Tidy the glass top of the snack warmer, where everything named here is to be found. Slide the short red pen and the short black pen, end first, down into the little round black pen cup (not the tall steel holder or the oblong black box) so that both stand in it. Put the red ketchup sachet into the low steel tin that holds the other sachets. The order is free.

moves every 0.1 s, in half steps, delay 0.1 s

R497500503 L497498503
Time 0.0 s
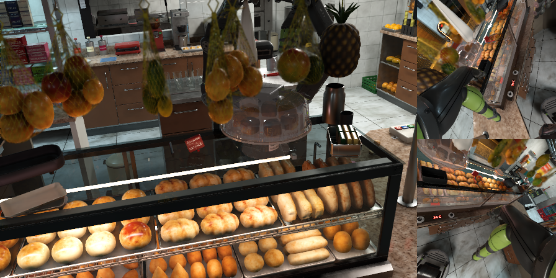C526 R515588640500600500445500417096t515488623i521606624m504606625r487607622l472604602e499595704 L574588620499600501556500583096t515512623i521394624m504394625r487393622l472396602e625603652

Lm500502500
Li498500500m500519499r500511501l500502501
Li496500500m500544485r500542494l502524507
R497498500 L497498500i495500500m501554462r502563467l506554496
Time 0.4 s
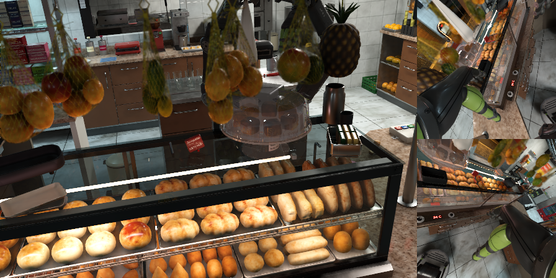C526 R515589640499600500445500417096t515488623i521606624m504606625r487607622l472604602e499595704 L574588620499600501556500583096t515512623i520394624m504407625r487401622l472398604e625603652

Lm502540457r503549448l507560468
Li498500500m502516470r502522458l505537455
Lm501504488l501510466
Lm500501494l500500486
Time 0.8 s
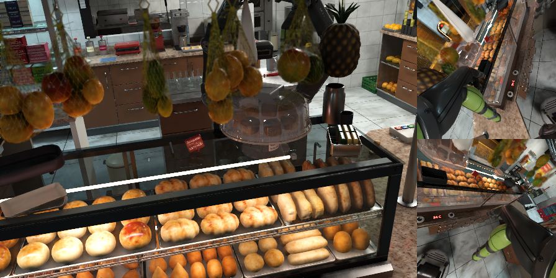C526 R515588640499600500445500417096t515488623i521606624m504606625r487607622l472604602e499595704 L574588620499600501556500583072t515512623i516395624m506456580r490460572l479462570e625603652

Lm500500495r500500498l500498495
Lr500500498l500499497
L496502502500496503500m500500499r500500498l501500498
L493506499499490507500r500500498
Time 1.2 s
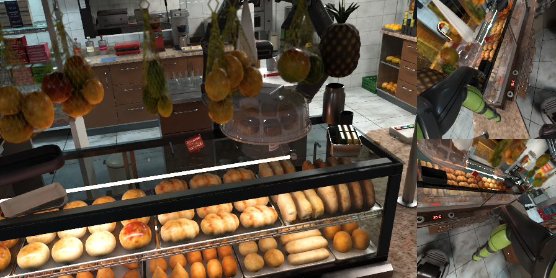C526 R515588640499600500445500417096t515488623i521606624m504606625r487607622l472604602e499595704 L574588620499600501556500583072t515512623i515394624m506456574r490461569l478461561e625603652

L490510496497484511500e522510515
L487516493496478518500e529514522
L483524492498474523500r500499499e536520523
L481532491499472527500e539524523
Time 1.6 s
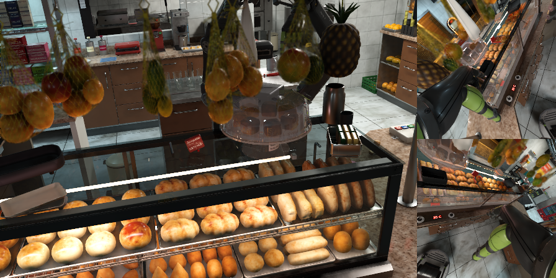C526 R515588640499600500445500417096t515488623i521606624m504606625r487607622l472604602e499595704 L571592618489599498544507590072t515512623i515394624m506456575r490461568l479461560e629605655

L479538488502470532500r500499499e544528526
L477546486505470538500e546534527
L476554488508472541500e547538526
L474560489512476542500e546542524
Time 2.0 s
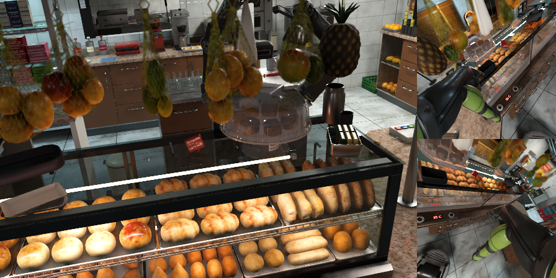C526 R515588640499600500445500417096t515488623i521606624m504606625r487607622l472604602e499595704 L566601616465594496520512597072t515512623i515394624m506456575r490460567l479461560e638611660

L473564494515478542500e543544522
L470566499518480542500e540544519
L470566505521484542500e537544516
L470564508521488539500e533542512
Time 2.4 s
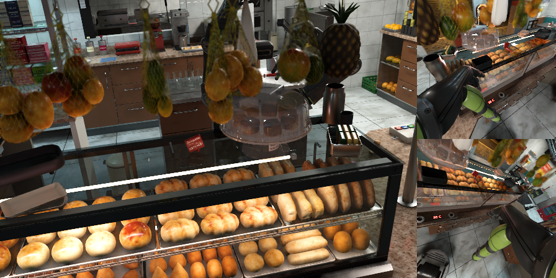C526 R516588640499600500445500417096t515488623i521606624m504606625r487607622l472604602e499595704 L559614615438578499502504600072t515512623i515394624m506456575r490460567l479461560e647620665

L472558512522490535500e528540508
L475550515522494529500e523534505
L479540513517496522500
L483528512513496515500
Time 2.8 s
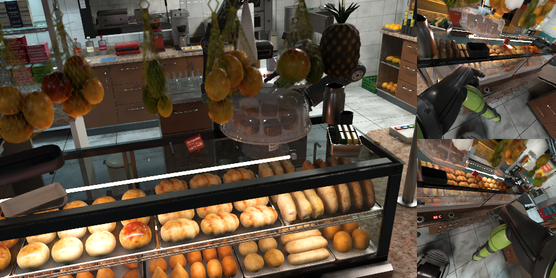C526 R516588640499600500445500417096t515488623i521606624m504606625r487607622l472604602e499595704 L553626618420560505497487599072t515512623i515394624m506456575r490460567l479461560e653628667

L489516509509498508500
L493506504504500504500
L497500500
hold
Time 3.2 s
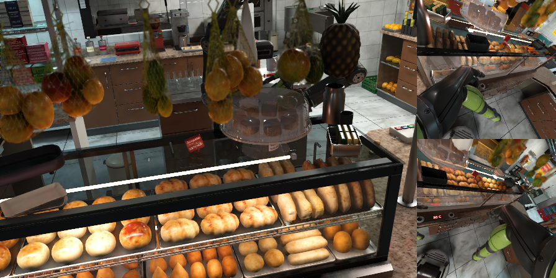C526 R516588640499600500445500417096t515488623i521606624m504606625r487607622l472604602e499595704 L551629619416554507497482598072t515512623i515394624m506456575r490460567l479461560e655631667

hold
hold
hold
L496498502
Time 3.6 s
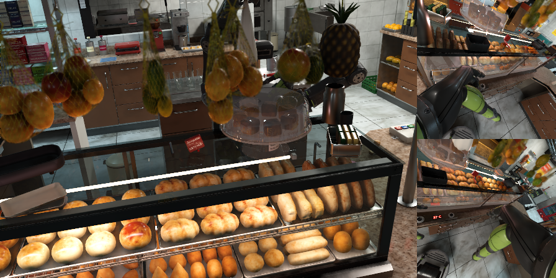C526 R516588640499600500445500417096t515488623i521606624m504606625r487607622l472604602e499595704 L552629619417555507497482598072t515512623i515394624m506456575r490460567l479461560e655631667

L493498502
hold
hold
hold
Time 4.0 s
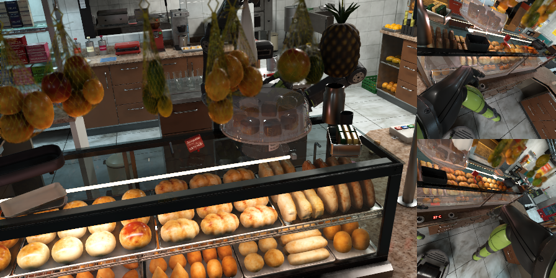C526 R516588640499600500445500417096t515488623i521606624m504606625r487607622l472604602e499595704 L551629619417555507497482598072t515512623i515394624m506456575r490460567l479461560e655630667

L513506490497504506500t500491502i500509502
L528514477495510514500t500488501i500511501
L536520460493516521500t500487501i500513500
L534522447493520524500t500491497i500512492e531612441
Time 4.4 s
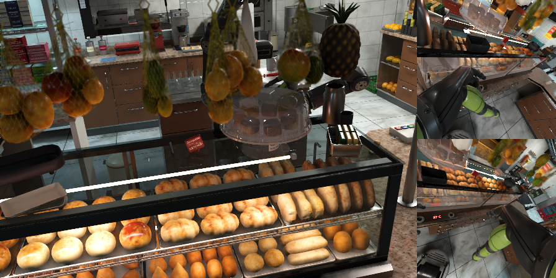C526 R515588640500600500445500417096t515488623i521606624m504606625r487607622l472604602e499595704 L555631616413549510503484599056t515502625i515405625m506456575r490460567l479461560e659638663

L521516432492522526500t500491492i500513485
L508506416493522524500t500488483i500511484
L489490407495518520500t501490485i500503492
L472476404496514516500t500495491i501502496
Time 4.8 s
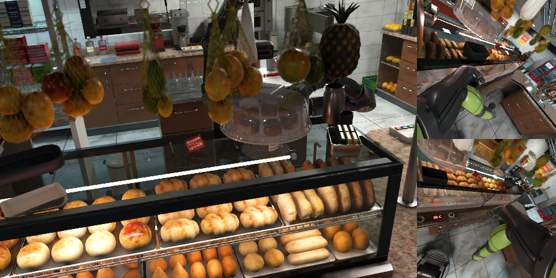C526 R516588640499600500445500417096t515488623i521606624m504606625r487607622l472604602e499595704 L560633600408533523522491597033t516487613i516422609m506456575r490460567l479461560e662658649

L461462410497506511500t499499500i500501499r500500499
L457452417499498507500t500495501i501506498m500500498r500500498l500499498
Re504502498 L455444435501486501500t500499499i500501500m500500499r500500499l500499500e393550348
L449436449504476498500i500499500m500500501e378520370
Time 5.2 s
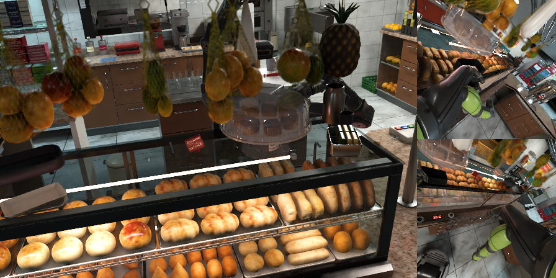C526 R515588640499600500445500417096t515488623i521606624m504606625r487607622l472604602e499595704 L552625581407526526525494597027t516482609i516425607m506456574r490460565l479461559e651666623

Re503500497 L443426470504470493500m500500501r500500501l500500501e380472399
L442432483505466489500
L442440491503464486500
L442448494501462487500
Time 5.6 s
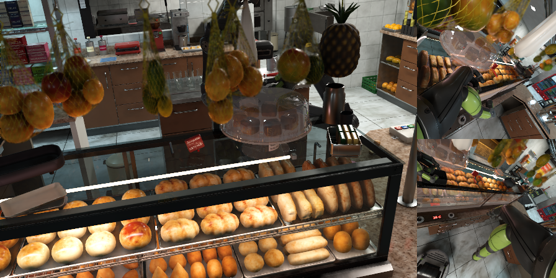C526 R515589639500600500445500417096t515488623i521606624m504606625r487607622l472604602e498595704 L540612573406533507504490599029t516484607i516423607m506456574r490460566l479461560e625663599

L436462489503462489500
L425474480501464490500
L413488469500464492500
L409500462497466494500
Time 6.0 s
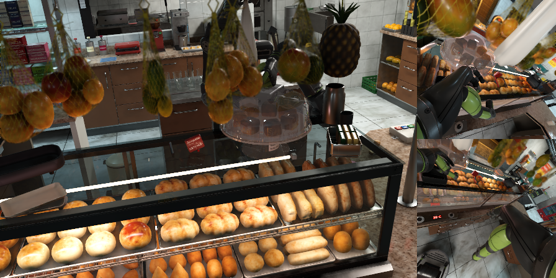C526 R515588639499600500445500417096t515488623i521606624m504606625r487607622l472604602e499595704 L525606568411541483477489597029t516484607i516423607m506456574r490460566l479461560e606648594

L409510457496470496500e424474499
L411516451496472499500e426482502
L418518447496472499500e427488504
L421520441494474500500e425494506
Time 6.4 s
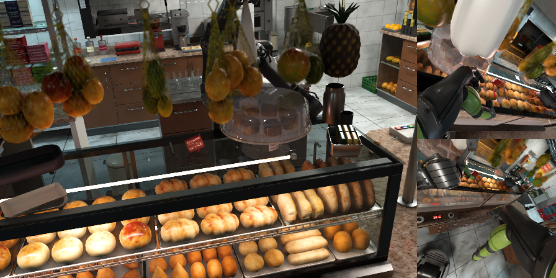C526 R515589639500600500445500417096t515488623i521606624m504606625r487607622l472604602e499595704 L505609556418544462455493589029t516484607i516423607m506456574r490460566l479461560e588642594

R500498506 L425522437494476500500
L429528432494478500500
L436530428493478502500
L446530426493478502500
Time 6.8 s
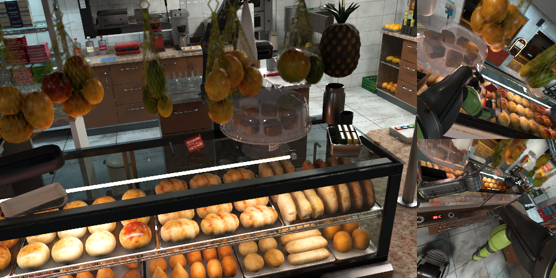C526 R515589639499600500445500417096t515488623i521606624m504606625r487607622l472604602e499595704 L490615541427543447440497580029t516484607i516423607m506456574r490460566l479461560e571641596

L459528433496482502500
L473524441496486502500
L485522447496488502500
L492522448496490502500
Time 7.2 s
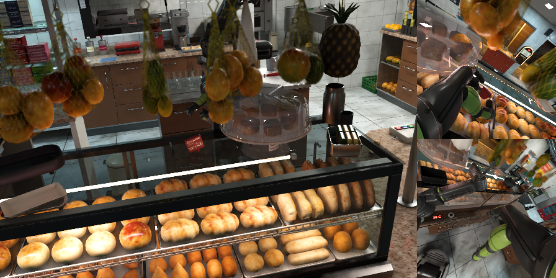C526 R515589639499600500445500417096t515488623i521606624m504606625r487607622l472604602e499595704 L482621526434540437430499572029t516484607i516423607m506456574r490460566l479461560e557642600

L498520453496492502500
L499516463497494500500
L501508479
hold
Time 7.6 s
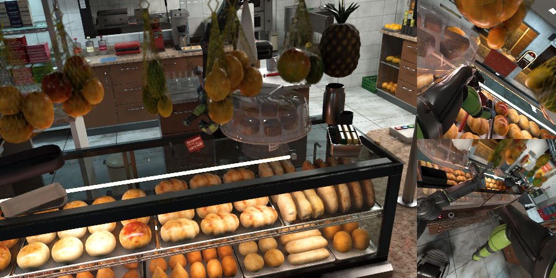C526 R515589639499600500445500417096t515488623i521606624m504606625r487607622l472604602e499595704 L481625516437539432427500568029t516484607i516423607m506456574r490460566l479461560e550643603

L502498504
hold
hold
hold
hold
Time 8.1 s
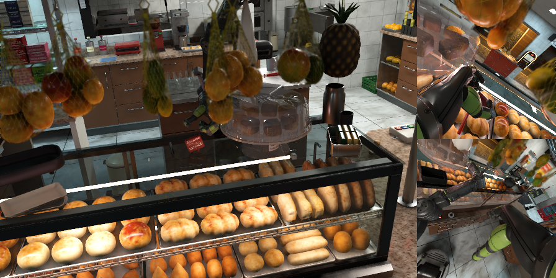C526 R515589640499600500445500417096t515488623i521606624m504606625r487607622l472604602e499595704 L481626516437539432427500568029t516484607i516423607m506456574r490460566l479461560e550643603

L502496507
hold
hold
hold
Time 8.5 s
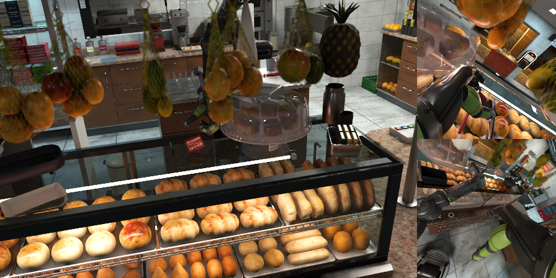C526 R515589640499600500445500417096t515488623i521606624m504606625r487607622l472604602e499595704 L482625516437539432427500568029t516484607i516423607m506456574r490460566l479461560e550643603

L501510501503500497500t500498499i500502500
L501522499507500493500t501495499i501505500
L503530497510502493500
L501528499511502491500t501496500i501505500
L501524499508502491500i500505500
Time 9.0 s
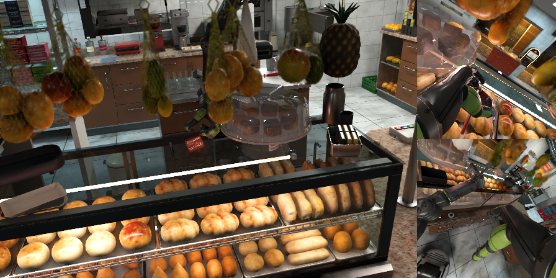C526 R515589640499600500445500417096t515488623i521606624m504606625r487607622l472604602e499595704 L482630515439544434427500568023t517480606i517427607m506456574r490460566l479461560e550644602

L501516501506502494500t500498500i500505500
L502508504503500497500i500505500
Lt500497500i500505500
Lt500496500i500505500
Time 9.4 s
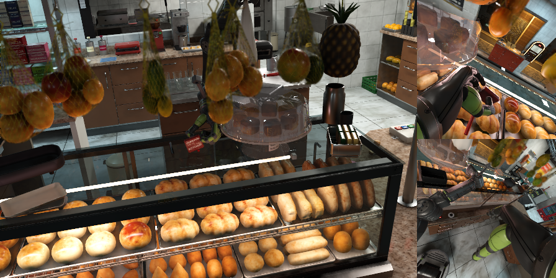C526 R515589639499600500445500417096t515488623i521606624m504606625r487607622l472604602e499595704 L482635515440550437428500569017t517477606i517433607m506457574r490460566l479461560e549645603

Lt501496500i501505500
Lt501496500i501505500
Lt501496500i501505500
Lt500496500i500505500
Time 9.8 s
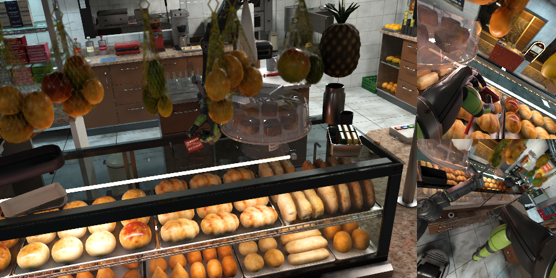C526 R515589640499600500445500417096t515488623i521606624m504606625r487607622l472604602e499595704 L482635515440550437427500569010t517472606i518439608m506457574r490460566l479461560e549645603

Lt500496500i500505500
Lt500499500i500503500
Lt500499499i500502499r500500499l500500499
L500498503t500496497i501504497m500500497r500500497l500500498
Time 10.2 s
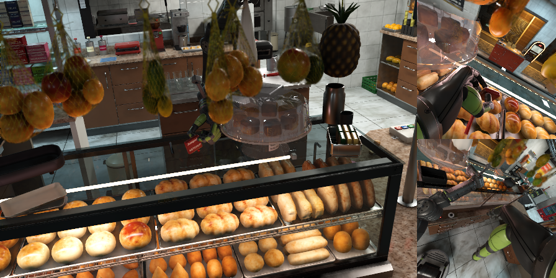C526 R515589640499600500445500417096t515488623i521606624m504606625r487607622l472604602e499595704 L482635515440550437427500569005t518469607i518443609m506457574r490460566l479461560e549645603

Lt500494497i501505496l501500497
Lm500500497r500500497
L500496506t500494497i501507497m500500497r500500497l501499497
L500486511m500500497r500500497e499486504
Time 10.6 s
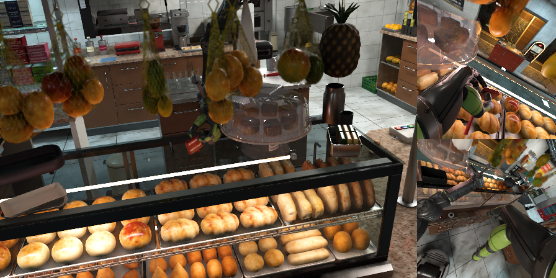C526 R515589639499600500445500417096t515488623i521606624m504606625r487607622l472604602e499595704 L482635515440550437428500569003t518467606i518443607m506457571r490460563l479461557e549645603

L500474520500498500500t500495497m500500497r500500497l500500498
L502466538497494500500m500500497r500500497l500500498
L500464558494490497500
L509464572491490497500m500500497r500499498l500499498
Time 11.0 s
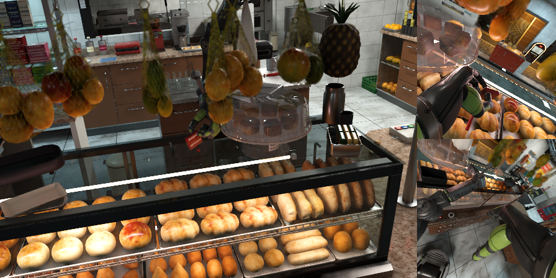C526 R515589639499600500445500417096t515488623i521606624m504606625r487607622l472604602e499595704 L482631518442549436426500567003t518467607i518443608m506456567r490460559l479460554e549642603

L519468582491490497500
L540474583493492499500
L558476581494494497500m500499498r500499499l500499498e566494477
L575482575494496497500
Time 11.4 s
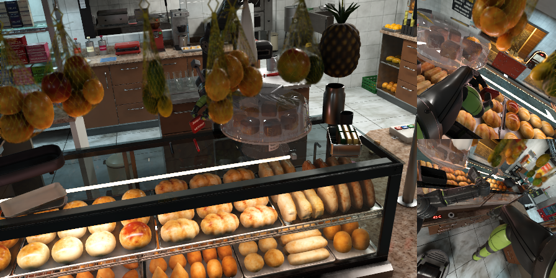C526 R515589640500600500445500417096t515488623i521606624m504606625r487607622l472604602e499595704 L487624534447546429422506562003t518467607i518443608m506456564r490459558l478459552e556641600

L584484569494498497500
L589486560494498497500r499499499
L593486553e579498487
L596486547497498497500e595478499
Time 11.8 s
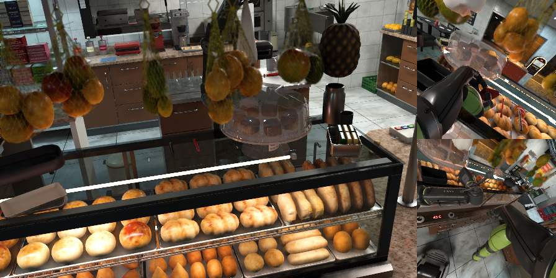C526 R515589640499600500445500417096t515488623i521606624m504606625r487607622l472604602e499595704 L504620549449543425420510560003t518467607i518443608m506455563r490458557l478458551e573641595

L597488543496498496500e606460513
L601492539494494497500e611460523
L601494530494492497500e607472527
L602494520493492496500e598488528
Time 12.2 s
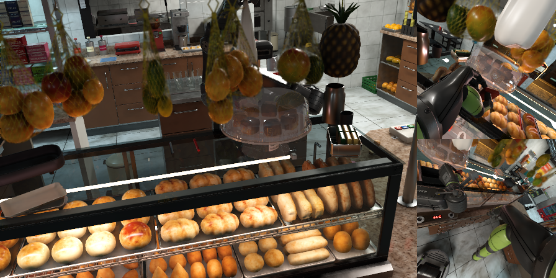C526 R515588639500600500445500417096t515488623i521606624m504606625r487607622l472604602e499595704 L526617557452541422419514557003t518467607i518443608m506455563r490458556l478458551e595635597

L602494509491490497500e591502526
L599496495491486497500e581514522
L597496482493482496500e567524517
L588498468493480496500e554528513
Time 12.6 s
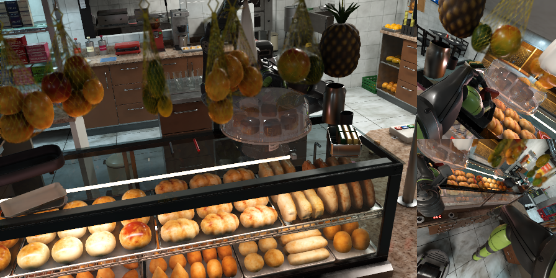C526 R515589640499600500445500417096t515488623i521606624m504606625r487607622l472604602e499595704 L548616558459536416415519550003t518467607i518443608m506455563r490458556l478458551e615635603

L577500457494480497500
L564500448494480497500
L554500441494480497500
L547502437494480497500
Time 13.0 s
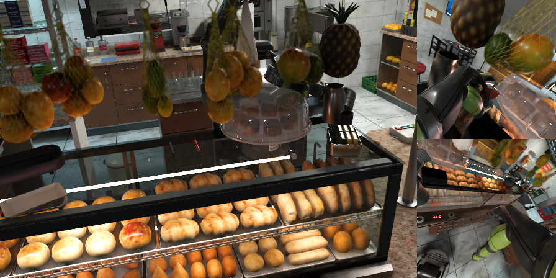C526 R515589640499600500445500417096t515488623i521606624m504606625r487607622l472604602e499595704 L566617549472533410410523536003t518467607i518443608m506455563r490458556l478458551e624641605

L542502435494482497500e507512498
L540504433494486497500e506510500
L540502433494488497500e504512498
L540504433496490499500e501512496
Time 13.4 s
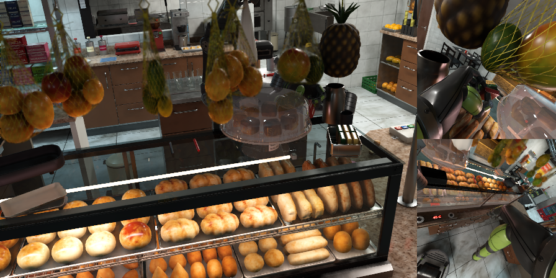C526 R515588639500600500445500417096t515488623i521606624m504606625r487607622l472604602e499595704 L577618533485530406406526523003t518467607i518443608m506455563r490458556l478458551e625643604

L537504436497494500500
L529504447497496500500
L519500463497496500500
L509498481
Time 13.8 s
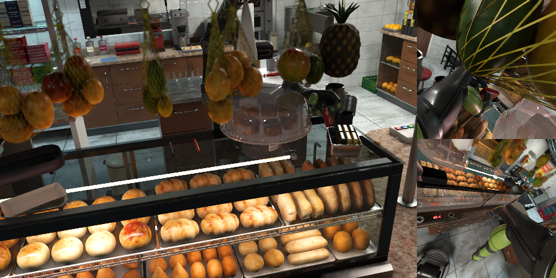C526 R515589639499600500445500417096t515488623i521606624m504606625r487607622l472604602e499595704 L585619519490528405405527518003t518467607i518443608m506455563r490458556l478458551e625646603

hold
hold
hold
hold
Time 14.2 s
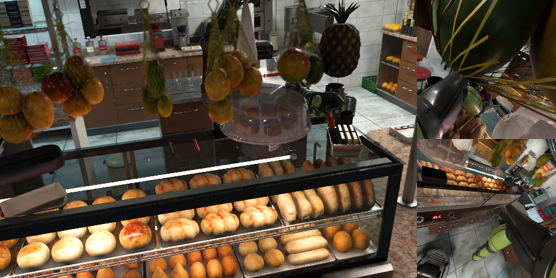C526 R515588639499600500445500417096t515488623i521606624m504606625r487607622l472604602e499595704 L586620516491528404405527516003t518467607i518443608m506455563r490458556l478458551e624646603

hold
L500504503499494499500
L500510503496490499500
L501510501497490500500
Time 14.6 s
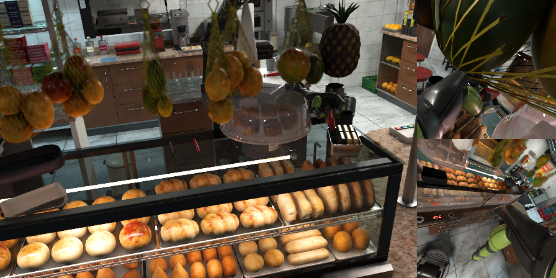C526 R515588639499600500445500417096t515488623i521606624m504606625r487607622l472604602e499595704 L587620516494527404405528513003t518467607i518443608m506455563r490458556l478458551e624646603

L504510501
L504512498501498501500
L506514497504498501500
L504516496507500501500
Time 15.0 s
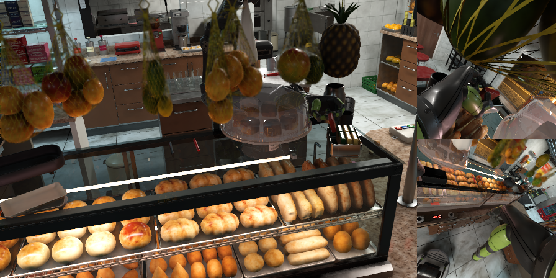C526 R515588640500600500445500417096t515488623i521606624m504606625r487607622l472604602e499595704 L587622516497526404404527510003t518467607i518443608m506455563r490458556l478458551e623647602

L504518496508500500500
L507520496509500503500
L507522496509498505500
hold
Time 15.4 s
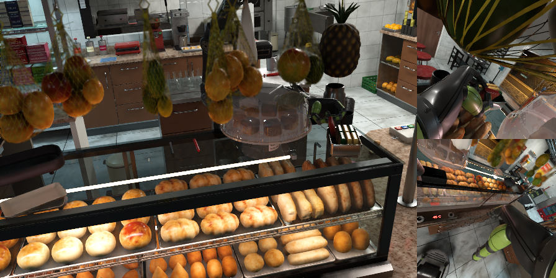C526 R515588641500600500445500417096t515488623i521606624m504606625r487607622l472604602e499595704 L588626516497531405404525511003t518467607i518443608m506455563r490458556l478458551e624648602

L506508494
hold
hold
Lt500496498i501505498r500499500
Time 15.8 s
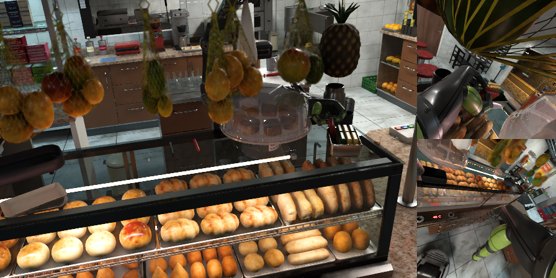C526 R515588641500600500445500417096t515488623i521606624m504606625r487607622l472604602e499595704 L588627516497532405403524511003t518467607i518443608m506455563r490458556l478458551e624648602

Lt500499499i500502499
L504502496t500501500i500499500r500501500
L503500497t500504500i500497500r500501500
L497490509501504496500t500506500i499495500
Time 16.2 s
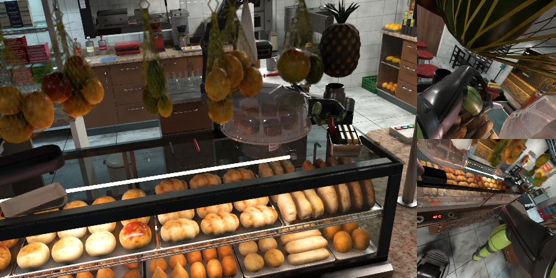C526 R515588641500600500445500417096t515488623i521606624m504606625r487607622l472604602e499595704 L588627517497533405404524511005t518468607i518442608m506455563r490458556l478458551e624648602

L489480520503510491500t500505500i499493499m500501505r500500503l500502504e512488511
L477476536504516484500t500500499i500496500m500502507r500501504l500501503
L464476549504520476500i500498500m500501507r500501507l501502505
L455486556502522472500t500498500m500500506
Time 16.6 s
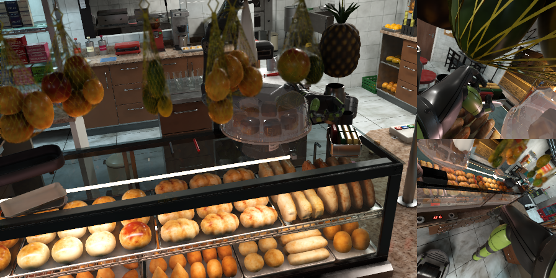C526 R516589638499600500445500417096t515488623i521606624m504606625r487607622l472604602e499595704 L585624521492536407407532520011t518472606i518435608m506457569r490459560l478459554e626647603

L452498553504522470500m500499504r500500504l500500502
R499500504 L454504548502522469500l500500502
L457502545502520469500m500500501r500500502e513498510
L457496545505520469500m500500501e507488510
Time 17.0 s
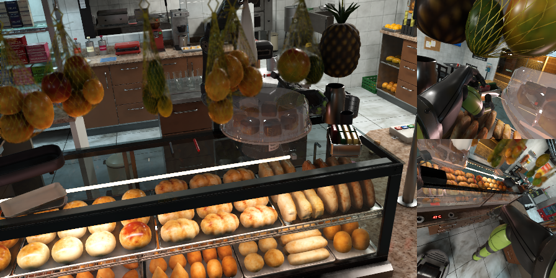C526 R515588640500600500445500417096t515488623i521606624m504606625r487607622l472604602e498595704 L575624532486540409421551535010t518471607i518435608m506456573r490459565l478460557e629647605

R500498503 L453490546504520467500l500500502
L452486548502520469500
L451486545502520469500
L450488541502520469500l501500501
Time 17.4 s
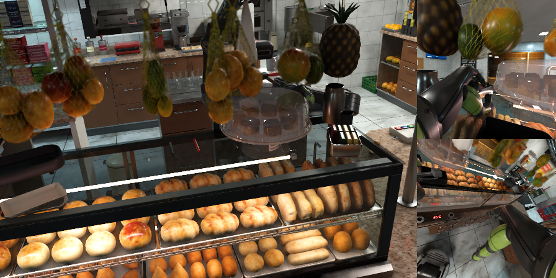C526 R515588639499600500445500417096t515488623i521606624m504606625r487607622l472604602e499595704 L565623541483546413441566546010t518471607i518435608m506457574r490460566l478461559e629645606

L448490537504518467500
L450492532504518467500
L450494529502520469500e490478504
L448494528502520469500
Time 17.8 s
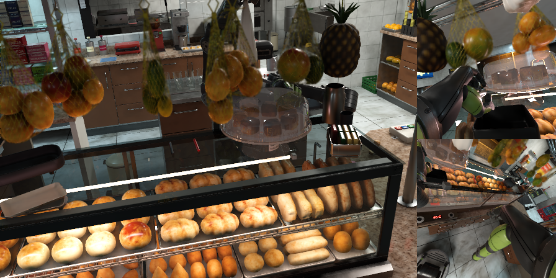C526 R515588639499600500445500417096t515488623i521606624m504606625r487607622l472604602e499595704 L554621548483552416466577555010t518471607i518435608m506457574r490460566l479461560e627641606

L447496527502518469500
L445498520504518467500
L445498514504520467500
L445498508502520469500
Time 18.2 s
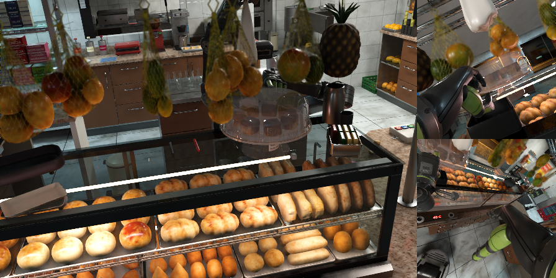C526 R515588640499600500445500417096t515488623i521606624m504606625r487607622l472604602e499595704 L543622552485558420494580560010t518471607i518435608m506457574r490460566l479461560e623636606

L446500504502518469500
L446502498502518469500e475478501
L445502494504520467500
L445502491504520467500
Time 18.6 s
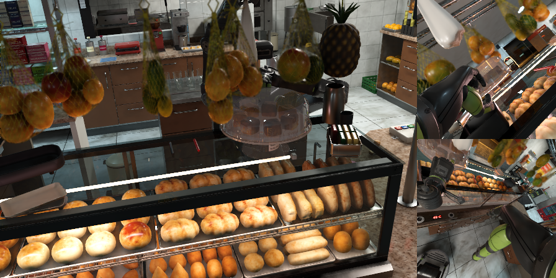C526 R515589639499600500445500417096t515488623i521606624m504606625r487607622l472604602e499595704 L531623552489563423521577560010t518471607i518435608m506457574r490460566l479461560e617632606

L445504489502518469500
L443506484502518469500
L444506480502520469500
L446508479502520469500
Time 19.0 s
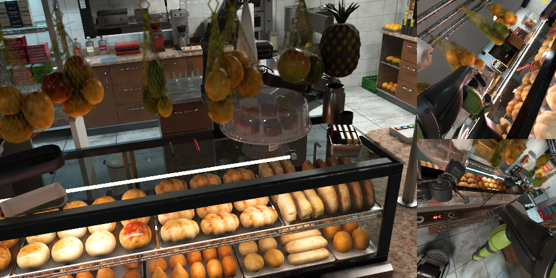C526 R515588639499600500445500417096t515488623i521606624m504606625r487607622l472604602e499595704 L519624548494567426547567557010t518471607i518435608m506457574r490460566l479461560e609628605

L446510479502518469500e458486498
L446510479501518470500e453484500
L447510477499520469500
L447512474501520467500
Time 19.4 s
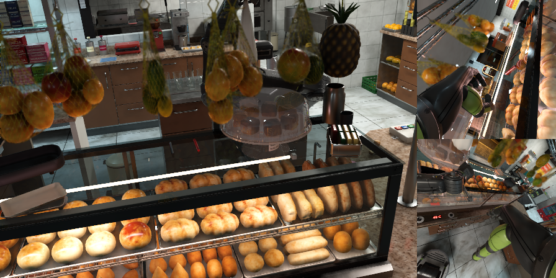C526 R515588639499600500445500417096t515488623i521606624m504606625r487607622l472604602e499595704 L507627543500569428569552550010t518471607i518435608m506457574r490460566l479461560e599625604

L448514473501520467500
L447516474499520469500
L448518473501520470500
L448522473499520469500
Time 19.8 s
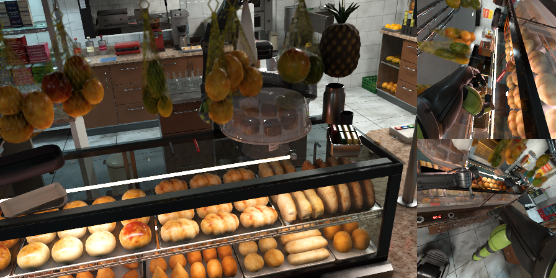C526 R515588639499600500445500417096t515488623i521606624m504606625r487607622l472604602e499595704 L496631536506570428586533539010t518471607i518435608m506457574r490460566l479461560e586625603

L450524474499520469500
L453524477499520469500
L457524478498518473500
L467520485497514480500
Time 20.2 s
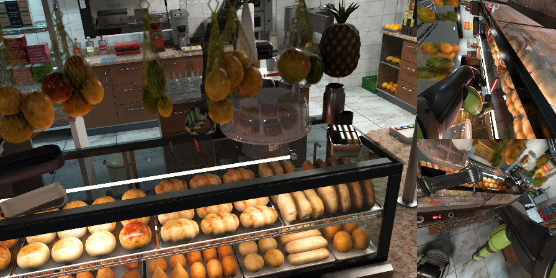C526 R515588639499600500445500417096t515488623i521606624m504606625r487607622l472604602e499595704 L486637530511568428596511526010t518471607i518435608m506457574r490460566l479461560e570628603

L480512492498510487500
L493504499
hold
L502496504499500499500
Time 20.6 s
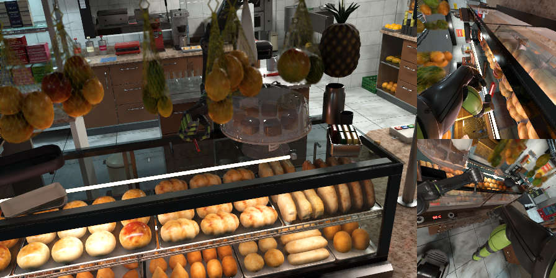C526 R515589639499600500445500417096t515488623i521606624m504606625r487607622l472604602e499595704 L482640528512567427598504520010t518471607i518435608m506457574r490460566l479461560e561631603

hold
hold
L496506504504500501500i500501500
L493514507506500503500t500497499i500503499m500500499r500500499l500500499
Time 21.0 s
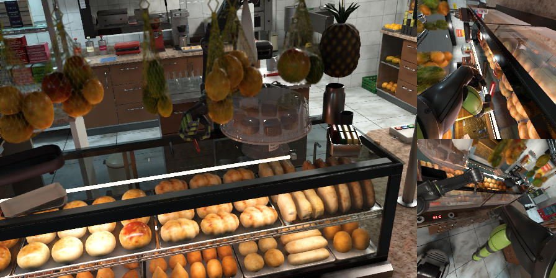C526 R515588639499600500445500417096t515488623i521606624m504606625r487607622l472604602e499595704 L482640528513567427598503520010t518471607i518435608m506457574r490460566l479461560e561631604

L495514509507500501500t500499500i500501500m500500501r500501500l500501500
L495510509507500501500t500497499i500502499m500500499r500500499l500500499
L496506507t499500500i500500501m500500501r500500501l500500501
Li500501500
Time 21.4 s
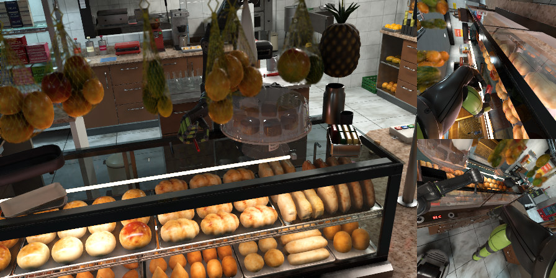C526 R515589639499600500445500417096t515488623i521606624m504606625r487607622l472604602e499595704 L481643529512571430598503520007t517469606i518437607m506457574r490460565l479461559e560633603

Lt501501501i500500501
Li500500499
Lt501496501i501505500l500500499
hold
Li500505500
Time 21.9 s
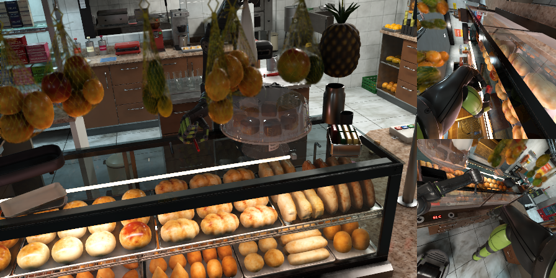C526 R515588640499600500445500417096t515488623i521606624m504606625r487607622l472604602e499595704 L481643529512571430598503520004t517467606i518439608m506457574r490460566l478461560e560633603

Lt501498500i500505500
Li501505500
Lt501498500i501505500
Lt501503500i501505500
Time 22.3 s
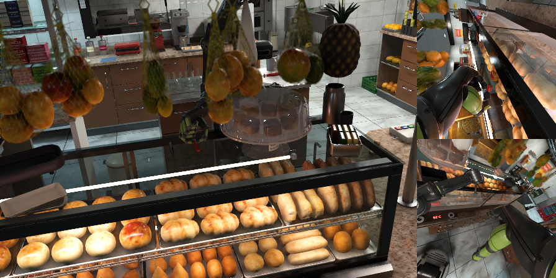C526 R515588640499600500445500417096t515488623i521606624m504606625r487607622l472604602e499595704 L481643529511571430598504520000t517464606i519444608m506457574r490460566l478461559e560633603

Lt500500499i500502499m500500499r500500499
Lt500497498i500503498m500500498r500500498l501500498
Lt501493497i501504497m500500497r500500497
Lm500500497r500500497l501499497
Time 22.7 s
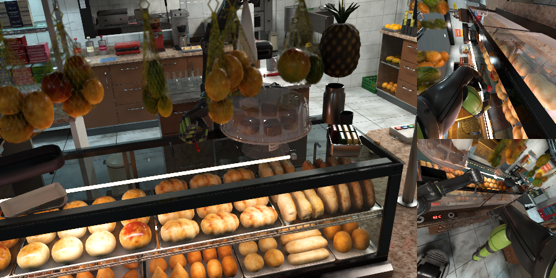C526 R515589639499600500445500417096t515488623i521606624m504606625r487607622l472604602e499595704 L481643529511571430598504520000t517465606i519446608m506457573r490460565l479461558e560633603

Lt501494497i501506497m500500497r500500497
Lm500500497r500500497l500500498
Lm500500497r500500497l500500498
Lm500500497r500500497l500500498
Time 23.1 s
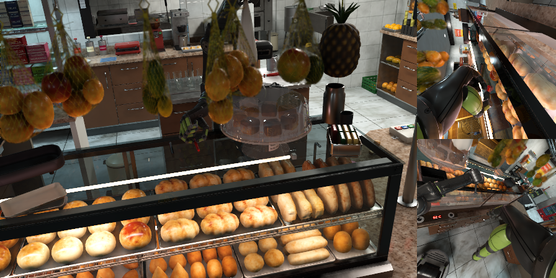C526 R515588640499600500445500417096t515488623i521606624m504606625r487607622l472604602e499595704 L481643529511571430598504520000t517464606i519446608m506457569r490460561l479460555e560633603

hold
Lm500500497r500499497l500499498
L500502503500498500500
L502500507507494501500
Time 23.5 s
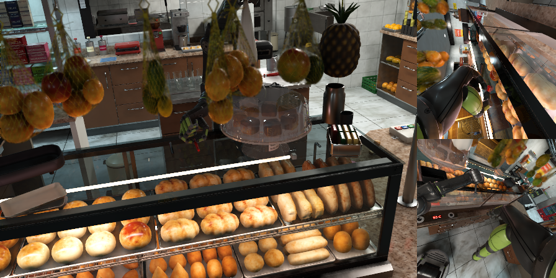C526 R515588640499600500445500417096t515488623i521606624m504606625r487607622l472604602e499595704 L481643529511571430598504520000t517464606i519446608m507456566r490459558l478459553e560633603

L505498513514490503500m500499498r500499499l500499498
L507498518520484505500
L508496524524480507500
L509496525527478509500m500499499r499499499
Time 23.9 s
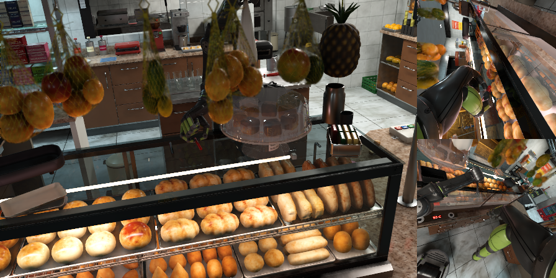C526 R515589639499600500445500417096t515488623i521606624m504606625r487607622l472604602e499595704 L482643532515579440596504529000t517464606i519446608m507456563r490458557l478458551e557632605

L509498525529476511500t501495498i501505498
L510498524527476512500t501497499i501503499
L510498524524478512500t501496499i501504498m500500501r500499501l500500501
L512500525526478514500t501496498i501505497r500499500
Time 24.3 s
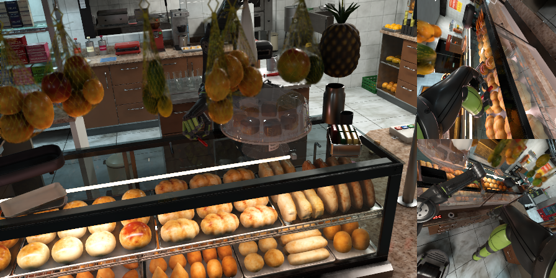C526 R515588640499600500445500417096t515488623i521606624m504606625r487607622l472604602e499595704 L484644537517590461589504546000t517464606i519445608m507455563r490458556l478458551e552631608

L512500525524476515500t501495498
L513500524524476515500t501494497i501506497
L510502524524478518500m500500499l501500500e525492491
L509504520522478518500
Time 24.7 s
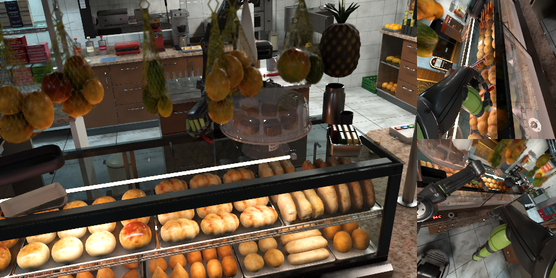C526 R515589639499600500445500417096t515488623i521606624m504606625r487607622l472604602e499595704 L486644542511597481579503561000t517464606i519446608m507455564r490457556l478458551e553630608

L507506515520480517500
L504506510516486512500
L502504504509490508500
hold
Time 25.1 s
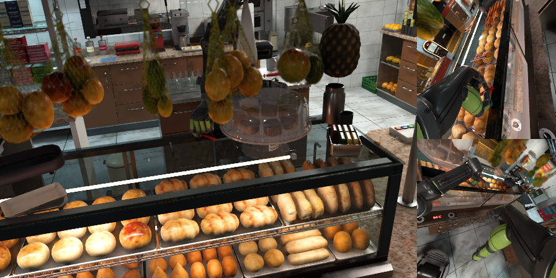C526 R515588640499600500445500417096t515488623i521606624m504606625r487607622l472604602e499595704 L487645545501600494570503571000t517464605i519445608m507455563r490457556l478458551e558629606

hold
L500502503500500500500
hold
Lt501496499i501505497
L499502504500504500500t500499500i500502499
L497502506500506500500t500501500i500499500
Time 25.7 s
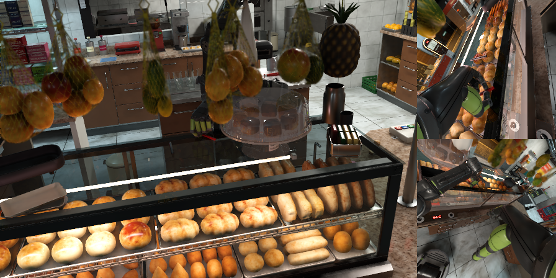C526 R515588639499600500445500417096t515488623i521606624m504606625r487607622l472604602e499595704 L487645545500600495569503573000t517463605i519445608m507455563r490457556l478458551e559629605

L497502506499508499500t500504501i500497500
L496500504499508499500t500505501i499495500
Li499496501
Lt500501500
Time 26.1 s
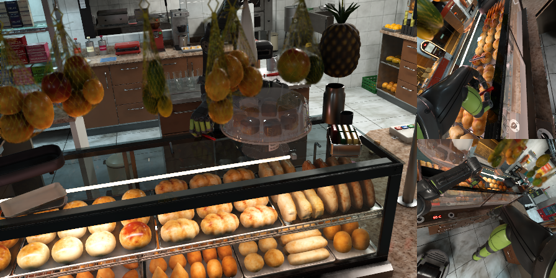C526 R515589639499600500445500417096t515488623i521606624m504606625r487607622l472604602e499595704 L487645545500600496572503569003t517467606i519443607m507455563r490457556l478458551e559630605

Li500498501
hold
L499500504t500499500i500498501
L496500507497500503500i500498501
L495502511494500506500i500498501
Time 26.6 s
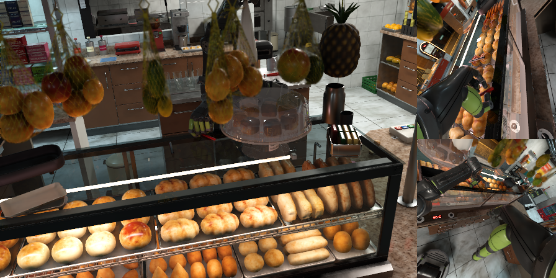C526 R515588640499600500445500417096t515488623i521606624m504606625r487607622l472604602e499595704 L487645546500600495573503569005t517467606i519441608m507455563r490457556l478458551e559630605

Li500498501
hold
hold
Lt501500500
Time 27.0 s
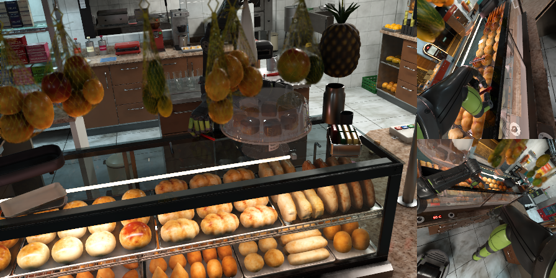C526 R515588639499600500445500417096t515488623i521606624m504606625r487607622l472604602e499595704 L486645546497600493572507569004t517466605i519439608m507455563r490457556l478458551e563630604

Lt501496501i500504501m500502512r500503510l501503508
Li499505500
Lt500497501i500505500
L499504504t500501501
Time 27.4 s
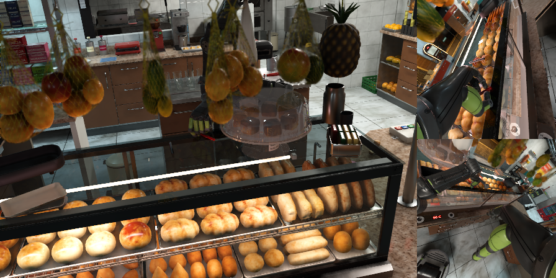C526 R515588639499600500445500417096t515488623i521606624m504606625r487607622l472604602e499595704 L486645546497600493572507569000t518463606i519443608m507457572r490460564l479461557e563630604

Lt500500499i500503498m500499499r500500499
Lt501495497i501507496m500500497r500500497l500500498
Lt501492496i502509495m500500497
Lm500500497r500500497l501500497
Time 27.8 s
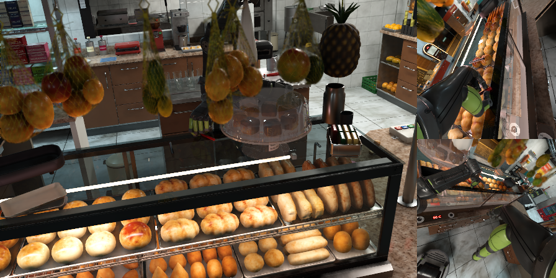C526 R515589639499600500445500417096t515488623i521606624m504606625r487607622l472604602e499595704 L486645546497600493572507569000t517463605i519444607m507456573r490460565l479461559e563630604

L499500504t501491496i501509496m500500497r500500497
L499496507m500500497l501499497
L499490507m500500497r500500497
L496486510i502509495m500500497l500500498
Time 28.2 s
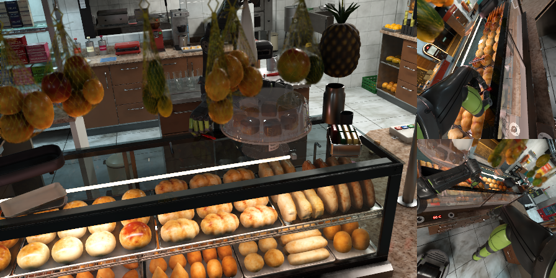C526 R515589639499600500445500417096t515488623i521606624m504606625r487607622l472604602e499595704 L486645547497600493572507569000t518462605i519445607m507457569r490460561l479461555e563630604

L496482513m500500497r500499497l500500498
hold
L500492508m500500497r500499498l500499498
hold
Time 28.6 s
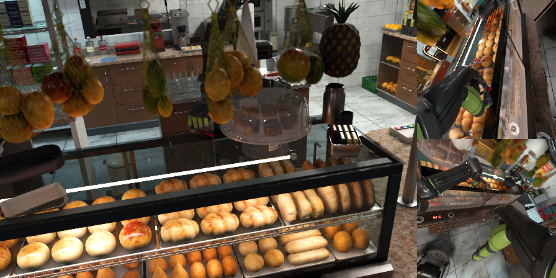C526 R515588639499600500445500417096t515488623i521606624m504606625r487607622l472604602e499595704 L485643548497600493572507569000t518462605i519445608m507456565r490459558l479460553e562629605

L500498503
L500498506m500498499r500499499l500499499
L496488524501498501500
L498472542503494503500
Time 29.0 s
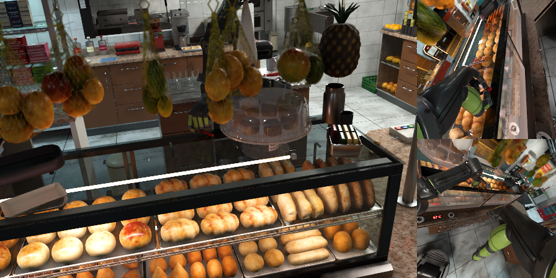C526 R515588639499600500445500417096t515488623i521606624m504606625r487607622l472604602e499595704 L485643548497600493572507569000t518462605i519445608m507456563r490459557l478459551e562628605

L518458553506486508500r499498499l500499500
L542450554510480515500e571472501
L563448550513476521500e588474501
L575450544513474524500
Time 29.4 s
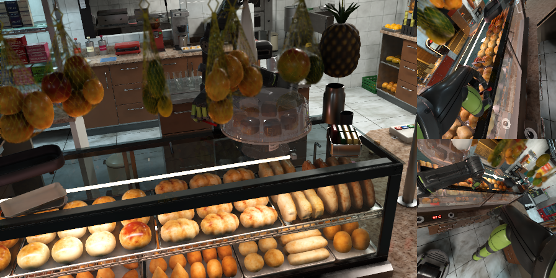C526 R515588640500600500445500417096t515488623i521606624m504606625r487607622l472604602e499595704 L489635558491600497565508576000t518462605i519445608m507454563r490457556l478458551e571624605

L580456538513476524500
L581460534513476527500
L584464533513478527500
L587464533510478527500e598512511
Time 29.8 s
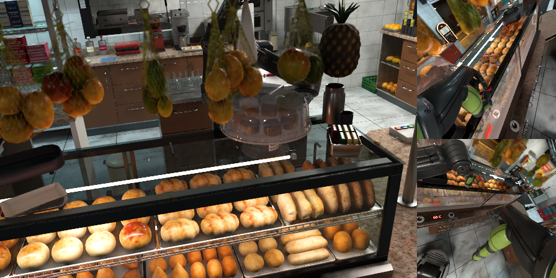C526 R516589639499600500445500417096t515488623i521606624m504606625r487607622l472604602e499595704 L505625566473596503548511587000t518462605i519445608m507454563r489457556l478458551e593622605

L591470532510478527500e599518515
L594474532509478528500
L596476533508480530500
L597480532508480530500
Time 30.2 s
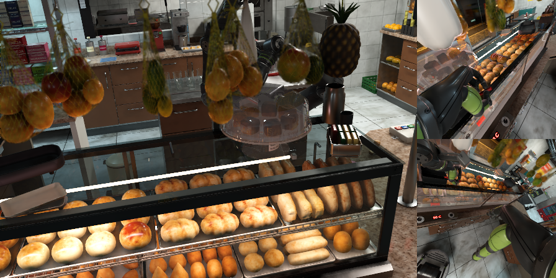C526 R515588640500600500445500417096t515488623i521606624m504606625r487607622l472604602e499595704 L524618572452588503530513595000t518462605i519445608m507454563r489457556l478458551e614626608

L597482529506480528500
L598484528506480528500
L601484527505480530500
L602484526503480528500
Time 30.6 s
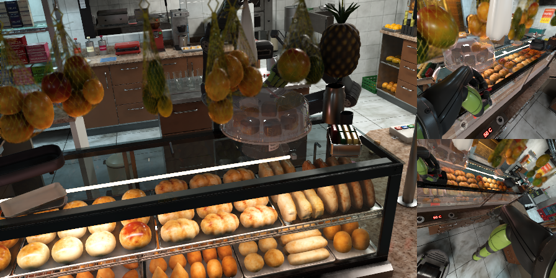C526 R515588639500600500445500417096t515488623i521606624m504606625r487607622l472604602e499595704 L545614578434575498512513598000t518462605i519445608m507454563r489457556l478458551e632637612

L604486522505480527500
L604486516503480528500
L602486509503480528500
L602486503503482525500
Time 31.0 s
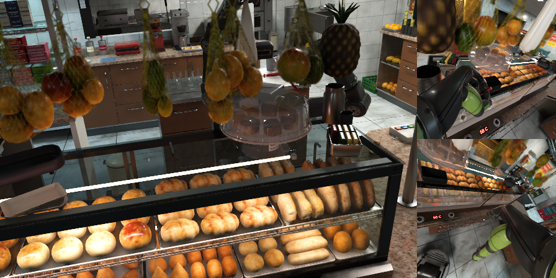C526 R515588640499600500445500417096t515488623i521606624m504606625r487607622l472604602e498595704 L568611581420558488493511599000t518462605i519445608m507454563r489457556l478458551e644651618

L602486495503482525500
L600486485503482525500
L596488475503484525500
L593488464502484527500
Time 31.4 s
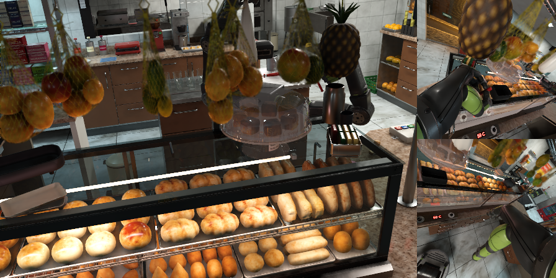C526 R515588640499600500445500417096t515488623i521606624m504606625r487607622l472604602e498595704 L590607580412542478478505597000t518462605i519445608m507454563r489457556l478458551e650662622

L584490450502484527500
L572492436503484528500t502492496i501509494
L549496423503486528500
L526500415503488525500
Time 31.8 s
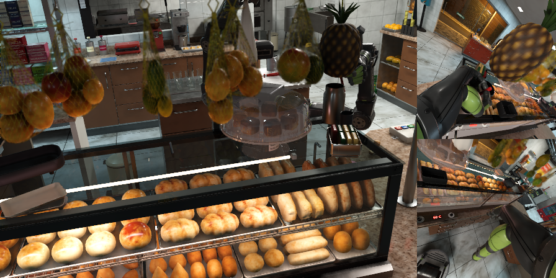C526 R516588640499600500445500417096t515488623i521606624m504606625r487607622l472604602e498595704 L609605568408524468466497594000t518462605i519445608m507454563r489457556l478458551e652668624

L504504418503490523500
L487508427502492518500
L476510433500494517500
L470510438500494517500
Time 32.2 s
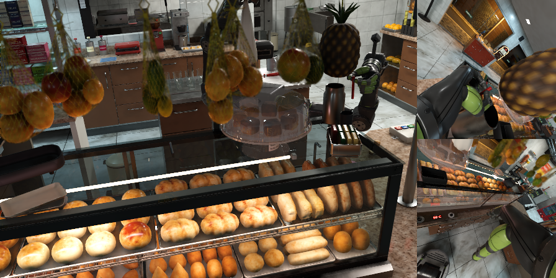C526 R515588640499600500445500417096t515488623i521606624m504606625r487607622l472604602e498595705 L612606550408509462461489591000t518462605i519445607m507454563r489457556l478458551e652669624

L473508452502496513500
L478506468500498508500
L487502485
hold
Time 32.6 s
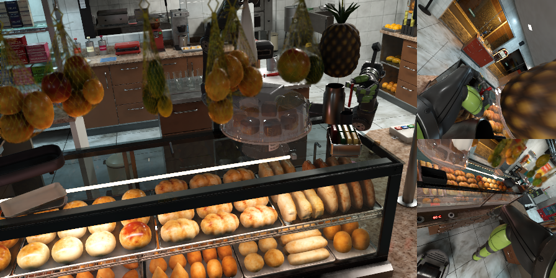C526 R515588640499600500445500417096t515488623i521606624m504606625r487607622l472604602e498595705 L607608539409501459460485590000t518462605i519445607m507454563r489457556l478458551e651668623

L499496504500498500500
hold
hold
L497498503
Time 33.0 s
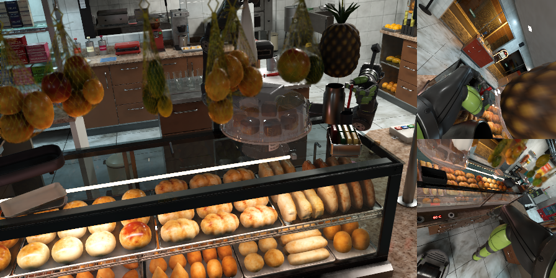C526 R515588640499600500445500417096t515488623i521606624m504606625r487607622l472604602e498595705 L606608538409500459459484590000t518462605i519445607m507454563r489457556l478458551e651668623

hold
L496498502
hold
hold
hold
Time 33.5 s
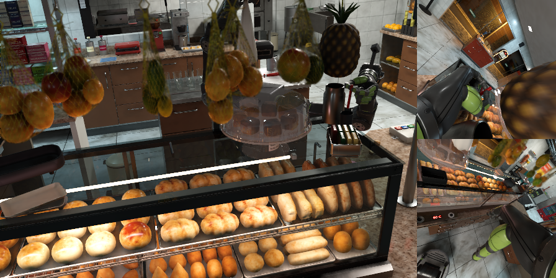C526 R515588640499600500445500417096t515488623i521606624m504606625r487607622l472604602e498595704 L606608538409500459459484590000t518462605i519445607m507454563r489457556l478458551e651668623

L494510497500504500500
L491522492500508497500
L494528492500508497500
L497530497500508497500
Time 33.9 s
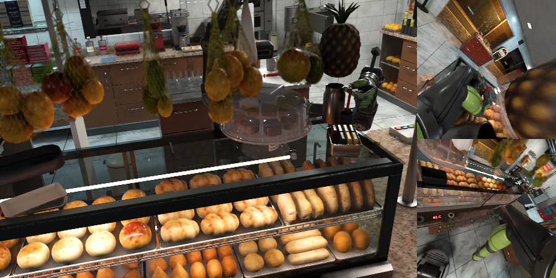C526 R515588640499600500445500417096t515488623i521606624m504606625r487607622l472604602e498595704 L605611537408501462462485591000t518462605i519445607m507454563r489457556l478458551e652668623

L501532501497508497500
L502530504497506497500
L502530504500506497500
L500528506500506497500
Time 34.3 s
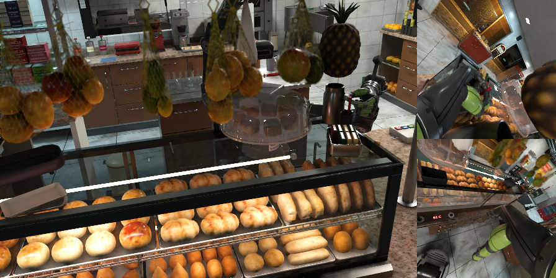C526 R515588640499600500445500417096t515488623i521606624m504606625r487607622l472604602e498595704 L605619537406502467467486593000t518462605i519445607m507454563r489457556l478458551e653672626

L502528504499506499500
L502524504499504499500
L500512503
L497502503
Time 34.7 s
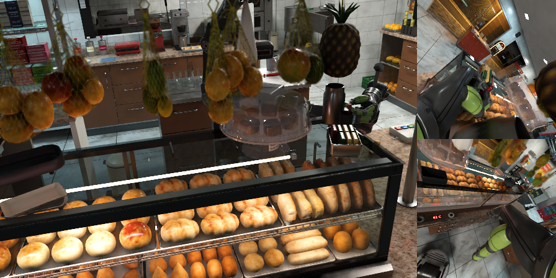C526 R515588640499600500445500417096t515488623i521606624m504606625r487607622l472604602e498595704 L606625537405503470470487594000t518462605i519445607m507454563r489457556l478458551e655675628

hold
hold
Lt501494497i502507495
L499494501t500498499i500503499
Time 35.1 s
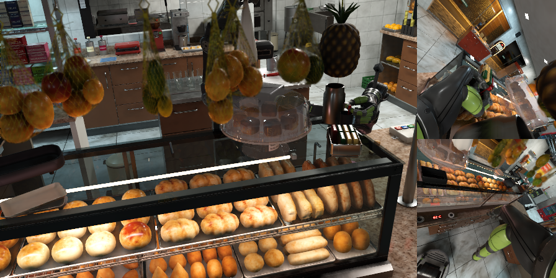C526 R515588640499600500445500417096t515488623i521606624m504606625r487607622l472604602e498595705 L606625537405503470470487594000t518462605i519445607m507454563r489457556l478458551e655675629

Lt500501500i499499500
L497492503t500503501i499497500
L497484503494500506500t500505501i499495500
L502472504487502510500t500509501i499491500m500501505r500502504l501502503
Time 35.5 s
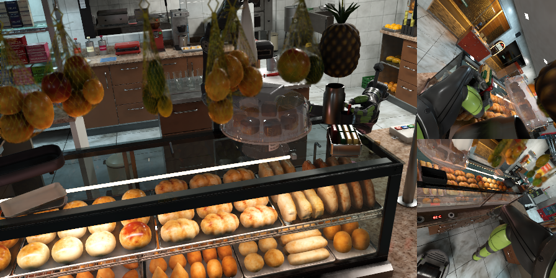C526 R515588640499600500445500417096t515488623i521606624m504606625r487607622l472604602e498595704 L606624537405503470470488595001t518465606i518443608m507454563r489457556l478458551e655675628

L517466511482502502500t499505501i499493500m500502507r500501503l501503504
L534464522479502491500t500502500m500502507r500502506l500501504
L539466537478502479500m499500506l500501502
L536466549478502474500m499500505r500500504l500500502
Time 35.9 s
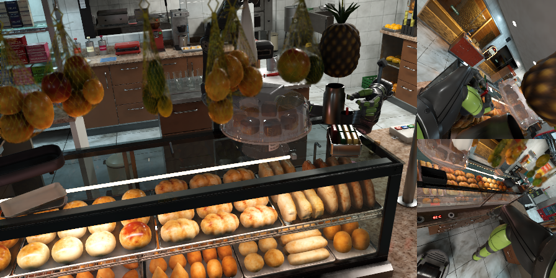C526 R515588640499600500445500417096t515488623i521606624m504606625r487607622l472604602e498595704 L611617540404501472472501596010t518471607i518435608m507457570r490459561l478460555e655675629

L525470557478502471500r500500502
L513472562477504469500r500500502l501500502
L503474564477504469500r500500502
L492476564477504469500l501500502
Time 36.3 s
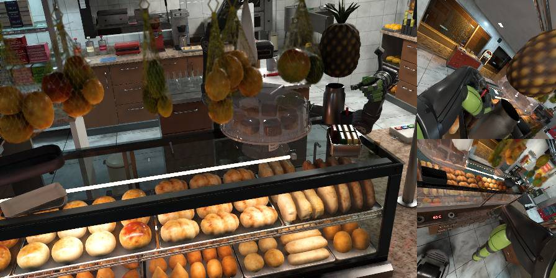C526 R515588640499600500445500417096t515488623i521606624m504606625r487607622l472604602e498595705 L616612552405517472476523594010t518470606i517435608m506457574r490459564l478461557e655675629

L480480561477504469500r500501501e496502493
L472484559478504471500l500500502
L460486556478504471500t499500500r500501501
L452488551477504469500
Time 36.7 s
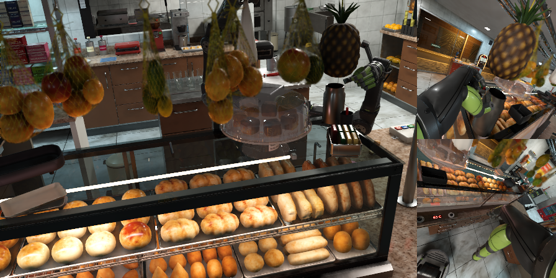C526 R515588640499600500445500417096t515488623i521606624m504606625r487607622l472604602e499595704 L612609565410533470486543589010t518470606i517435608m506457574r490460566l478461559e655676628

L442490544477506469500
L436492538480506469500
L430494530480506469500
L423496523478506471500
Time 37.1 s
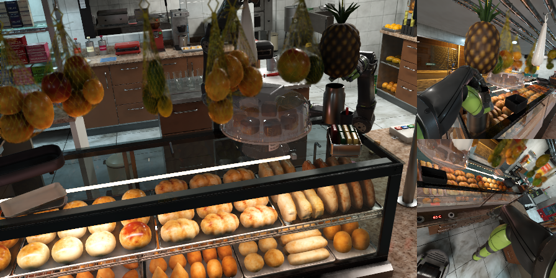C526 R515588640499600500445500417096t515488623i521606624m504606625r487607622l472604602e499595704 L600608574419548467501559581010t517470606i517435608m506457574r490460566l478461560e654673627

L418500513478506471500
L414502506480506469500
L411506498480506469500
L408508492477506469500
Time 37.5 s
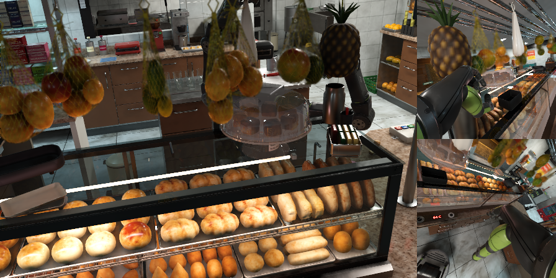C526 R515588640499600500445500417096t515488623i521606624m504606625r487607622l472604602e499595704 L583609576429559462519569570010t517470606i517435608m506457574r490460566l478461560e652667624

L408510484478506471500
L406512479480508469500
L406514474480508469500e470458474
L405514470478508471500
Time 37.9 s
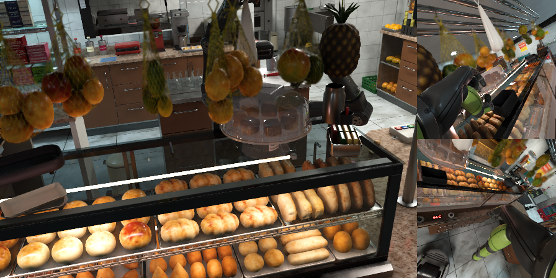C526 R515588640499600500445500417096t515488623i521606624m504606625r487607622l472604602e499595704 L564612571442568455540572557010t517470606i517435608m506457574r490460566l478461560e646659618

L403512468478508471500
L402516467478508471500
L403516465478508471500
L403516465478508471500
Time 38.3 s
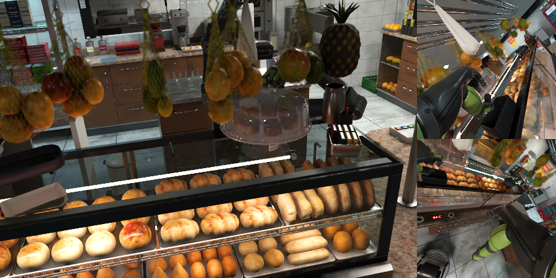C526 R515588640499600500445500417096t515488623i521606624m504606625r487607622l472604602e499595704 L543616563454572447559569543010t517470606i517435608m506457574r490460566l478461560e637650611

L403516465478508471500e436458472
L404514464478506471500
L404514464477506472500
L403516463478508471500
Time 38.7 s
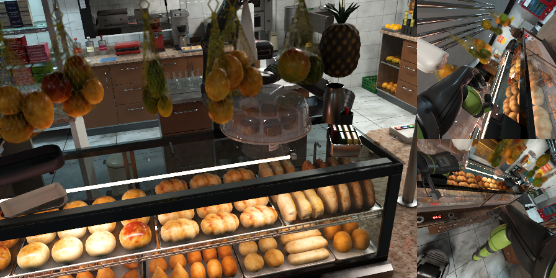C526 R515588639499600500445500417096t515488623i521606624m504606625r487607622l472604602e499595704 L523620554468571438576559529010t517470606i517435608m506457574r490460566l478461560e622640604

L403516460478508471500
L403516460477508472500e412474485
L404518461477508472500e409478491
L406518462475506471500e404484494
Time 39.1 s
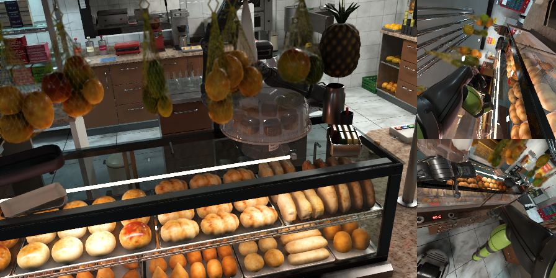C526 R515588639499600500445500417096t515488623i521606624m504606625r487607622l472604602e499595704 L502624545479567428588544515010t517470606i517435608m506457574r490460566l478461560e603634599

L404522461475506471500e398492497
L404522461475508474500e395498502
L406526462475508474500e391506507
L409530465475506474500e389514512
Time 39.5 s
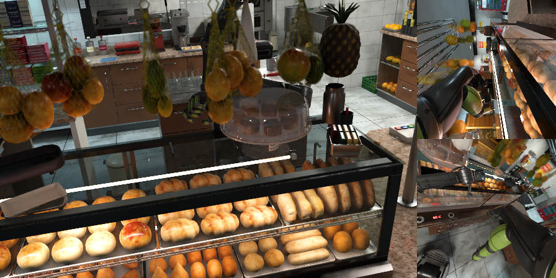C526 R515589639499600500445500417096t515488623i521606624m504606625r487607622l472604602e499595704 L481630535488557418597525504010t517470606i517435608m506457574r490460566l478461560e581632599

L414532468475506474500e390520519
L423534471475506477500
L444526480481504482500
L464518488488502489500
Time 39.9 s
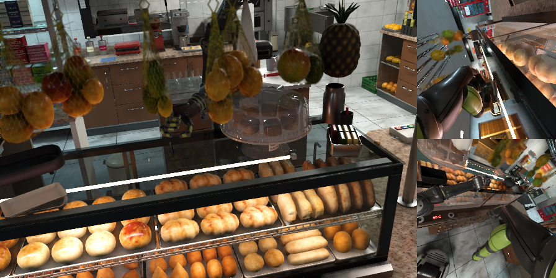C526 R515589639499600500445500417096t515488623i521606624m504606625r487607622l472604602e499595704 L464637528494544410600506496010t517470606i517435608m506457574r490460566l478461560e557636603

L484506496
L497500503497500500500
hold
hold
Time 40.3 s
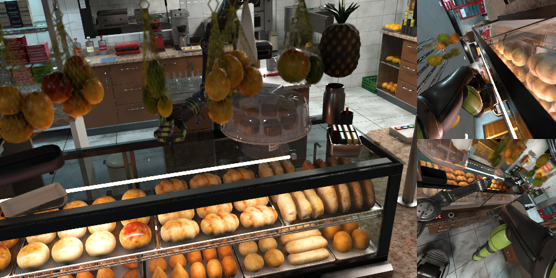C526 R515588640499600500445500417096t515488623i521606624m504606625r487607622l472604602e499595704 L460639526495541409600503496010t517470606i517435608m506457574r490460566l478461560e549639605

hold
hold
hold
L502496504
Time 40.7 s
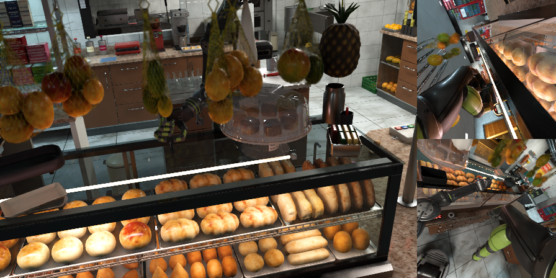C526 R515588639499600500445500417096t515488623i521606624m504606625r487607622l472604602e499595704 L461639526495541409600503496010t517470606i517435608m506457574r490460566l478461560e550639605

hold
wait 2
L502498504
L502504504503500500500t500499500i500502500
L500512503506502500500t501495498i501505498m500500498r500499498l501500498
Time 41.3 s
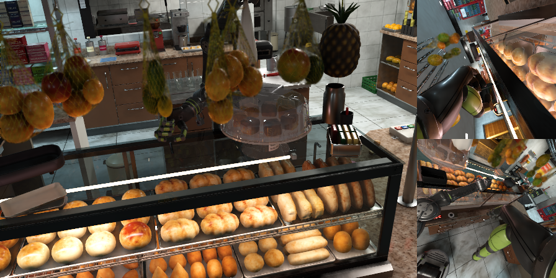C526 R515588640499600500445500417096t515488623i521606624m504606625r487607622l472604602e499595704 L461639526495541409600503496010t517470606i517435608m506457574r490460566l478461560e550638605

L499516501508502500500t500498499i500502499m500499500r500500499l501500500
L497514500508500500500t501495498i501504498m500500498r500500498l501500498
L497510503507500501500t500501501i500500501m500500501r500500501l500500501
Lt500499500i500503500m500500499r500500499l500500499
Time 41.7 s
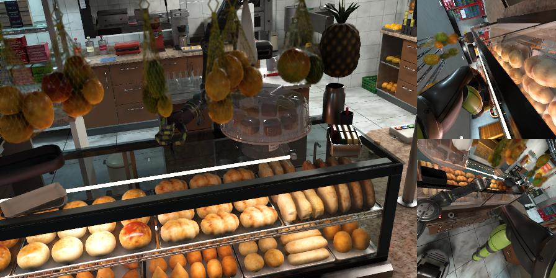C526 R515588639499600500445500417096t515488623i521606624m504606625r487607622l472604602e499595704 L460642526494546411600503495005t518467605i518438607m506457573r490460565l479461559e548640605

Lt500503502i500498501m500500502r500500501l500500501
Lt500504502
hold
Lt501504501
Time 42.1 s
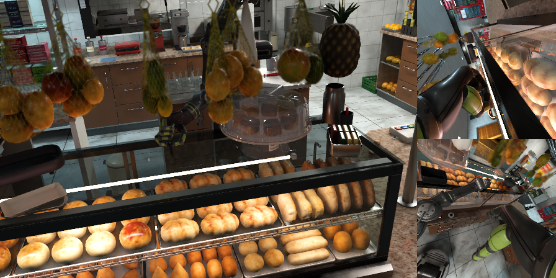C526 R515588640499600500445500417096t515488623i521606624m504606625r487607622l472604602e499595704 L460643526494547412600504495005t517467606i518437607m506457574r490460565l479461559e548640605

Lt501497501i500504500
hold
Lt501496500i500505500
Lt501497500i500505500
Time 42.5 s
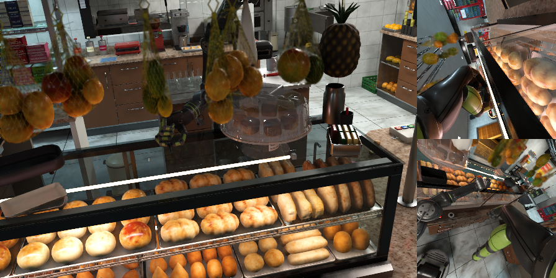C526 R515588640499600500445500417096t515488623i521606624m504606625r487607622l472604602e499595704 L460643526494547412600504495004t517467607i518439608m506457574r490460566l479461559e548640605

Li500505500
Lt501498500i501505500
Lt501503500i501505500
L500500503t501500499i500502499
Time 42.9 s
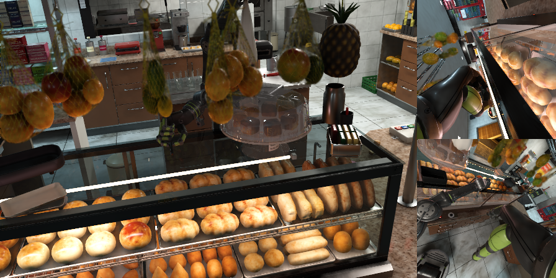C526 R515588640499600500445500417096t515488623i521606624m504606625r487607622l472604602e499595704 L460643526494547412600504495000t517465607i518444608m506457574r490460566l479461559e548640605

Lt501497498i501503497m500500498r500500498l500500498
Lt501494497i501505496m500500497r500500497
Lm500500497r500500497l501500497
Lt501495498i501505498m500500497r500500497
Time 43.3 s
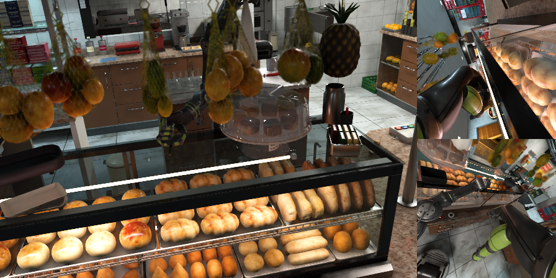C526 R515589639500600500445500417096t515488623i521606624m504606625r487607622l472604602e499595704 L460643526494547412600504495000t517465606i519446607m506457572r490460564l478461558e548640605

Lm500500497r500500497l501499498
Lt501494498m500500497r500500497l501499498
Li500506498m500500497r500500497l500500498
Lm500500497r500499497l500500498
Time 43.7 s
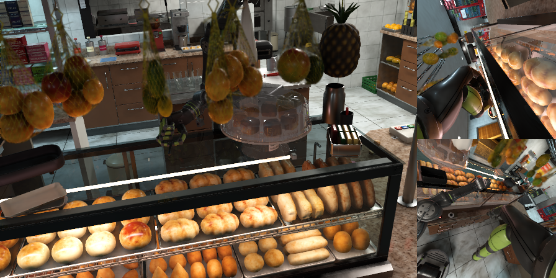C526 R515588640499600500445500417096t515488623i521606624m504606625r487607622l472604602e499595704 L460643526494547412600504495000t517464606i520446607m506457568r490460561l479460555e548640605

hold
Lm500500497r500499498l500499498
L509498508507498498500
L517496514514494500500
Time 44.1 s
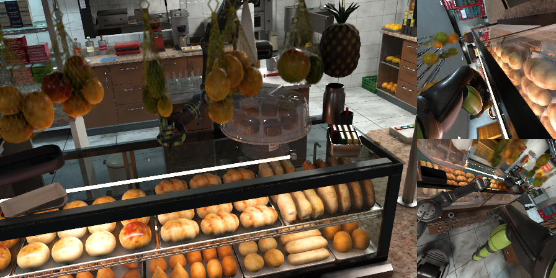C526 R515588640499600500445500417096t515488623i521606624m504606625r487607622l472604602e499595704 L460643526494547412600504495000t517465606i519446608m506457565r490459558l478459553e548640605

L526494519523490499500m500499499r500499499l500499499
L532494525528486502500
L533494526530484504500i501505497m500498499r500499499
L533496523530482504500t501497498i501503498m500499500r499499500
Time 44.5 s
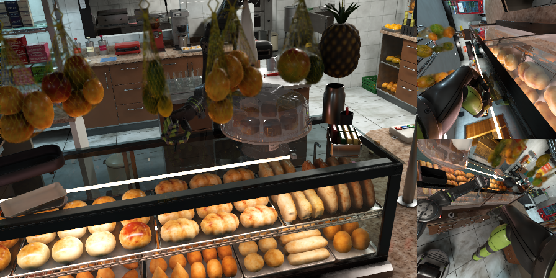C526 R515589639500600500445500417096t515488623i521606624m504606625r487607622l472604602e499595704 L465643530499560420600504503000t517464606i519446608m506456563r490458556l478458551e549638606

L530496523530480504500i500502498m500500502r499499501l501501501
L527498523531478505500i500502499m500501503r500500502l501501502
L527498521530478506500
L526498519527478506500t501498499m500500502r500500502
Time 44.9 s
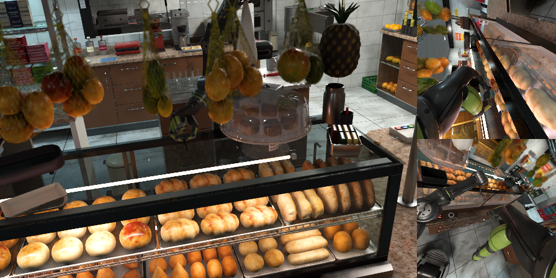C526 R515588640499600500445500417096t515488623i521606624m504606625r487607622l472604602e499595704 L472643534508577437598505518000t517464606i519446608m506456564r490458557l478459552e549635608

L526500519526478508500
L526500519526478511500
L527500518526476511500t500498499i501503498l500500501
L524500518524476512500t500497499i501504498
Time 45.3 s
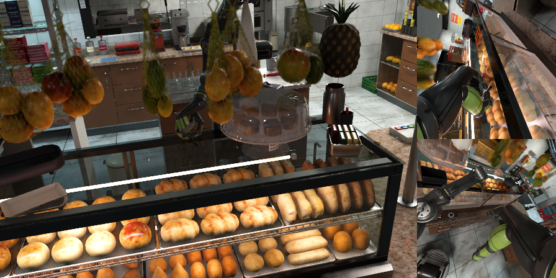C526 R515588640500600500445500417096t515488623i521606624m504606625r487607622l472604602e499595704 L478644539511589455593506536000t518464606i519445608m506456566r490458559l479459553e550633608

L523500516523476514500m500500499r500500499l500500499
L522500515523476514500
L520500514523476514500t501496498r500500498e523492497
L519502515522476515500t501495498i501505497m500500498e528494491
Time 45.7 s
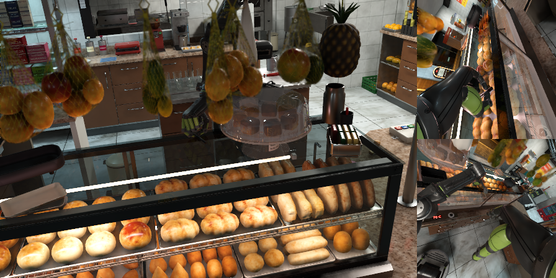C526 R515588640500600500445500417096t515488623i521606624m504606625r487607622l472604602e499595704 L482644542509596473584507553000t517464606i519445608m506456565r490458559l478459553e554632606

L516502512519476515500i501506497r500499498l500499499
L513502510516478515500i501505497m500499498
L509500508513484512500t500498499i500503498
L504500507509490508500m500500501r500500501l501501501
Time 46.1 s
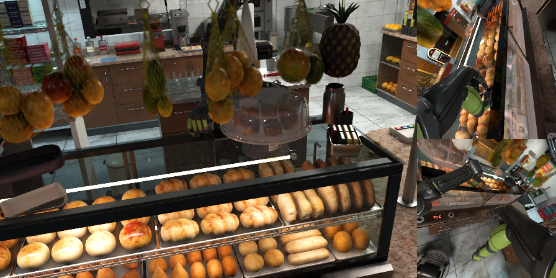C526 R515588640499600500445500417096t515488623i521606624m504606625r487607622l472604602e499595704 L486644545501599488573507568000t517464606i519446608m506455563r490457557l478458552e560631604

L500500506m500501502
Lm500501503r500501502
L499500504500500500500t501497499i501504498
Li501505498m500499500r499500500
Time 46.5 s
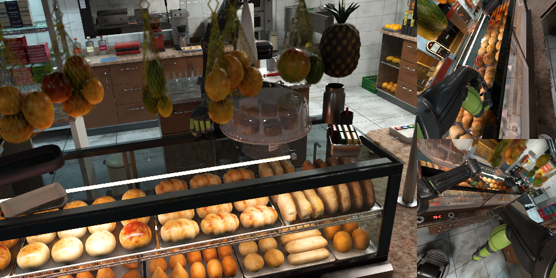C526 R515588639499600500445500417096t515488623i521606624m504606625r487607622l472604602e499595704 L486645545497600492569507572000t517464605i519445608m506456565r490458558l479459552e562631603

Li501504498r500500499
L500500503t500499500i500501500m500500499
L500502503t500501500i500499500m500501500r501500500
L500504503t499503500i499497500
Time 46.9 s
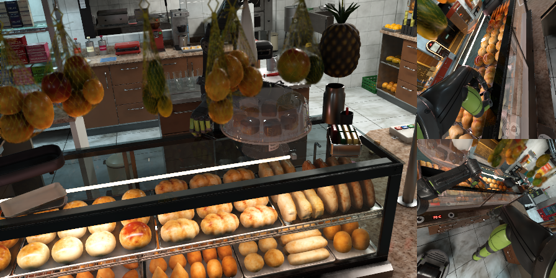C526 R515588639499600500445500417096t515488623i521606624m504606625r487607622l472604602e499595704 L486645545497600493569507572000t517464605i519446608m506455565r490458558l479459553e562631603

Lt500505502i499495500
hold
Lt500504501
Lt500499501i500504500m500500509r499502508l500502507
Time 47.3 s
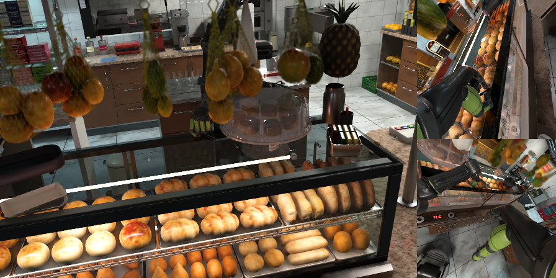C526 R515588640499600500445500417096t515488623i521606624m504606625r487607622l472604602e499595704 L486645545497600493569507572002t517466605i518442607m506456565r491458558l479459553e562631603

Lt500497501
hold
Lt500497501i500504500
Lt501499500i501503499
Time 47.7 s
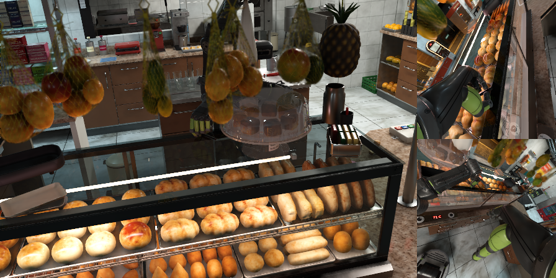C526 R515588640499600500445500417096t515488623i521606624m504606625r487607622l472604602e499595704 L486645546497600493569507572000t517464606i519445608m506456574r490460566l478461559e562631603

Lt501496497i501506496m500500497r500500497l501499498
Lt501492495i502509494
Lm500500497r500500497l501499497
Lt501491496i502509495m500500497r500500497
L499494504m500500497l500500498
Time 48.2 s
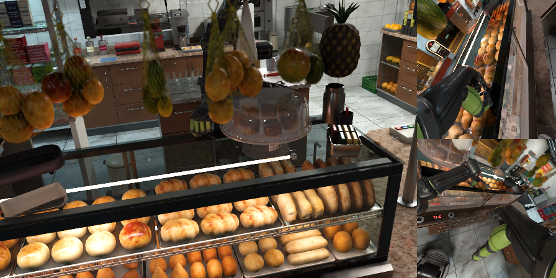C526 R515589639499600500445500417096t515488623i521606624m504606625r487607622l472604602e499595704 L486645545497600493569507572000t518463604i519446607m507456571r490460563l479460557e563631603

L497490506m500500497r500500497l500500498
L496484510
L497480511i499509495m500500497r500499497l500499498
L499484510
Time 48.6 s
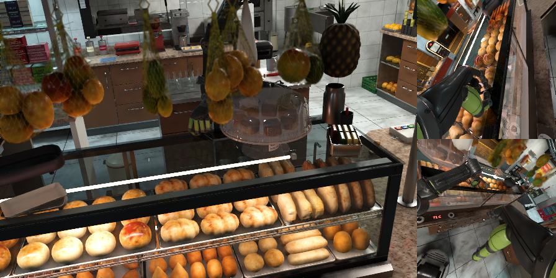C526 R515589639499600500445500417096t515488623i521606624m504606625r487607622l472604602e499595704 L486644546497600493569507572000t517463605i522446607m507456567r490460560l479460555e561631604

Lt502491496m500500497r500499498l500499498
hold
hold
L496486524500498503500m500499499r500499499l500499499
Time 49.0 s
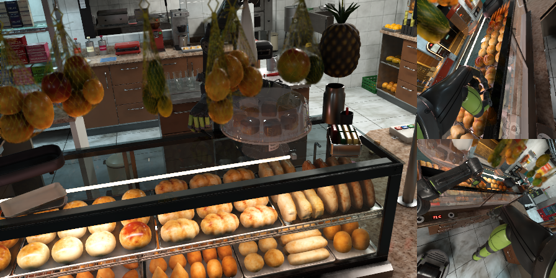C526 R515588640499600500445500417096t515488623i521606624m504606625r487607622l472604602e499595704 L486642547497600493569507572000t517463605i521446608m507456564r490459558l478459552e561630605

L501472545502496504500
L530460559503488511500
L561454561505478518500r500499499e602478489
L585452556506474522500e614482493
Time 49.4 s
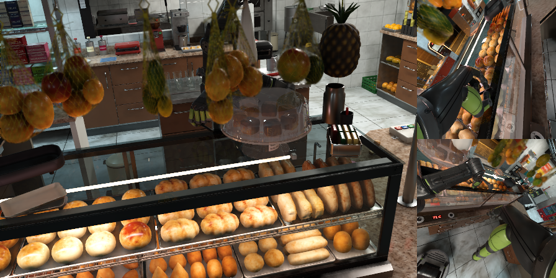C526 R515589639500600500445500417096t515488623i521606624m504606625r487607622l472604602e499595704 L487637554494600493566509575000t517463605i521446608m507455563r490458557l478458551e568628604

L594456549508474527500e613492497
L596460542508476527500e610504500
L597462537508478527500e606510505
L598462536508480527500e603516510
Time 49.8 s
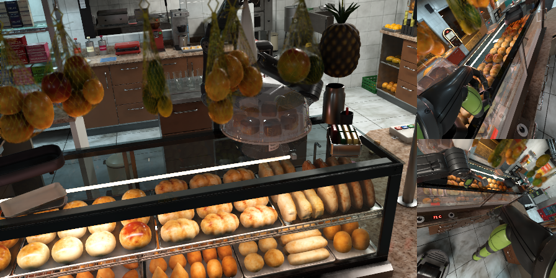C526 R516588640499600500445500417096t515488623i521606624m504606625r487607622l472604602e499595704 L506628564476597494547517586000t517463605i521446608m507455563r490457556l478458551e593626603

L601466536508480527500
L604468533508480527500
L605470532506480528500t503491496i500510494
L605472529505480527500
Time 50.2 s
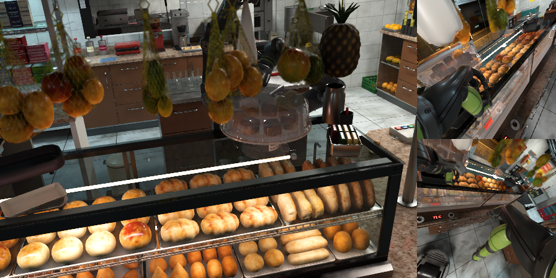C526 R515588639500600500445500417096t515488623i521606624m504606625r487607622l472604602e499595704 L527620571457590494529521593000t517463605i521446608m507455563r490457556l478458551e615630606

L604472527505480527500
L604474525505482527500
L605478523503482528500
L605478520505480530500
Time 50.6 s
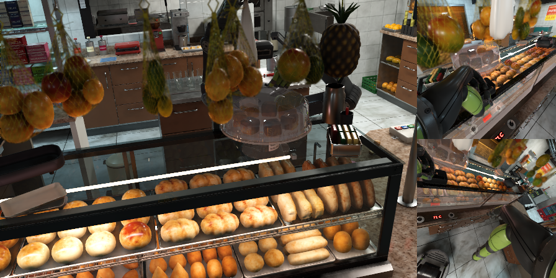C526 R515588639499600500445500417096t515488623i521606624m504606625r487607622l472604602e499595704 L550614576440579489510522597000t519463605i519447608m507455563r490457556l478458551e632640611

L608478517505480530500
L606480513503480528500
L606484508503480528500
L603486499504480531500
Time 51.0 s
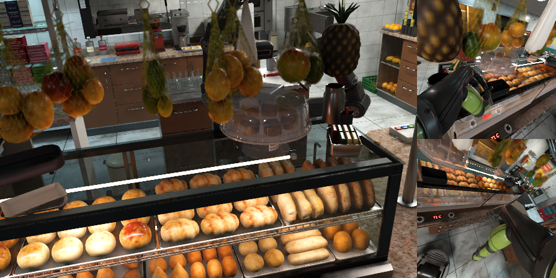C526 R515588640499600500445500417096t515488623i521606624m504606625r487607622l472604602e499595704 L573609578426564480491519598000t519463606i519447608m507455563r490457556l478458551e643651616

L602486492504480531500
L597490482504480531500
L590492473504480531500
L577494463506480531500
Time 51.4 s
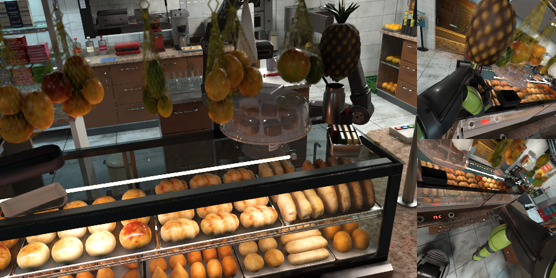C526 R515588640499600500445500417096t515488623i521606624m504606625r487607622l472604602e498595704 L596606576417546470472512595000t519463606i519447608m507455563r490457556l478458551e649661621

L564494450505480532500
L547498437505482532500
L530502429506482531500
L511504425505484530500
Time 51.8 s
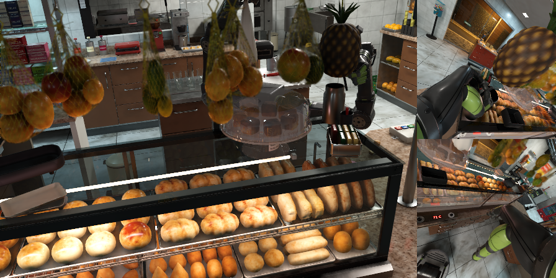C526 R516588640499600500445500417096t515488623i521606624m504606625r487607622l472604602e498595704 L610605565413527459458500591000t519463606i519447608m507455563r490457556l478458551e652667624

L494506425505486527500
L483510428506488525500
R497500503 L476512435505490524500
L476512450502492518500
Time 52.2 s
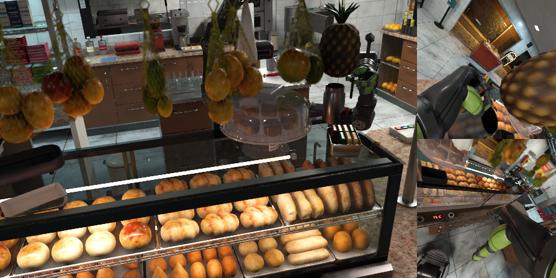C526 R515588640499600500445500417096t515488623i521606624m504606625r487607622l472604602e498595704 L611606548413511451450486585000t519463606i519447608m507455563r490457556l478458551e652668624

L478508465502494513500
L488502483
hold
hold
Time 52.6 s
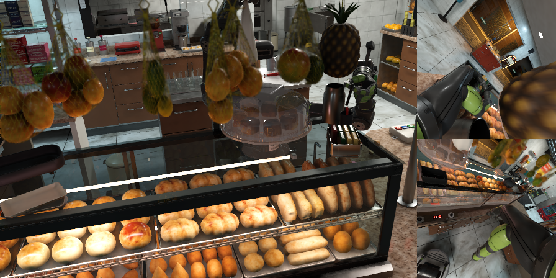C526 R515588640499600500445500417096t515488623i521606624m504606625r487607622l472604602e498595705 L607609539415503447448479583000t519463606i519447608m507455563r490457556l478458551e651667623

L499498504
L497500503
L497508494496504499500
L497518489490510499500
L498524493487512499500t500491495i502509494
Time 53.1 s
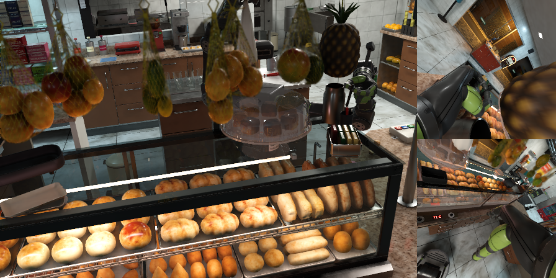C526 R515588640499600500445500417096t515488623i521606624m504606625r487607622l472604602e498595704 L607609539414503448449480584000t519463606i519447608m507455563r490457556l478458551e652668623

L500530500489514497500e510530518
Re507502496 L500530506489514497500e509532517
L500530506487512496500
L497528509487510496500
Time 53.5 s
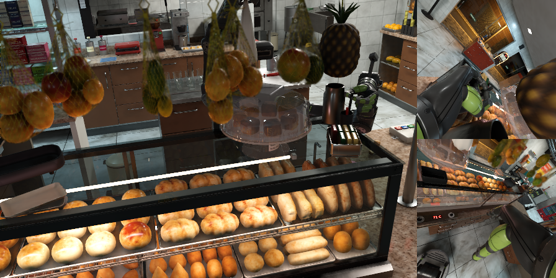C526 R516589640499600500445500417096t515488623i521606624m504606625r487607622l472604602e499595704 L607616538410500457457488590000t518463605i519447608m507455563r490457556l478458551e654674627

L497532509490510496500
L499526507490508496500
L499522504491506497500
L499512504
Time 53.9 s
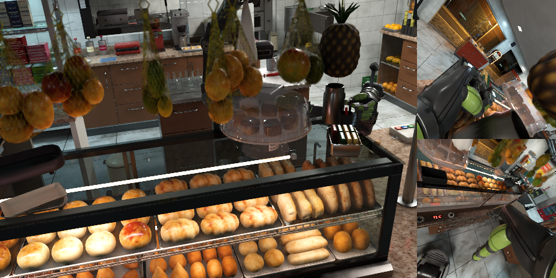C526 R515588640499600500445500417096t515488623i521606624m504606625r487607622l472604602e498595704 L607623539407499463463498593000t518463605i519447608m507455563r490457556l478458551e656679631

hold
hold
hold
hold
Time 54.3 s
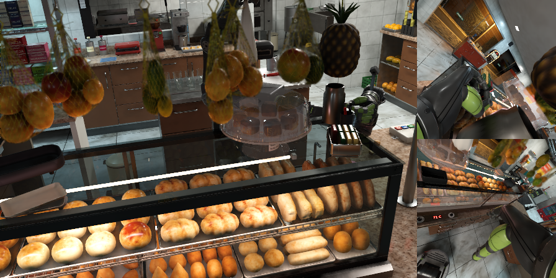C526 R516588640499600500445500417096t515488623i521606624m504606625r487607622l472604602e498595704 L607624539406499465465499594000t518463605i519447608m507455563r490457556l478458551e656680632

hold
L497498500
hold
hold
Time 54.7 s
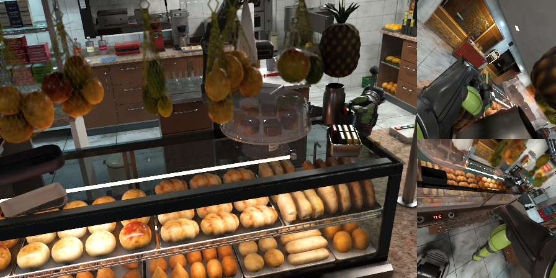C526 R515588640499600500445500417096t515488623i521606624m504606625r487607622l472604602e498595704 L607624539406499465465499594000t518463605i519447608m507455563r490457556l478458551e656680632

L497496503
hold
Lt500493497i501507495
Lt500498499i500503499
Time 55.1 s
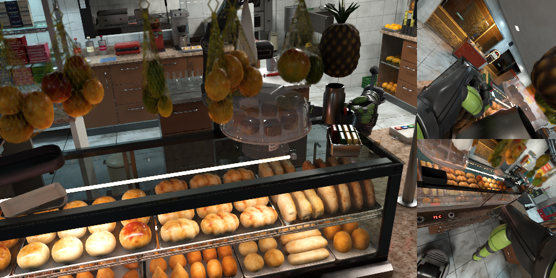C526 R515588640499600500445500417096t515488623i521606624m504606625r487607622l472604602e498595704 L607624539406499465465499594000t518463605i519447608m507455563r490457556l478458551e656680632

L497496503t500501500i500499500
L497494503t501503500i500497500
L497492503497500500500t500505500i499495500
L499484501493500504500t500509500i499489499m500501505r500500503l501502503
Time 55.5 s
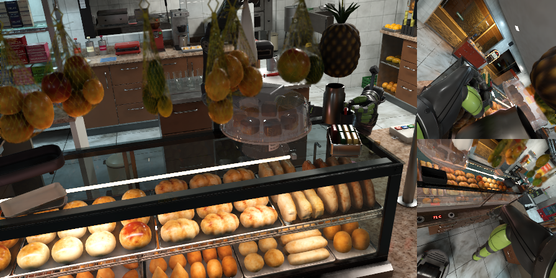C526 R515588640499600500445500417096t515488623i521606624m504606625r487607622l472604602e498595704 L607624539406499465465499594001t518466605i519444608m507455563r490457556l478458551e656680632

L502478504490500507500t499505501i499491500m500502507r500501504l500501503
L516472512492502506500m500502507r500502507l500501504
L535470525i500499500m500500506r500501504
L553472537503498497500t500499500r500499503
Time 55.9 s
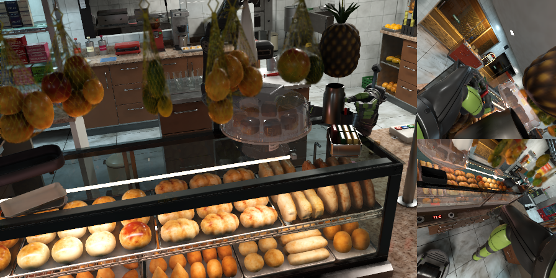C526 R515588640499600500445500417096t515488623i521606624m504606625r487607622l472604602e498595704 L610619541406493466465503594011t517472606i518434608m507457570r490459562l478459555e656680632

L563474550507496493500m500499503r500500502l500500502
L564478561508494491500e500508503
L557482571508490491500e500514506
L547486578507486493500r500501502l501501502e503514511
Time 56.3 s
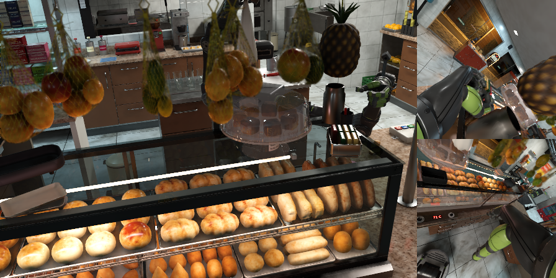C526 R516588640499600500445500417096t515488623i521606624m504606625r487607622l472604602e498595704 L623615552408499462462500592011t517471606i518435608m507456574r490459564l478460557e656681633

L537486580508484494500e505510513
L527488581508482494500l501501502e503508508
L516490579507482496500e502506504
L508490561504486496500
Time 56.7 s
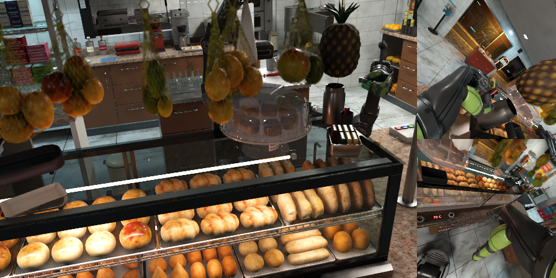C526 R516588640499600500445500417096t515488623i521606624m504606625r487607622l472604602e499595704 L632613569413506450450497587011t517471606i518435608m507456574r490460566l479461559e657683635

L504492540503492497500
L498496520
hold
L496498499500500500500
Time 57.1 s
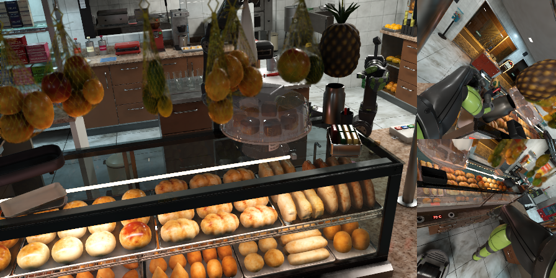C526 R516588640499600500445500417096t515488623i521606624m504606625r487607622l472604602e499595704 L633612576416507446445496584011t517471606i518435608m507456574r490460566l479461560e657683635

hold
hold
hold
hold
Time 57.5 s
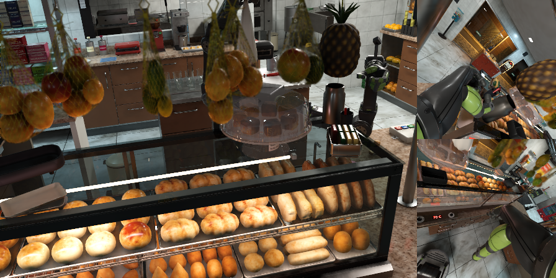C526 R516588640499600500445500417096t515488623i521606624m504606625r487607622l472604602e499595704 L633612576416507446445496584011t517471606i518435608m507456574r490460566l479461560e657683635

hold
hold
hold
hold
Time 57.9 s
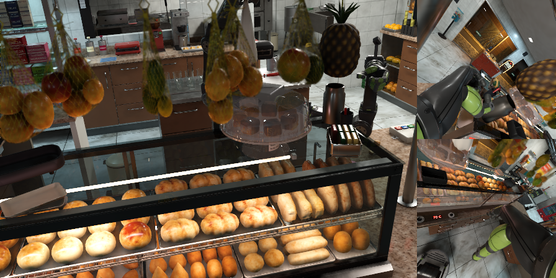C526 R516588640499600500445500417096t515488623i521606624m504606625r487607622l472604602e499595704 L633612576416507446445496584011t517471606i518435608m507456574r490460566l479461560e657683635

done
